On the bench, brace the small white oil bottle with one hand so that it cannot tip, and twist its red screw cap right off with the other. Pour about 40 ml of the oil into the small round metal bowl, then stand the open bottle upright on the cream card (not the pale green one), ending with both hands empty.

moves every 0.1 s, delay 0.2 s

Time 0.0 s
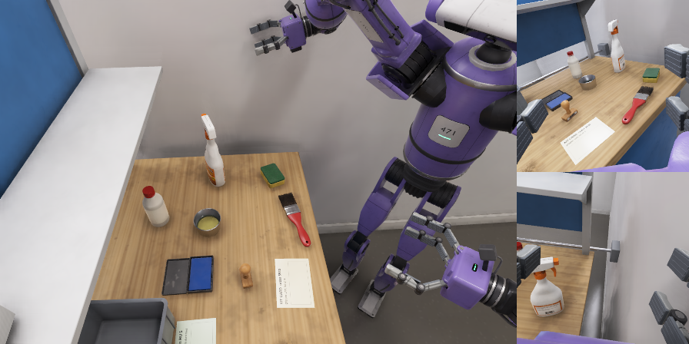C546 R498603497405529490492510599128e544537435 L579646337422509562562499579128e702665330

hold
R499500498501501498500 L500500500497500501500
R498500496502502496500 L499500500493500503500
R495501491504505491500 L498500498485501507500
R491502485507508485500 L498501498476502511460
R487503478512508481500 L497501497470503514460
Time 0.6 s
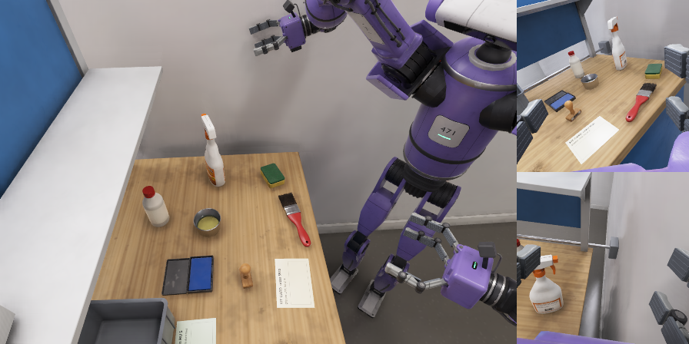C546 R496603495407536494497508600128e546538426 L579646337422512561562512577128e702665329

R484505473516506479500e531535427 L496500496467504516460
R481508470521502478500e530540437 L496500497465504516460
R477510468526496479500e524545448 L496500499464505515465
R475512466530488480500e516549459 L496501499464507514500
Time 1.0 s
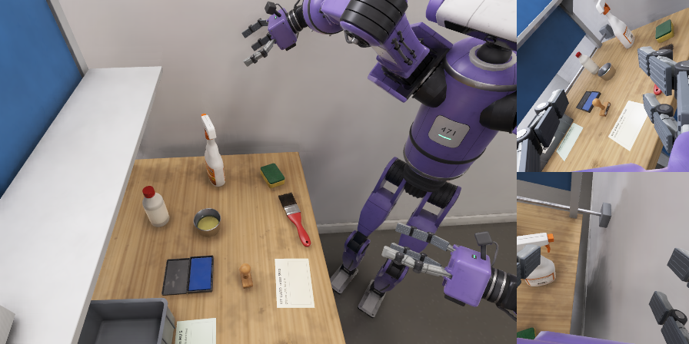C546 R489605484422562513504484599128e558552396 L577646336421522557557561556088e699665329

R473514464533481480500e511547469 L496499497464508514500
R473517465534476482500e508545477 L496500497465509513500
R474518467534473483500e505544482 L497501498465510512500
R475517469534470484500e505539486 L497499498464512512500
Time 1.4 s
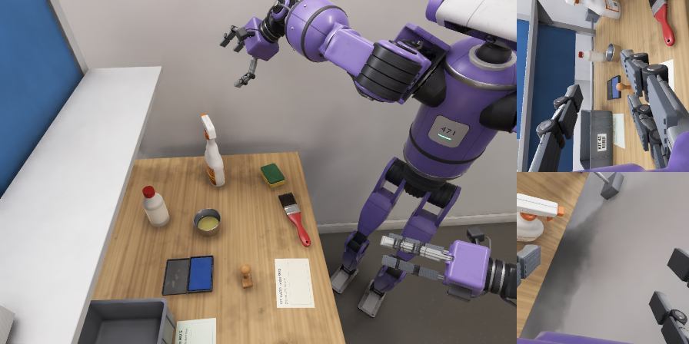C546 R476612467439573530463440571128e563573382 L575647335421536550541591500052e697663326

R476518471534469484500e505537489 L497501498464513511500
R478518472534468485500e506535491 L496500498465513511500
R479517473534468485500e507533493 L496499498465515511500
R480518475534469485500e506533495 L496501498465516509500
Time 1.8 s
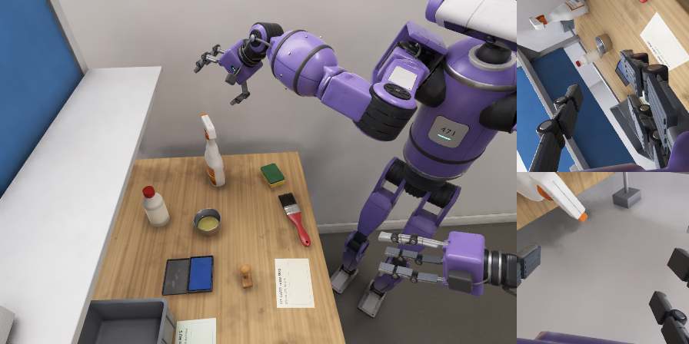C546 R466620454440570539426433507128e566590376 L574647334423547542519581445052e694659323

R481516477534470485500e506530496 L496500497466516509500
R482518477534470484500 L497500498466517508500
R483518478535471484500 L497501498466518507500
R486513483528477488500 L497499498473515505500
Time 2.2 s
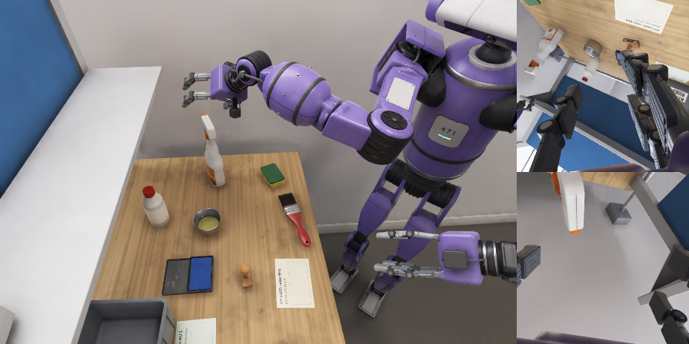C546 R457628444437563546425467443128e568604375 L572647333425557535490542410052e692654319

R492509490516486493500 L498500499484510503500
R496504495509492496500 L499500500491506501500
R497503496507494497500 L500500500493504501500
R497504495507495497500 L500500499494504501500
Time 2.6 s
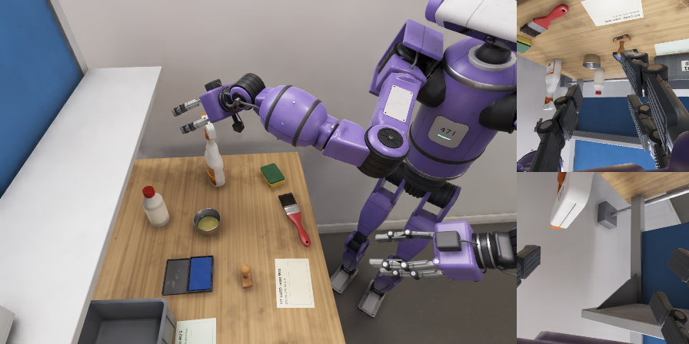C546 R454631440434559548436491424128e569611374 L571647332427561531476520405052e690650316

R497504495508495497500 L499500499494505501500
R497503501508495496500e502477497 L499500499493505501500
R497504499508494496500e503437495 L499500500493504501500
R497502492507493497500e504438498 L500499500493504501500
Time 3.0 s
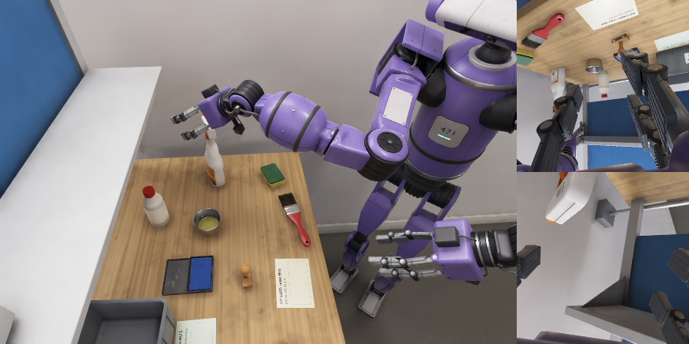C546 R453634439434556550442504419128e570609374 L571647332429563530469510405052e689648315

R496508487514489493500e501456503 L500501499487509502500
R490514485526482487500e496467505 L497500497476516503500
R485517479534475484500e495482505 L495500497470521503500
R486520479537474483500e495500502 L495501498469523502500
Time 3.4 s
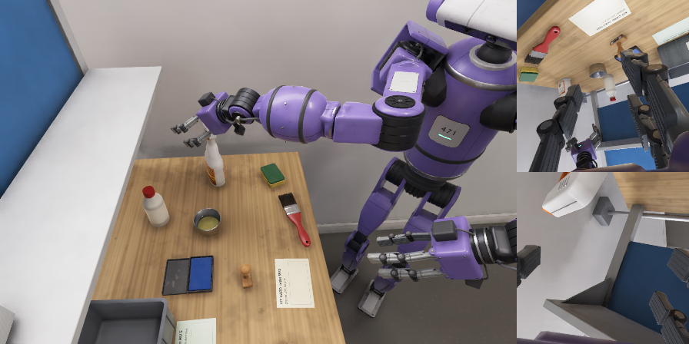C546 R450636435431552550460531414128e570588375 L570647332430567526455487412052e688645313

R487517480538475483500e496509500 L496499498469525502500
R489519481538475483500e496516499 L498501498470526501500
R489519482538475484500e498519499 L497500497470526500500
R490519482539476484500e499521499 L496499498471526499500
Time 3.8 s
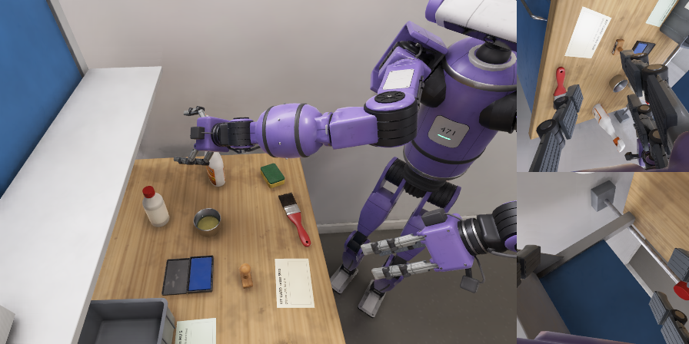C546 R444645426424543550506580441128e568591375 L569647331436575517429451449052e683638310

R491521482539477485500e500523499 L497500498472527498500
R492521482539477486500e501524499 L497500497472528497500
R493521482539476486500e503527499 L497499497473528496500
R494522483539476486500e506532499 L497500498474529496500
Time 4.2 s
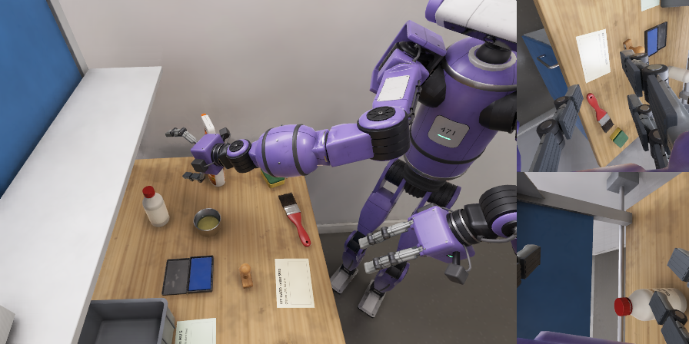C546 R440654418417534544539592503128e568600375 L567647329443582508418443507052e678629307

R495521484537477488500e510540499 L497500498475529495500
R497520485534477490500e517556501 L496500497476529494500
R499519488531479491500e524578509 L496500497477529494500
R500517488527480493500e524587519 L497499498479528493500
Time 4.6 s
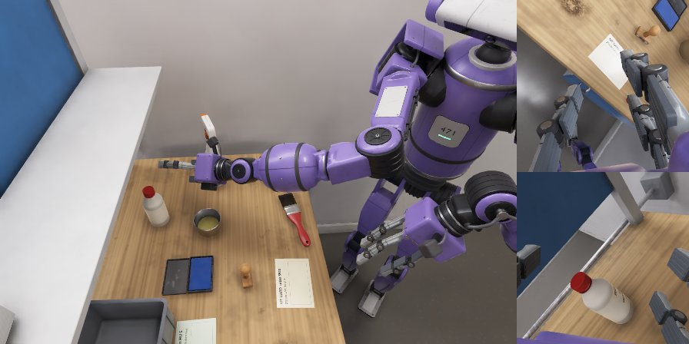C546 R437663411410530530543563565128e571618375 L565647328451587499430462561052e672622305

R502517489524482494500e520585529 L498499499482525493500
R502516487521481495500e514576537 L498500499485521494500
R503514489519482496500e508567543 L498500499488516495500
R503512490517482496500e502564553 L499499499493511497500
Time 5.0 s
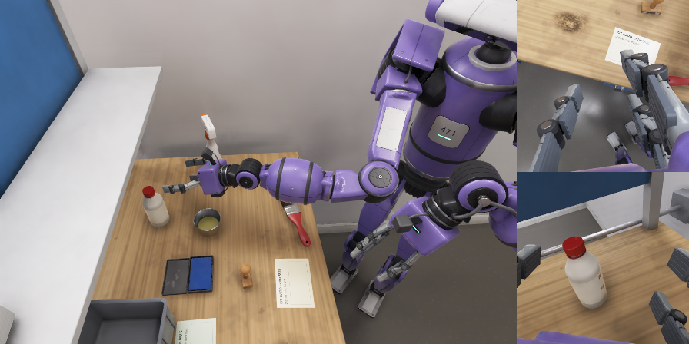C546 R438671406407532516526528592128e579652385 L564647327457590491458489590052e667615305

R503512492514483496500e496559560 L499500500496506498500
R504510492511486497500e493546557
R503508493508489498500e492531546
R502505496505492499500e493518532
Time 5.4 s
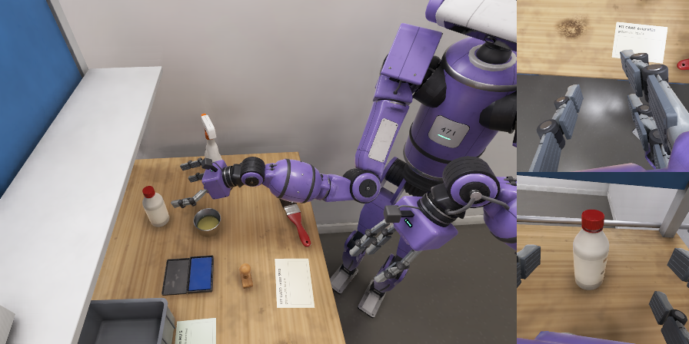C546 R440676403407536503505505600128e579675408 L564647327459591488468498595052e665613305

R500502497502494500500e495510520
hold
R499500500500499500500
hold
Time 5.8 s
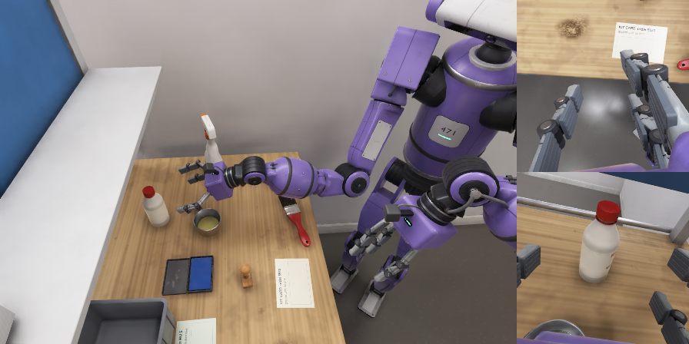C546 R440678401407538497497500600128e577680417 L564647327459591488468498595052e665613305

hold
hold
R497504500e497502505
R493509500e493503510
R487517499e487504517
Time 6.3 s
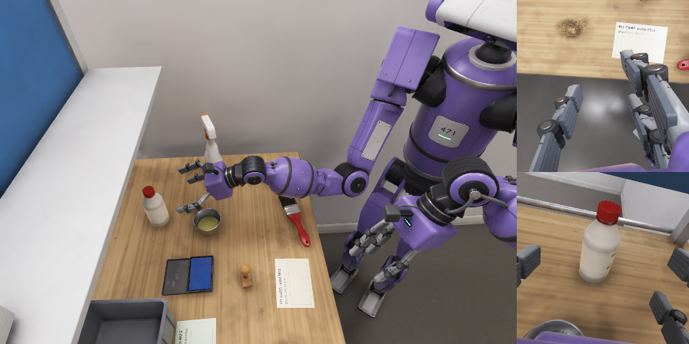C546 R440678401407537497497500600128e576680418 L564647327459591488468498595052e665613305

R481522497e481503523
R477525498e475500525 L500500500
R473523498e471496524
R472518498e470491518
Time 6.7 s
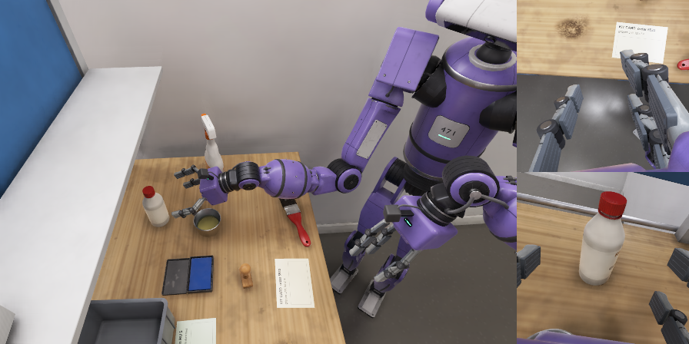C546 R434686401407538497497500600128e569681426 L564647327459591488468498595052e665613305

R473513499500499500460
R477508499499499500460
R482507499500500500460
R488505499500500500460
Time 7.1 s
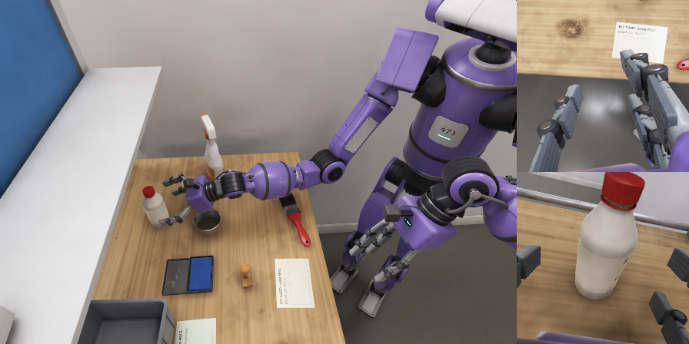C546 R421694400407537497497500600126e557676431 L564647327459591488468498595052e665613305

R493502499500500500460
R497501500500500500460
R499499500499500500465
R500500500
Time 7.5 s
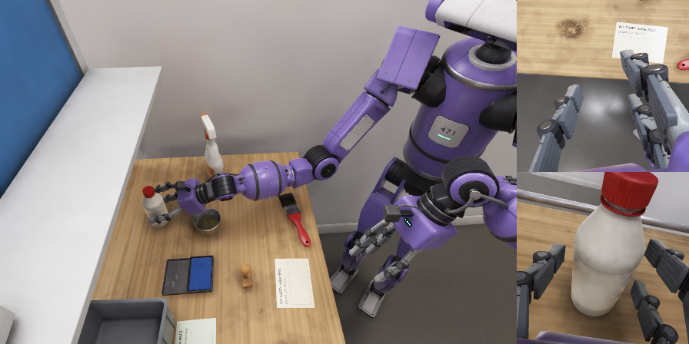C546 R417696400407537498497499600086e554673430 L564647327459591488468498595052e665613305

hold
hold
hold
hold
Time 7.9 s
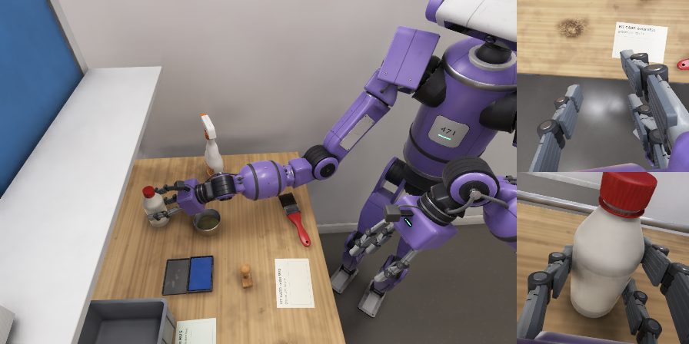C546 R417696400407537497497500600062e554673430 L564647327459591488468498595052e665613305

R501496499
R502490499
R503479499
R506471499500499500500
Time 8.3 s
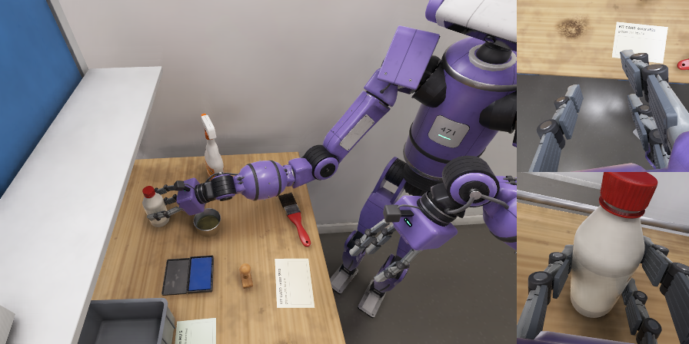C546 R417695400407538497497500600062e554674430 L564647327459591488468498595052e665614305

R514464496501497500500e503506512
R523462492501496500500e502511525
R534470487500494501500e505514533
R543482483500492500500e513517530
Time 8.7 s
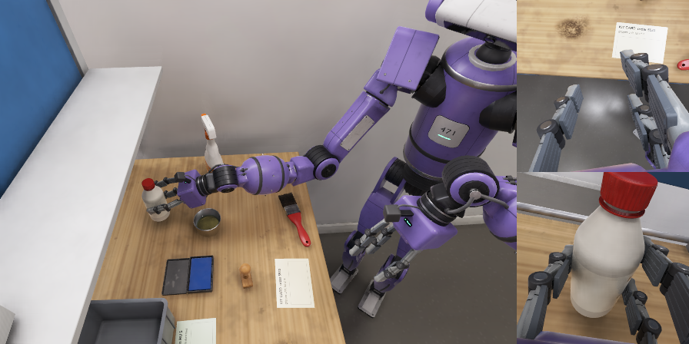C546 R422681399408538495495500600062e555676436 L564647327459591488468498595052e665613305

R547490481500491500500e516517528
R549498481500491500500e519517523
R549502481500492500500
R548501481500492500500e520513518
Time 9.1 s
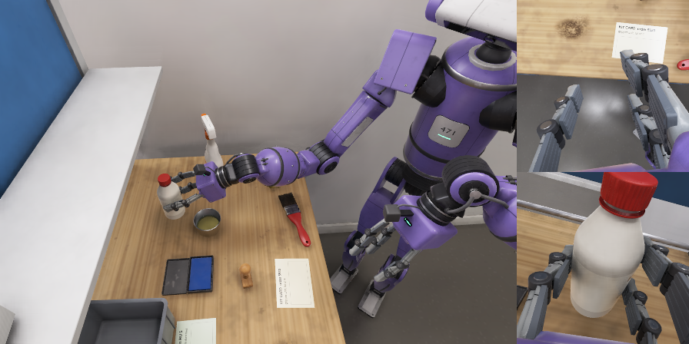C546 R441674391409538485483500599062e562684447 L564647327460591489468497595052e665613305

R549502483500492501500e517511524
R550505486500492500500e521512522
R550508489500492500500e527513518
R550509491500491500500e530513517 L500500501
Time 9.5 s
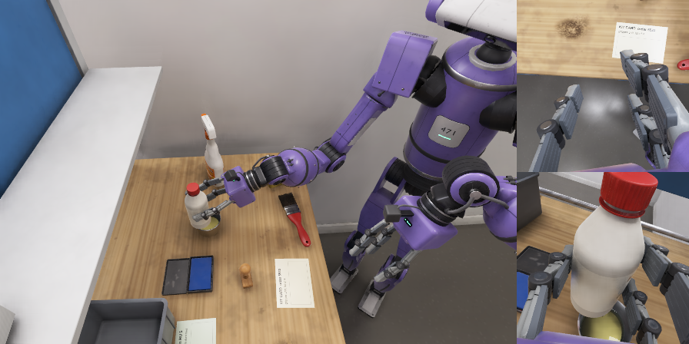C546 R463675383411537474472499596062e571689455 L564647327459591488468498595052e665613305

R550511493500492500500 L497499505
R551513495499492500500 L491498511500501500500
R550513496499492500500e526506529 L483496522501501500500
R549515497500492500500e519502533 L476496532
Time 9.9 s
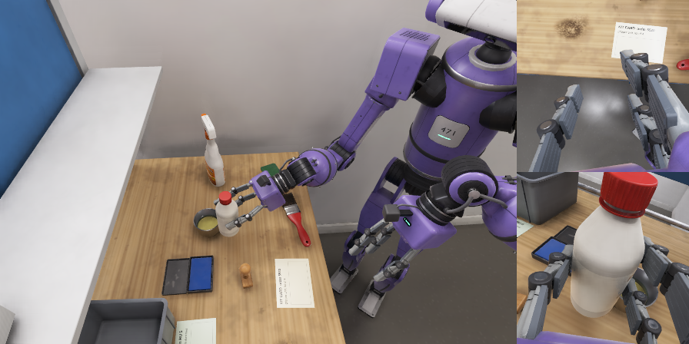C546 R485679379415537463460500592062e585694463 L563647329459591489468497595052e662613305

R546516497500492500500e521502529 L471495538501500499500
R543517497500493500500e526502522 L469495541501501499500
R537516497500495500500e528502514 L469494542501501500500
R529516497 L469493542501501500500
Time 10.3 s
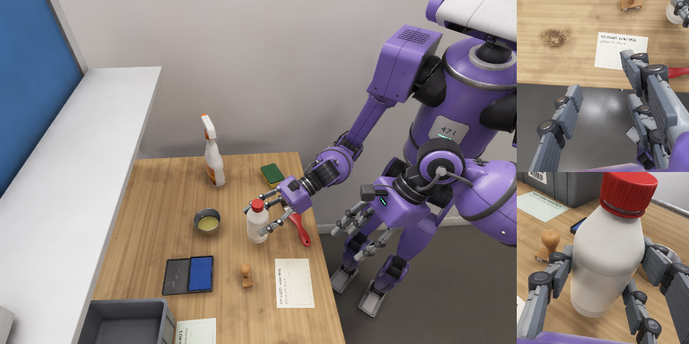C546 R506686378420537453450500586062e595696475 L552645343460591491469496595052e645612310

R520518498 L469496542502501500500
R513516499 L469497541
R507512499 L469499539501500500500
R504507500 L471502536501501500500
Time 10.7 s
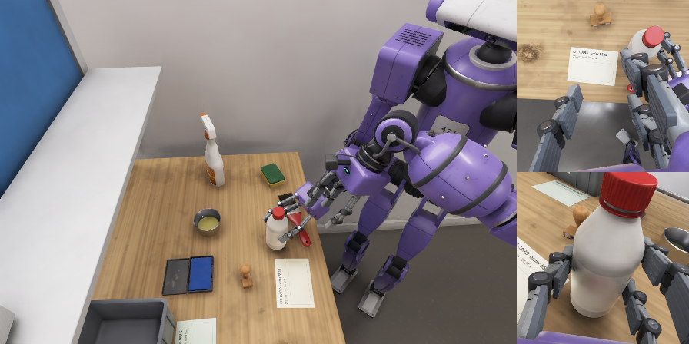C546 R517693376421537451447500585062e605696477 L538643362461592493470494595052e626610320

R502503500 L477508528501501500500
L483512519
L491513509
L496510502
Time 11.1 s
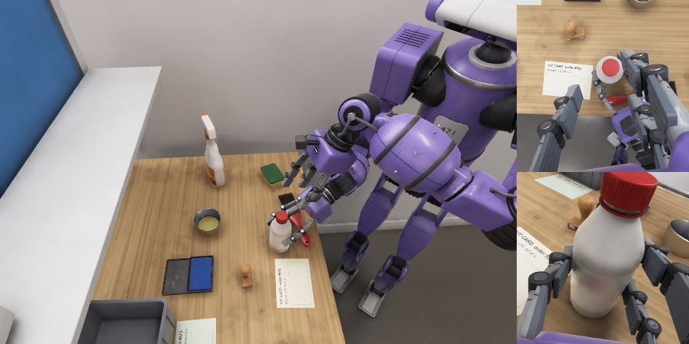C546 R519696376421537451447500585062e606696478 L527645376462592494470494595052e614609330

L499505499
hold
hold
L499503500501500498500
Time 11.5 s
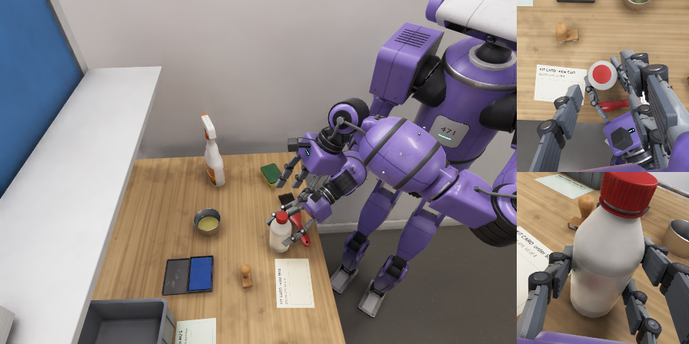C546 R519696376421537451447500585062e606696478 L525648377461592494470494595052e614611331

L498507500501500495500
L496513499501500491500
L495518499502500488500
L494521499502500486500
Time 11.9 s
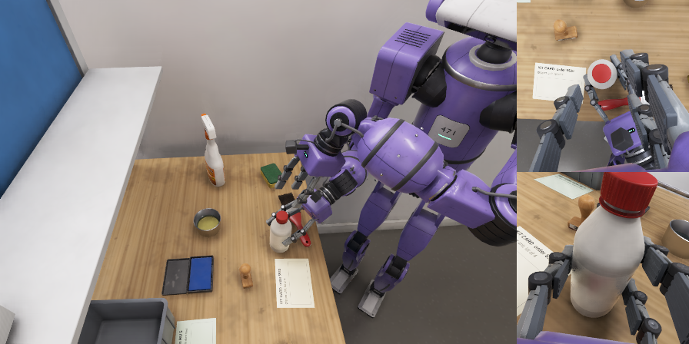C546 R519696376421537451447500585062e606696478 L525651377466594495470494595052e612611333

L495521499502500485500
L496521499502500485500
L497522499502500486500
L498520500501500491500
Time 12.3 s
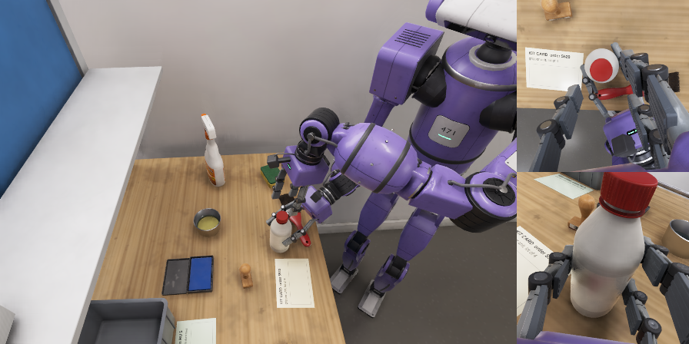C546 R519696376421537451447500585062e606696478 L522660377488599499469498595052e604611343

L499518500500500496500
L501515500
L500512500500500500470
L500508500
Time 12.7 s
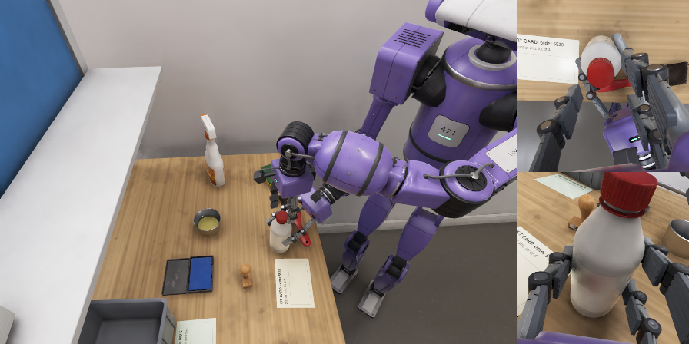C546 R519696376421537451447500585062e606696478 L522669377501600500469500595052e601614349

L500506500
hold
L500501500500499500500
L500500500500496500500
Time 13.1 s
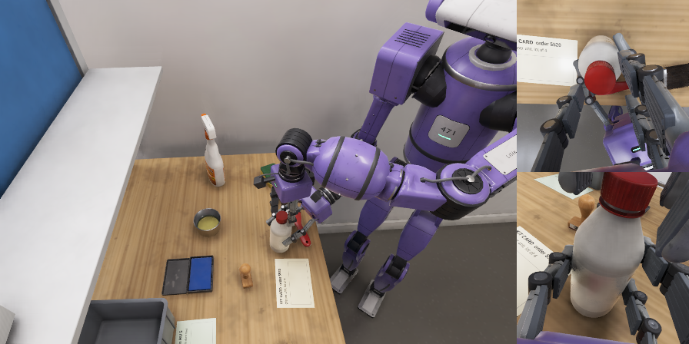C546 R519696376421537451447500585062e606696478 L522672377500600500469500595032e601615349

L499500501500492500500
L499500501500485500500
L498500502500479500500
L498500502500472501500
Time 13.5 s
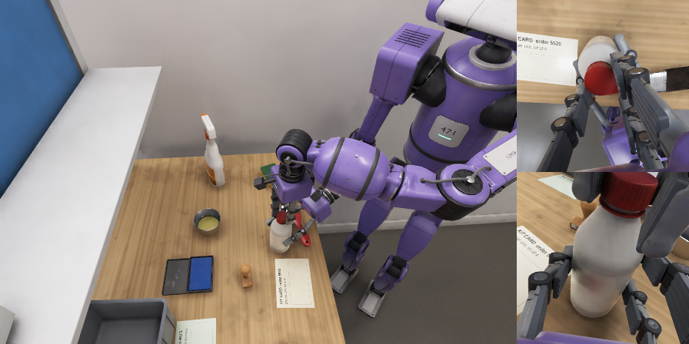C546 R519696376422537449445500583062e605696479 L522672377500600500463500593031e601616349

L497500503500465501500
L496500503500459500500
L495499503500455500500
R500501500 L495500502500454500500
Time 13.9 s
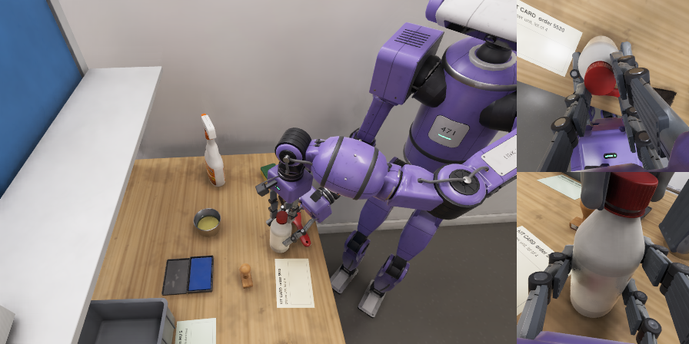C546 R519696376422537450446500584062e606696478 L521672378500600500426500567030e600617351

L495500501500453500500
L495500500500453500500e497500504
L495500499500454500500e497499504
L495500499500454500500
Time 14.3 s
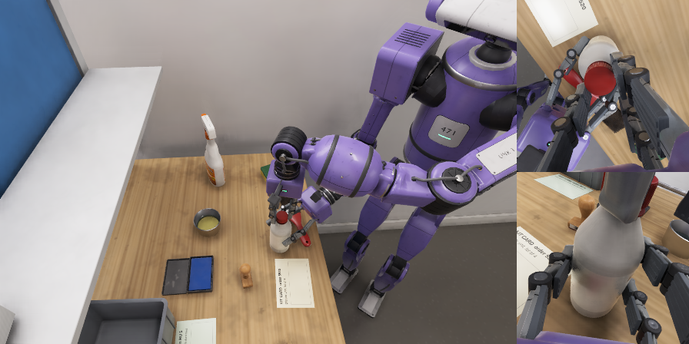C546 R519696376421537451447500585062e606696477 L518672379500600500400500503030e598618354

L495500498500454500500
L496500497500454500500
L497500496500454500500
L497500496500454500500
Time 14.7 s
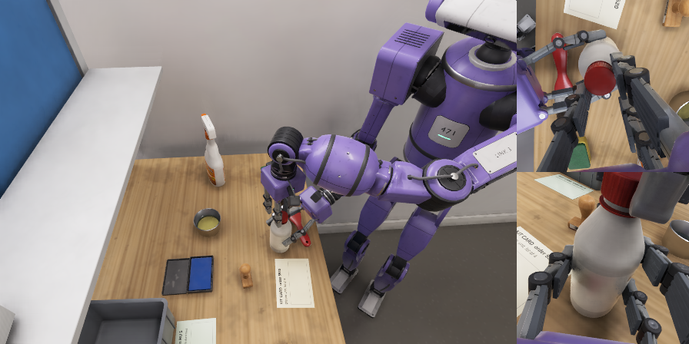C546 R519696376421537451447500585062e606696478 L516672378500600500422500437030e597619357

L498500495500454500500
L499500495500453500500
L500500495500453500500
R500501500500500499500 L501500495500454500500e501501499
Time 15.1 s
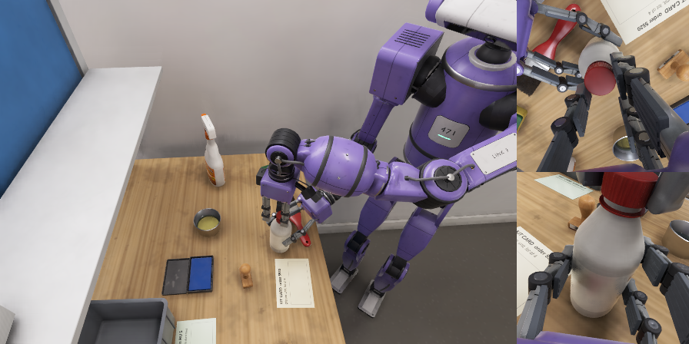C546 R519696376421537451447499585062e606696478 L515671376500600500482500402030e597621359

L501500495500454500500
L502500495500454500500
L503500496500454500500
L504500496500454500500
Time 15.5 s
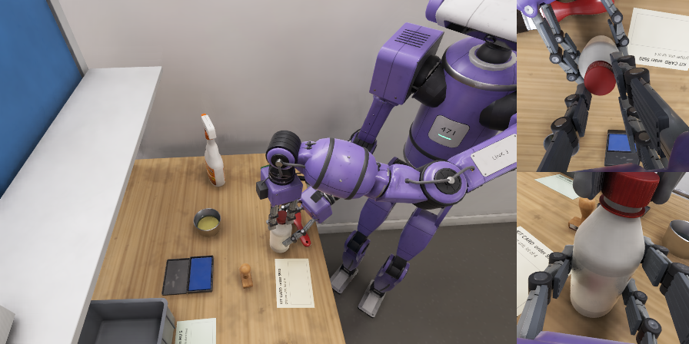C546 R519696376421537451447500585062e606696478 L515671374500600500551500414030e597622358

L504500497500454500500
L505500498500454500500
L505500499500454500500
L505500500500453500500e503509498
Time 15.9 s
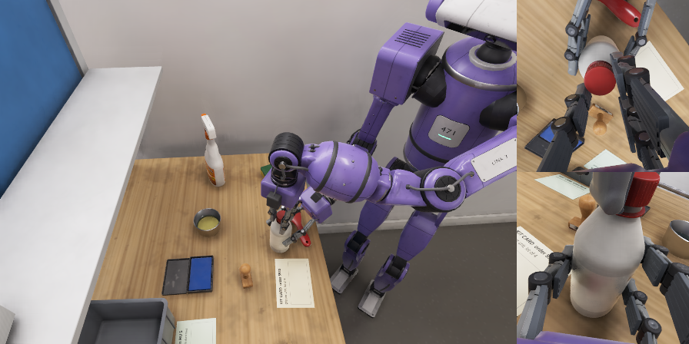C546 R519696376421537451447500585062e606696478 L518671372500600500597500475030e599627358

L505500501500454500500e503509499
L504499501500459501500
L503499501500465501500
L503499502500472500500
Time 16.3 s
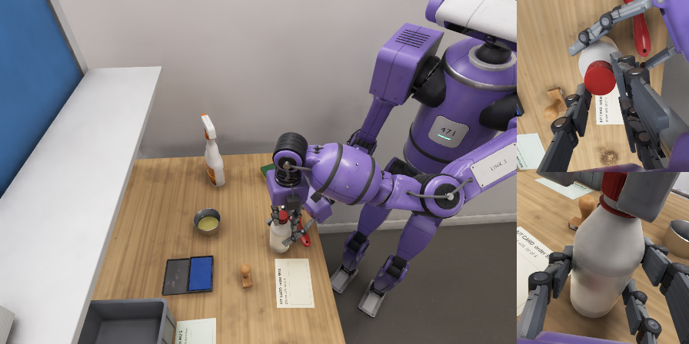C546 R519696376421537451447500585062e606696478 L520671373500600500594500535030e600631358

L502498502500478499500
L500498501500488500500
hold
hold
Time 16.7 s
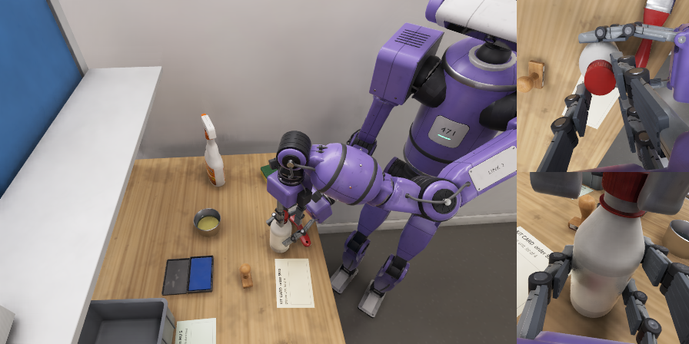C546 R519696376421537451447500585062e606696478 L521670373500600500573500569030e600633360

L501494499500500500500
L501486497
L504481486
L507481472500499499500
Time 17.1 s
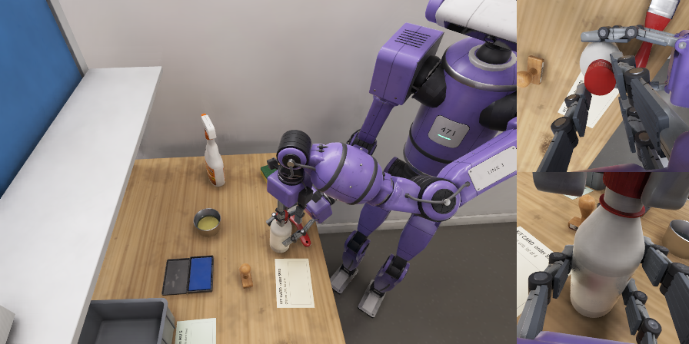C546 R519696376421537451447500585062e606696478 L521668373500600500572500569030e600632359

L511490458501497499500
L513501450501495500500
L515509448500494500500e519503472
L515510448499494500500
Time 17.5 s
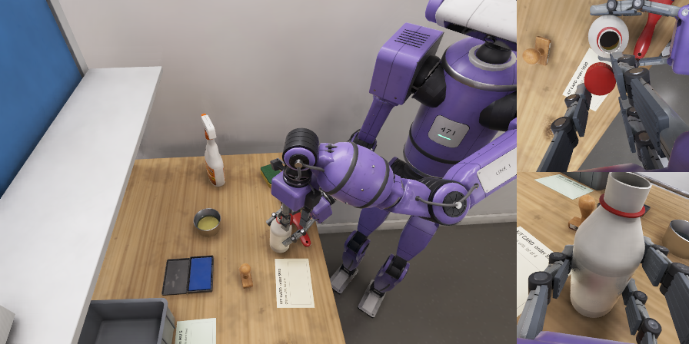C546 R519696376421537451447500585062e606696478 L524662359500600500570500572030e604630350

L514509448499494500500
L514511449500494500500
L513516451500494500500
L512523454499494500500
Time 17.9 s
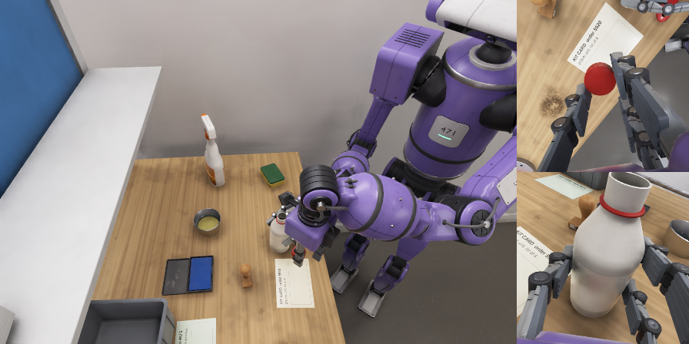C546 R519696376421537451447500585062e606696478 L531667333500600500562500578030e612631340

L510533462499494500500
L508542471499494500500
L505547480499495501500
L503548487499496501500
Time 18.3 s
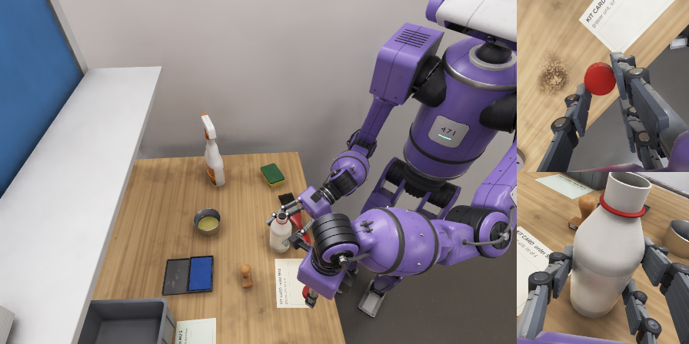C546 R519696376421537451447500585062e606696478 L536679317501600501555499583030e616634336

L502544492
L501538495
L500530497
L500523499
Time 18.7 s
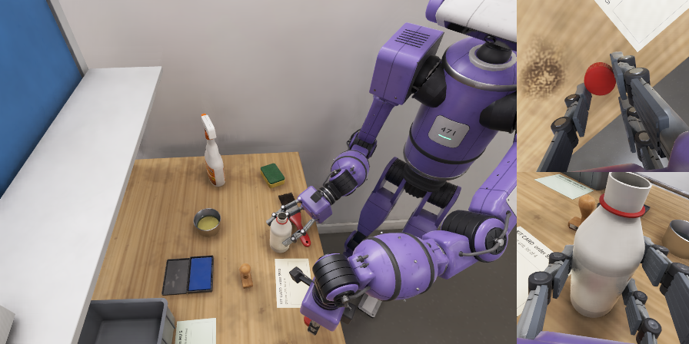C546 R519696376421537451447500585062e606696478 L537699311500600500551500586030e617639339

L499515500
L499509500500500500521
L500504500
hold
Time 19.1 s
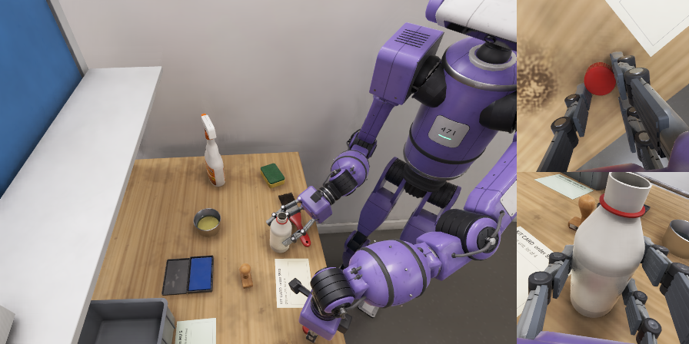C546 R519696376421537451447500585062e606696478 L537708311500600500551500586030e616641341

hold
hold
hold
hold
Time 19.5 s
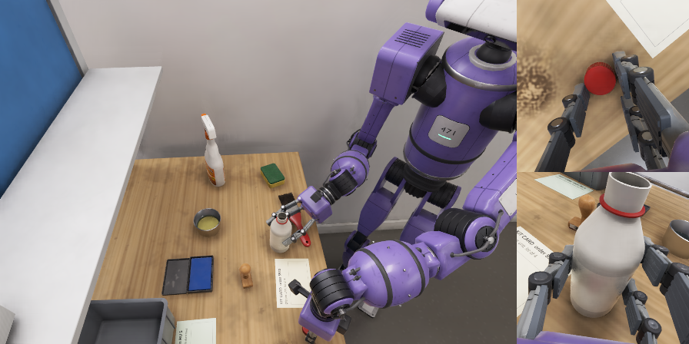C546 R519696376421537451447500585062e606696478 L537708311500600500551500586051e616641341

hold
R499496500 L500495500
R497490500 L500488500
R492478500499500499500 L502477500e506495490
R487473500498500498500 L506470499
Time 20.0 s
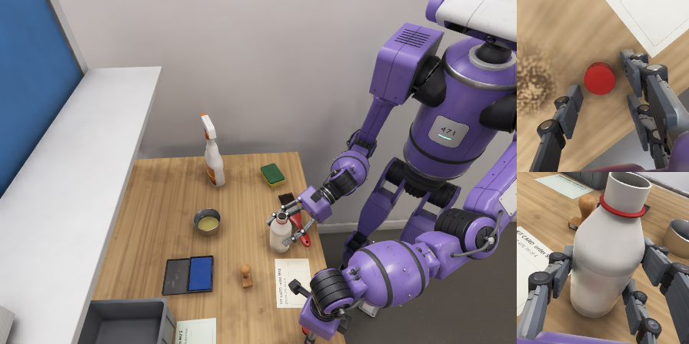C546 R519695376421538451447500585062e605696477 L537707311500600500551500586052e616641340

R476478500494501494500e477499488 L516469496498500503500
R466487501490503490500 L526474494497500507500
R466495500488504487500 L535481492495500509500
R469499500488504487500 L539484491494500510500
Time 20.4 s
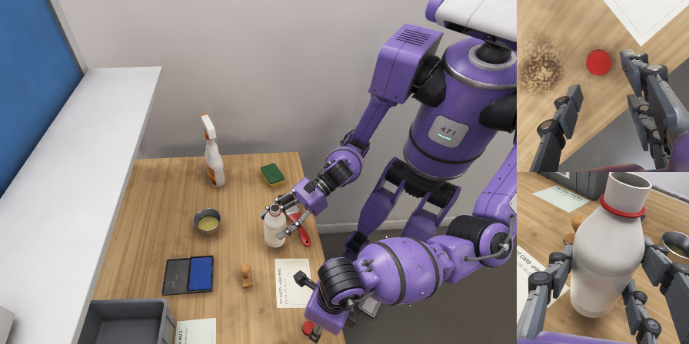C546 R510686377424540449448510585062e594696473 L542694310496600497551504586052e628645332

R472502501488503487500 L541487492494500510500
R474502501488503486500e485497492 L540487492494500510500
R475502501488504486500 L538488492494500510500
R477502500488504486500 L535489492495500510500e550512494
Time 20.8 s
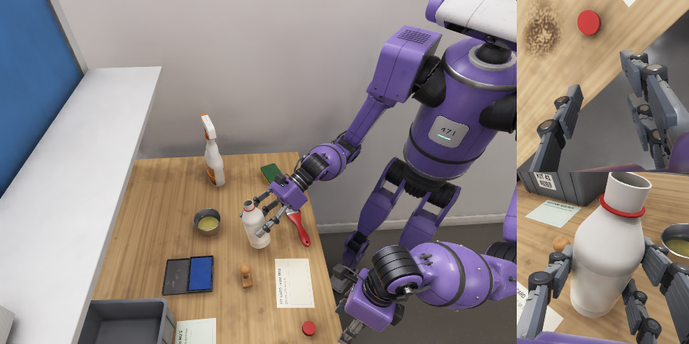C546 R495686377431546444459539583062e585694470 L561686306478597486549523584052e652656325

R478503501488503487500 L530491493496500508500
R478502501488503487500 L523492494496500506500
R477502501488504486500e487496490 L515495497498500504500
R478502501489504486500e488496489 L509498498499500502500
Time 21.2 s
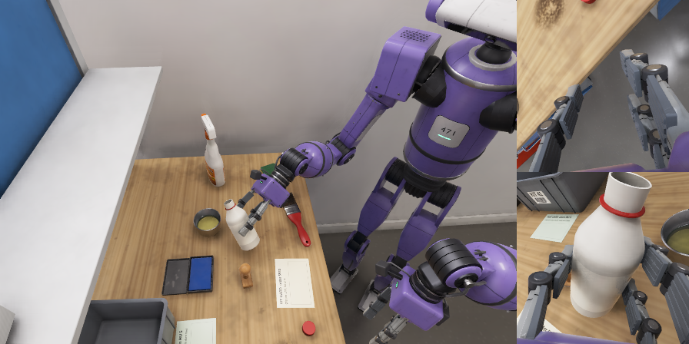C546 R486687377437549439472558576062e579693467 L573681303467592480546534582052e671661323

R482501500489503488500e489496491 L504499498
R485501500491502490500e491497493
R489501501494502493500 L500500500500500500500
R494500501496502496500
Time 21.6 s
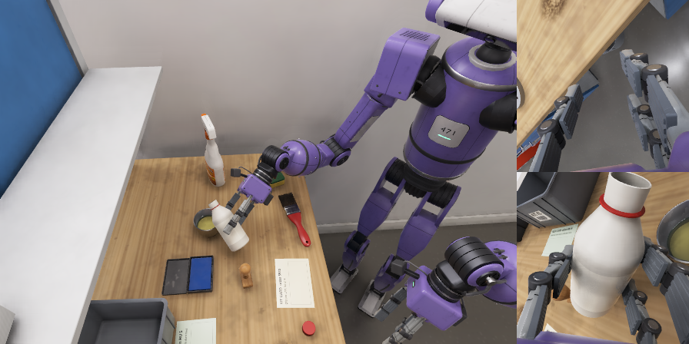C546 R477688377444549433488575565062e574691463 L576680302464591478545537581052e674661324

R498499500498501498500
hold
hold
R500500500 L500501501
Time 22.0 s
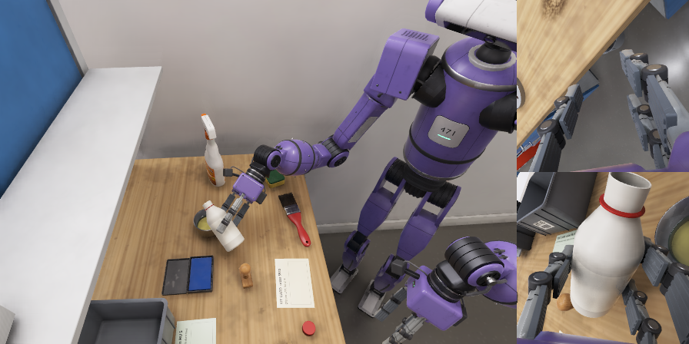C546 R475688377446549432494579562062e573690462 L576680302464591478545537581052e674661324

hold
hold
R501500500496500497500
R502501499492500493500
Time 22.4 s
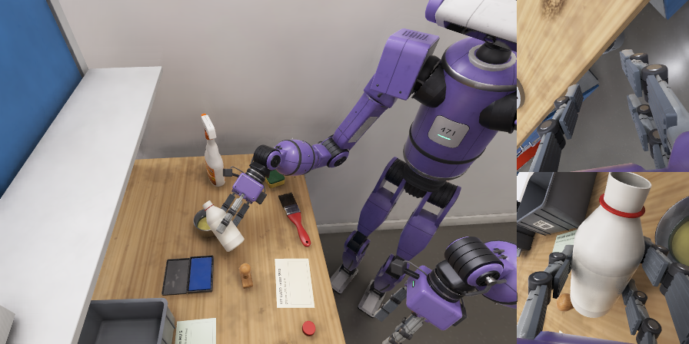C546 R475688377446549432494578562062e573690462 L576680302464591478545537581052e674661324

R502502499490500490500
R501502498489500489500
R501502498488500489500e502501496
R501503499488500489500
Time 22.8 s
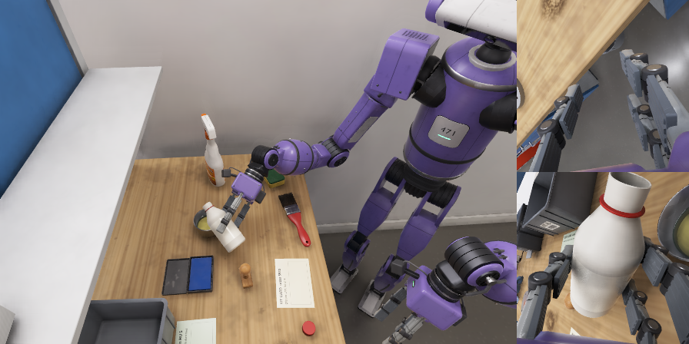C546 R475689376452546425505587550062e573691462 L576680302464591478545537581052e674661324

R501502500490500491500
R501501501492500493500
R501500501494500494500
R500500500496500496500
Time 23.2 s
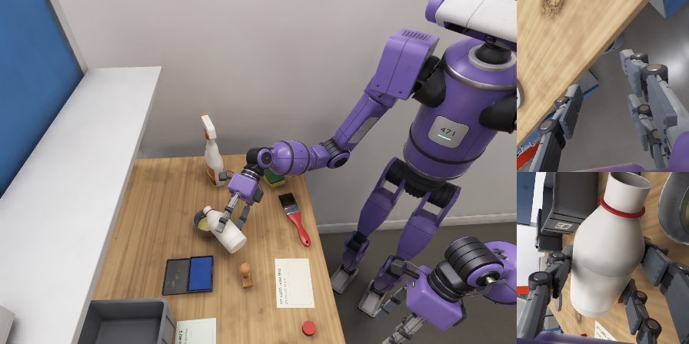C546 R476690376458540418518592536062e574691461 L576680302464591478545537581052e674662324

R500499499498500498500
R500499500499500499500
hold
hold
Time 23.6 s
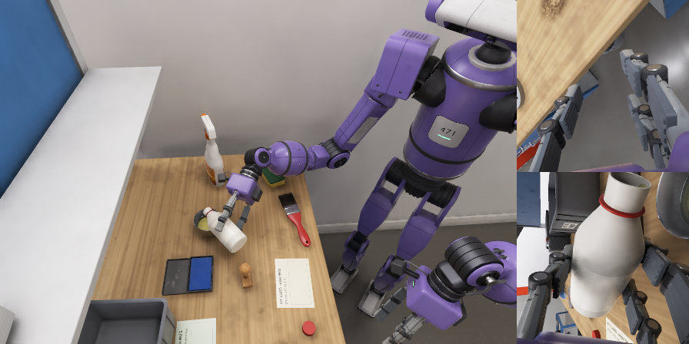C546 R476690376460538417522592532062e574691461 L576680302464591478545537581052e674662324

hold
hold
hold
hold
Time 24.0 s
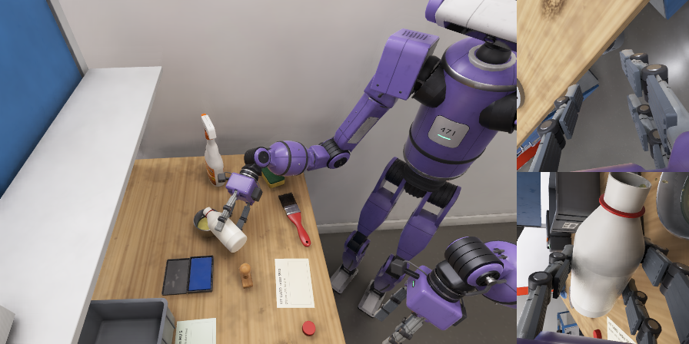C546 R476689376460538417522592532062e574691461 L576680302464591478545537581052e674662324

hold
R500500500501500501500
hold
hold
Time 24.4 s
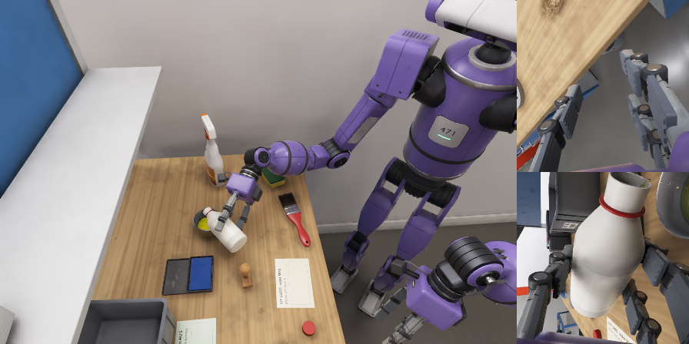C546 R476689376460538417522592532062e574691461 L576680302464591478545537581052e674662324

hold
hold
hold
hold
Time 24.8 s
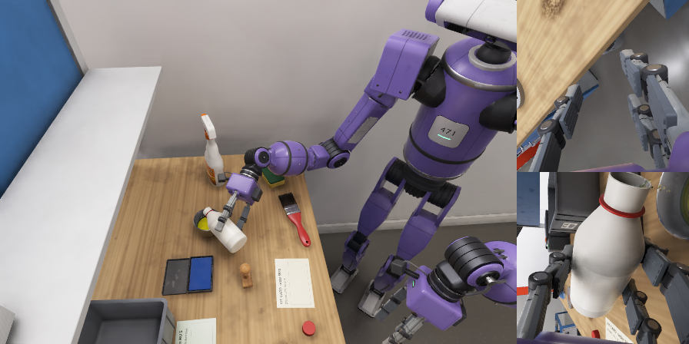C546 R476690376460538417521592533062e574691461 L576680302464591478545537581052e674662324

R500500500503500503500e501500498
R500499500507500507500
R501498500509500509500
R500498501510500509500
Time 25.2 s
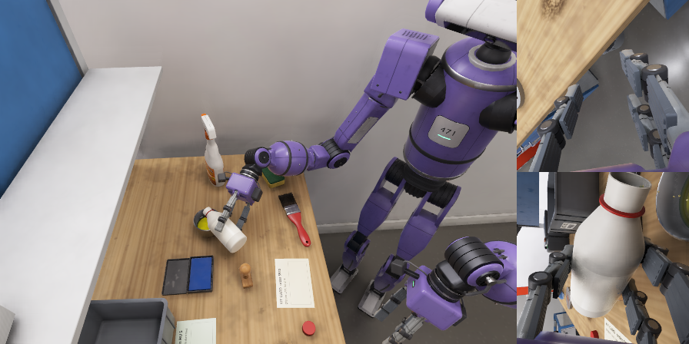C546 R476690376459540418518592536062e574691461 L576680302464591478545537581052e674661324

R499496501511500510500e498499501
R498496502511500510500e498499500
R499497502510500510500e499499501
R498498502509500509500
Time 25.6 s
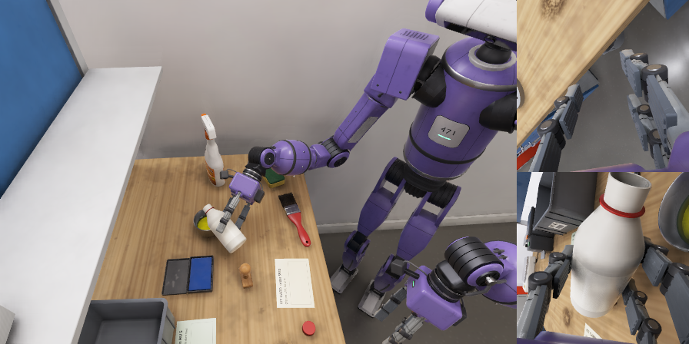C546 R475688377452546425505586551062e573690462 L576680302464591478545537581052e674661324

R499498501506500506500
R499499501504500504500
hold
hold
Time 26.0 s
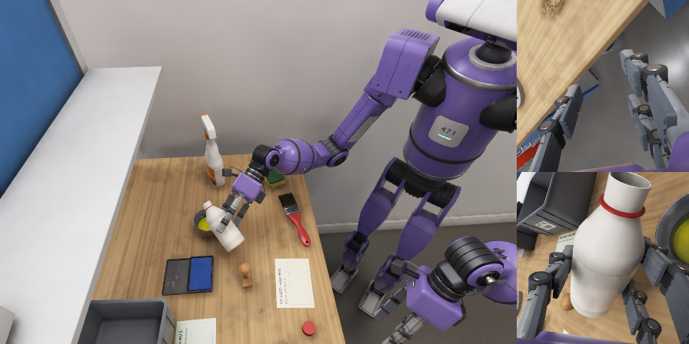C546 R475688377447549431495579561062e573690462 L576681302464591478545537581052e674661324

hold
R501500499496500497500
R502501498493500493500
R502502498491500491500
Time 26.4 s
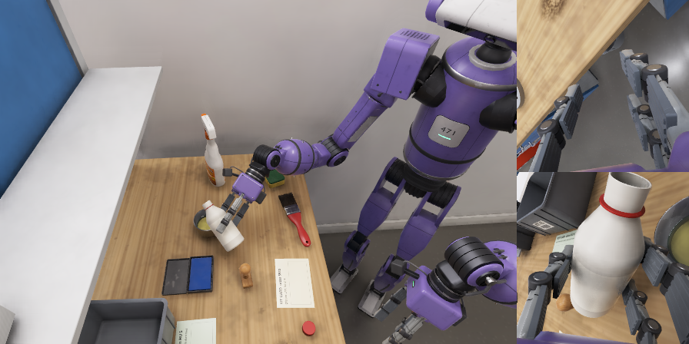C546 R475688377446549431494579561062e573690463 L576681302464591478545537581052e674661324

R502501498489500490500e503502496
R502502499489500490500
R502502499490500490500
R501501500489500490500
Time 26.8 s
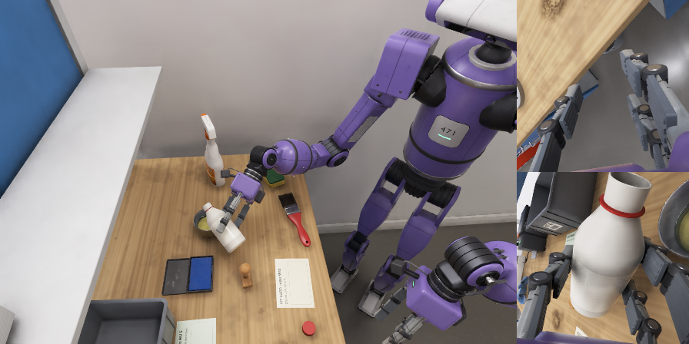C546 R476689376454545423508588547062e573691461 L576681302464591478545537581052e674662324

R500501500489500490500
R500500500491500491500e501500496
R499497501492500493500
R500496500494500495500
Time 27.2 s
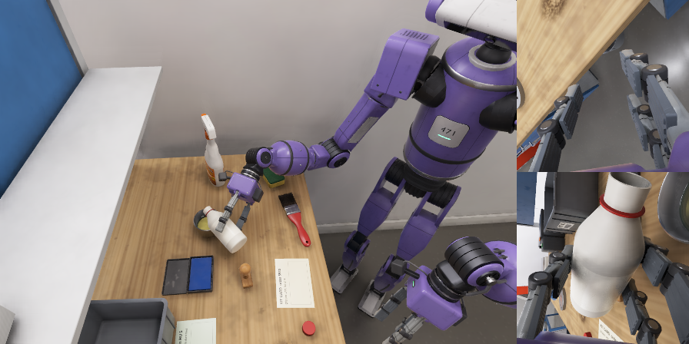C546 R476690376459539417520592534062e574691461 L576680302464591478545537581052e674661324

R500498501496500496500
R500498500
R500498500499500499500
hold
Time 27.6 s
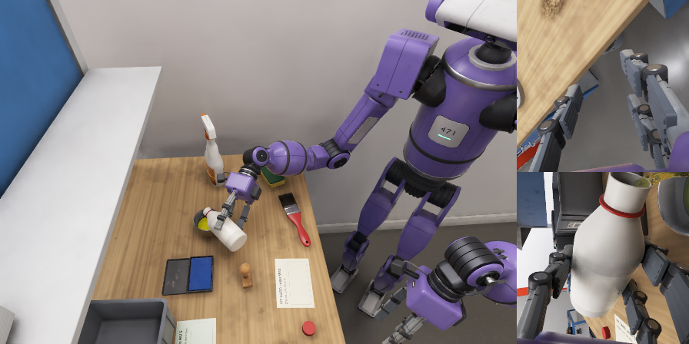C546 R475688376462535414527593526062e574691460 L576681302464591478545537581052e674661324

hold
hold
hold
hold
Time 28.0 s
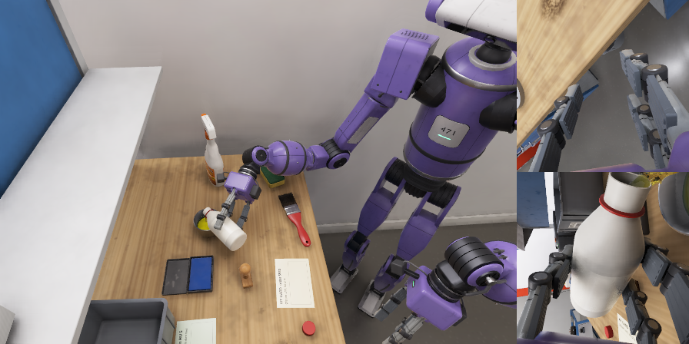C546 R476688376463535414527593526062e573691460 L576681302464591478545537581052e674661324

hold
R500499500499500499500
hold
R500499501499500499500
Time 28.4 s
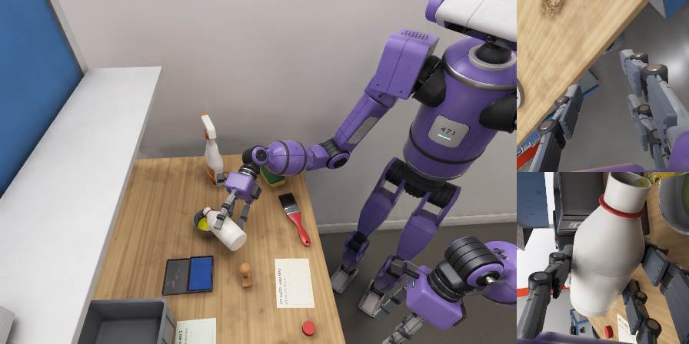C546 R476688376463535414528593526062e573691460 L576680302464591478545537581052e674661324

hold
hold
hold
hold
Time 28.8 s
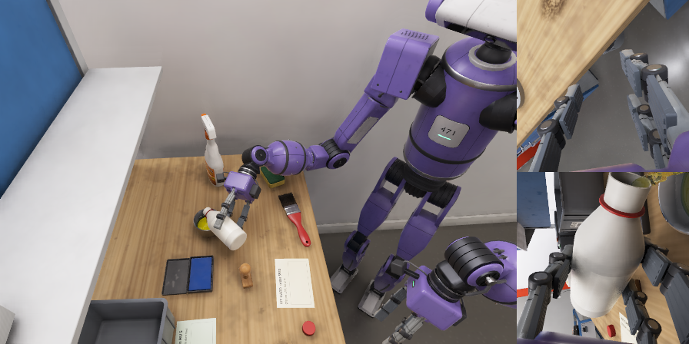C546 R476688376463534414529593524062e573691460 L576680302464591478545537581052e674661324

hold
hold
R500499500
R500499500499500500500
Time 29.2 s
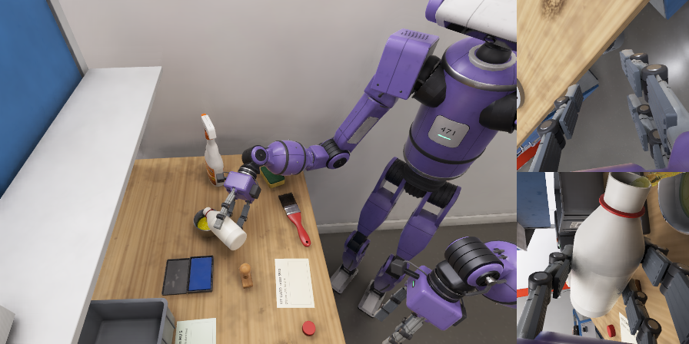C546 R475688377463534414529593525062e573691460 L576680302464591478545537581052e674661324

hold
hold
R500499500
hold
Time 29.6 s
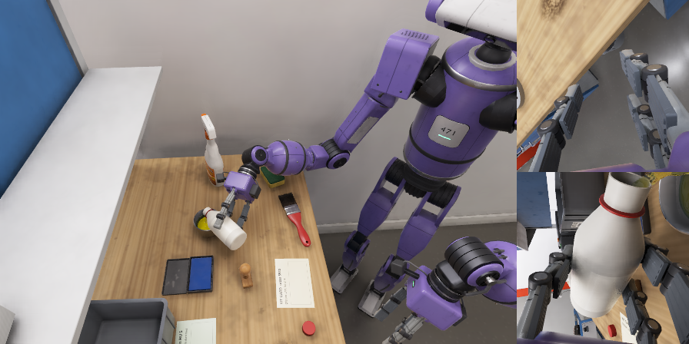C546 R475688376463534413529593524062e573691460 L576681302464591478545537581052e674661324

hold
hold
R500500500503500503500
R500500500507500506500
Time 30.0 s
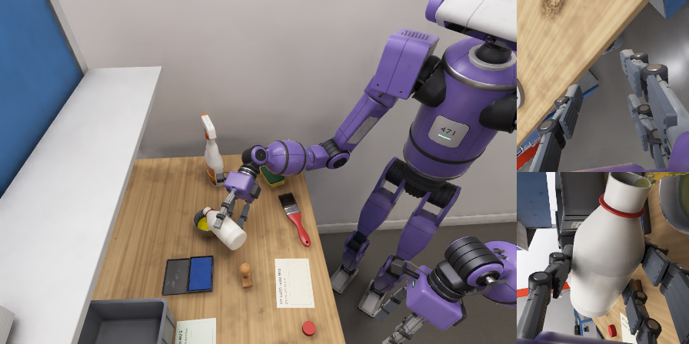C546 R475688376463534413529593524062e573691460 L576680302464591478545537581052e674661324

R500500501510500509500e500500501
R500500501511500511500
R501497500511499511500
R501494499512499511500
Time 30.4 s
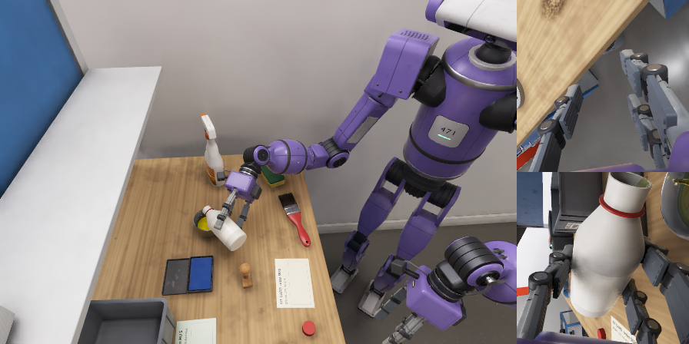C546 R475688377459539418519592535062e573691461 L576680302464591478545537581052e674661324

R503489499512498511500
R505484498511497512500e493497502
R507478496511496512500e491496501
R510473494511495512500e487494500
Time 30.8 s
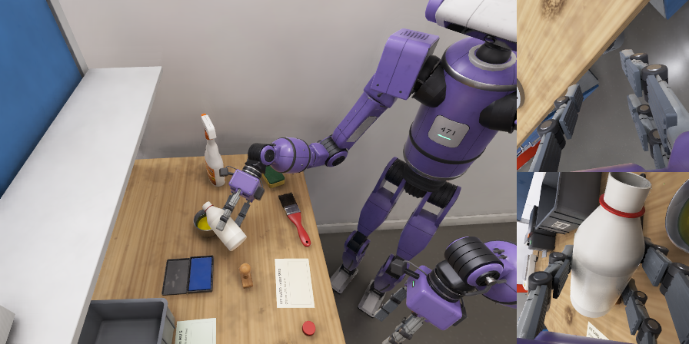C546 R476684376453547425502586552062e571689463 L576681302464591478545537581052e674661324

R515468491511495512500e486493500
R520468488511494512500e486493498
R526472485511494513500e490495496
R531481482510493513500e495497495
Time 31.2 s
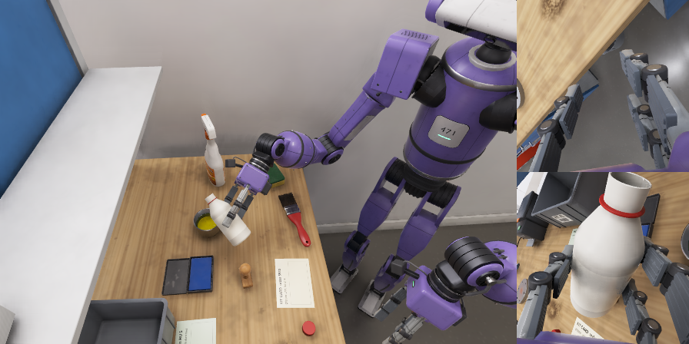C546 R482672373449550430483574565062e565687463 L576680302464591478545537581052e674661324

R535489479509493513500e501500495
R537495478509494513500e504502495
R538499478509494513500e506503494
R538500478509493513500e506503494
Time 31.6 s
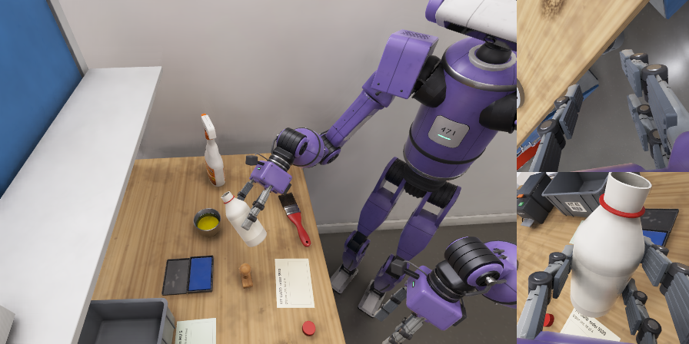C546 R498665364445551434461555574062e565687461 L576680302464591478545537581052e674661324

R537499478508493514500e506502493
R537501479508493514500e506502493
R535509480508494514500
R532517481508494514500
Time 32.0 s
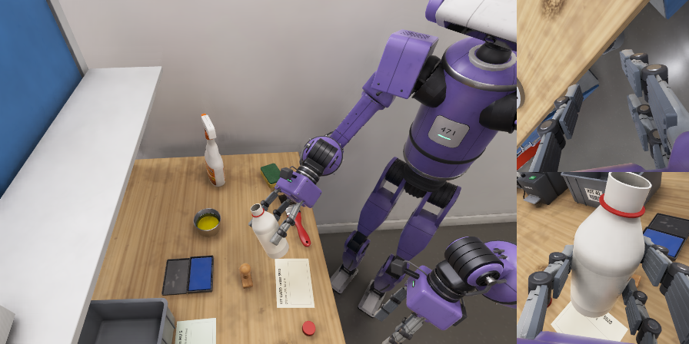C546 R512665355441548435446536576062e568688458 L576680302464591478545537581052e674661324

R525528485507493514500
R517535490506493514500e512506518
R511538495505493512500e510504521
R507536497504492508500e505501521
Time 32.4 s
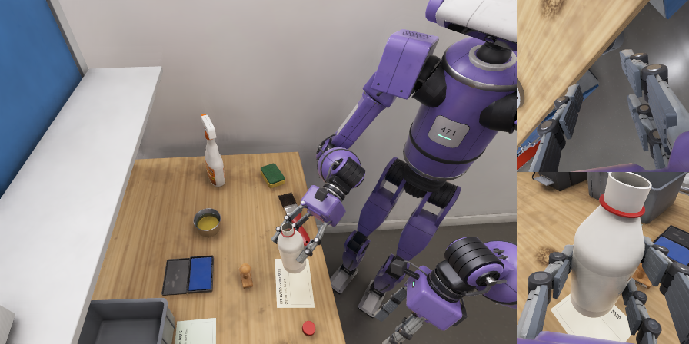C546 R525674347437542435433514573062e573690461 L576681302464591478545537581052e674661324

R504531498502493505500e503500518
R502527499501495503500e502500513
R502522500e504501508
R501516500e505501503
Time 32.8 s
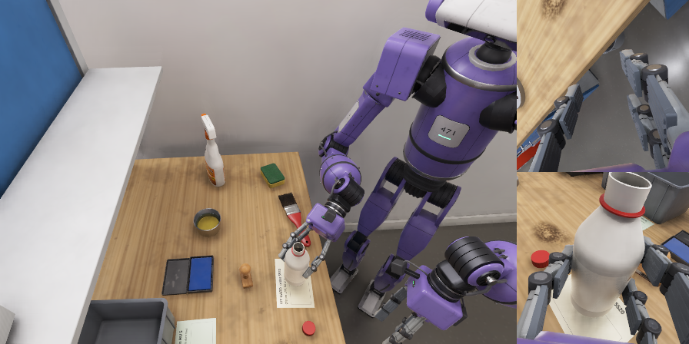C546 R528689346439538430425502566062e575691469 L576680302464591478545537581052e674662324

R501511500500500500500e504501501
R500506500
R500503500
hold
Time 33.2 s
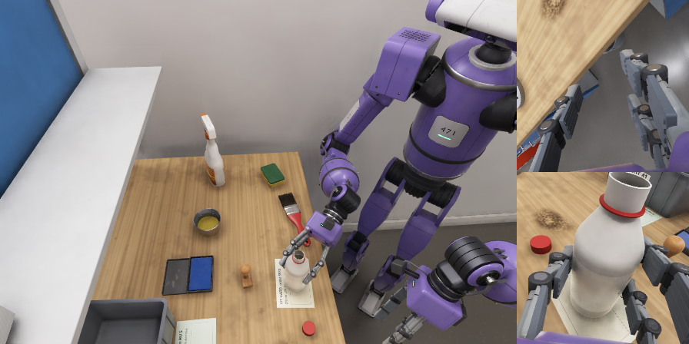C546 R528695345439537430424501565062e576691470 L576680302464591478545537581052e674661324

hold
hold
R500501500501500500540
R500501500501500500540
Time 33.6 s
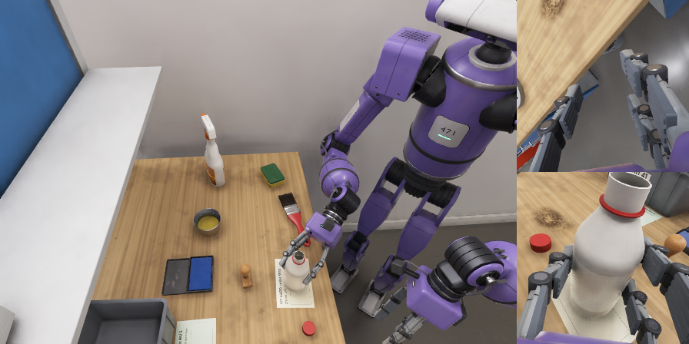C546 R528695345439537430424500565062e576691470 L576680302464591478545537581052e674661324

R500501500500501500540
R500501501500501500540
R500500500500500500540
hold
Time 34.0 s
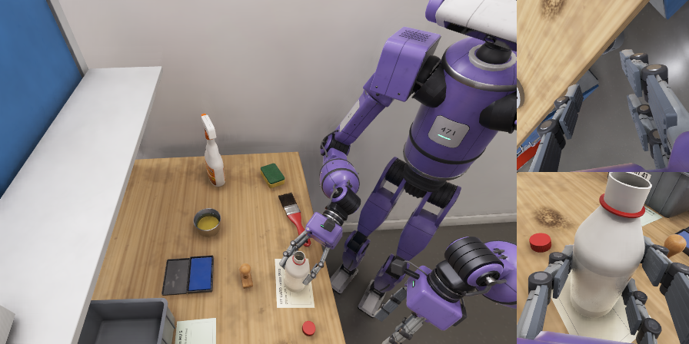C546 R528696345439538430425500566069e577692470 L576681302464591478545537581052e674662324

hold
hold
R501498502
R504496506
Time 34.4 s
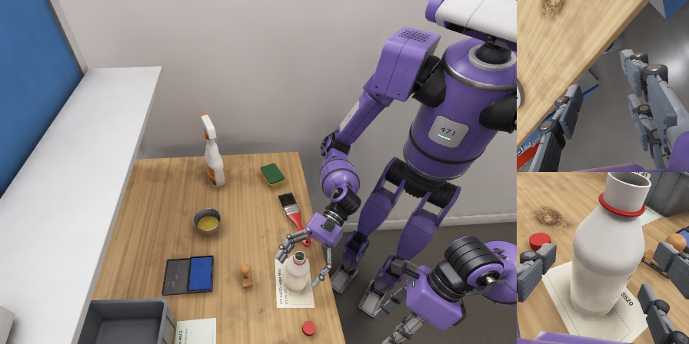C546 R528696345439537430425500566104e577692470 L576680302464591478545537581052e674661324

R509492511501500499500
R515485517
R517480519504500496500
R515479518509500492500
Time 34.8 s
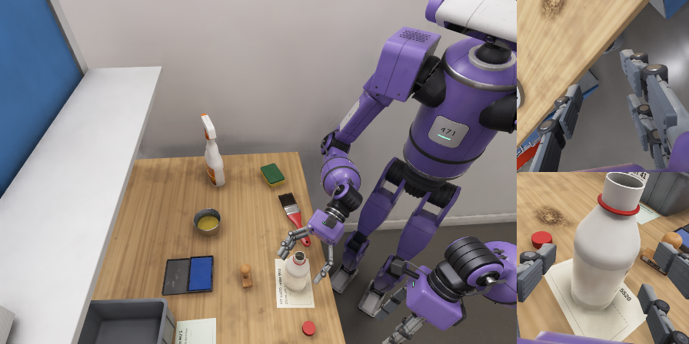C546 R531693349439538430425500566104e577691473 L576681302464591478545537581052e674661324

R512476514512500490500e483495482
R510475512513500489500e482495470
R509473509513500489500e479492462
R507472507513500490500e478489456
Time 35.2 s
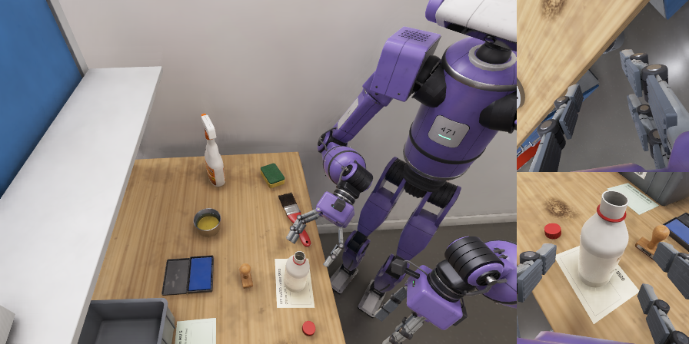C546 R538683356445554436425500566104e571689468 L576680302464591478545537581052e674661324

R504473505512500491500e480488457
R503480503510500492500e480486464
R502485502507500494500e479485476
R501490501505500496500e481487486
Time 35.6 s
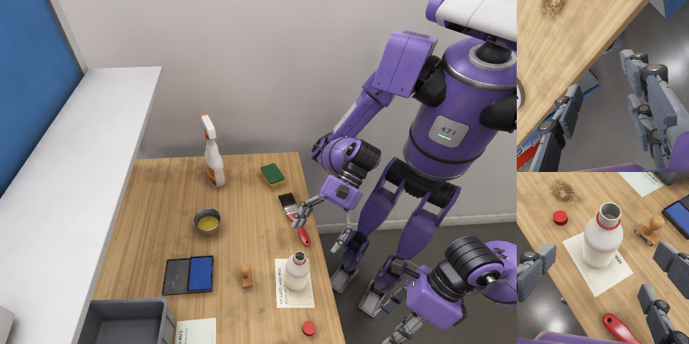C546 R541671360455573448425500566104e562685452 L576681302464591478545537581052e674661324

R500494501e488491492
hold
hold
hold
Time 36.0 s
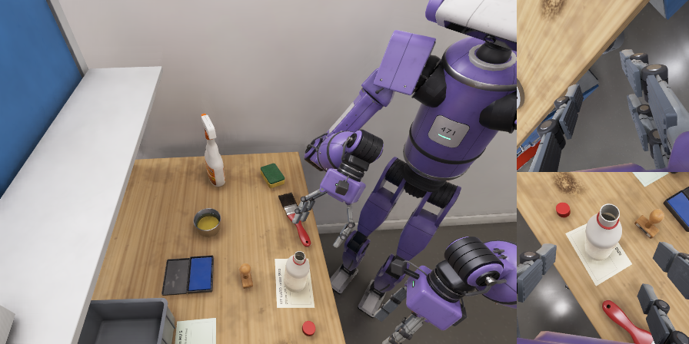C546 R541668360458576452425500566104e557681448 L576681302464591478545537581052e674661324

hold
hold
hold
hold
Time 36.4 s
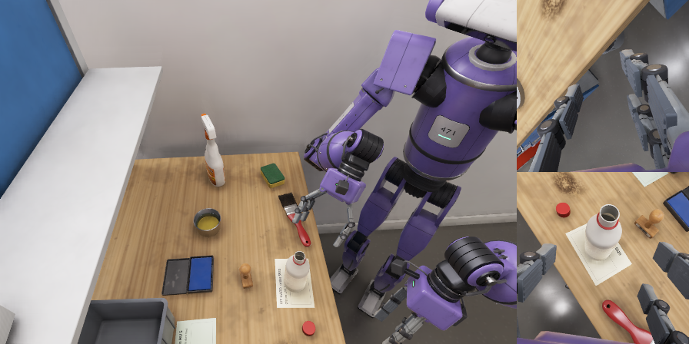C546 R541668360458577452425500566104e557681448 L576680302464591478545537581052e674661324

hold
hold
hold
hold
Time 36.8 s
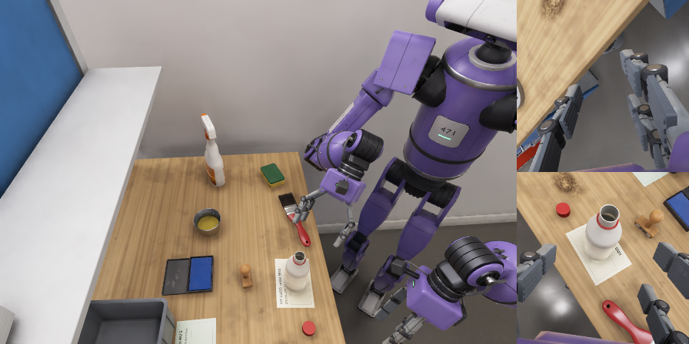C546 R541668360458577452425500566104e557681448 L576680302464591478545537581052e674661324

hold
hold
hold
hold
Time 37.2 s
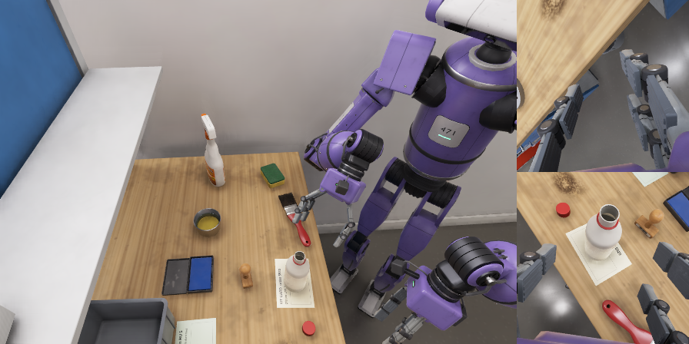C546 R541668360458577452425500566104e557681448 L576680302464591478545537581052e674661324

hold
hold
hold
hold
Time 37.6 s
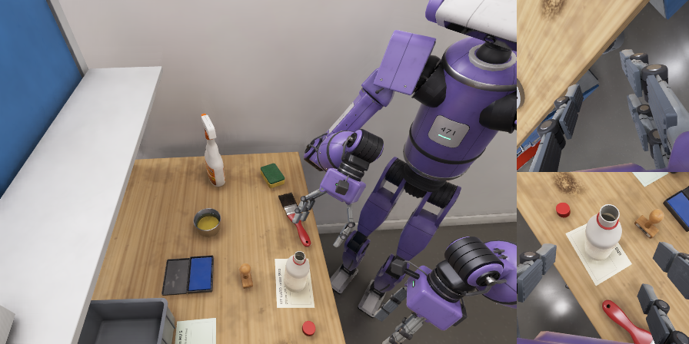C546 R541668360458577452425500566104e557681448 L576680302464591478545537581052e674661324

done
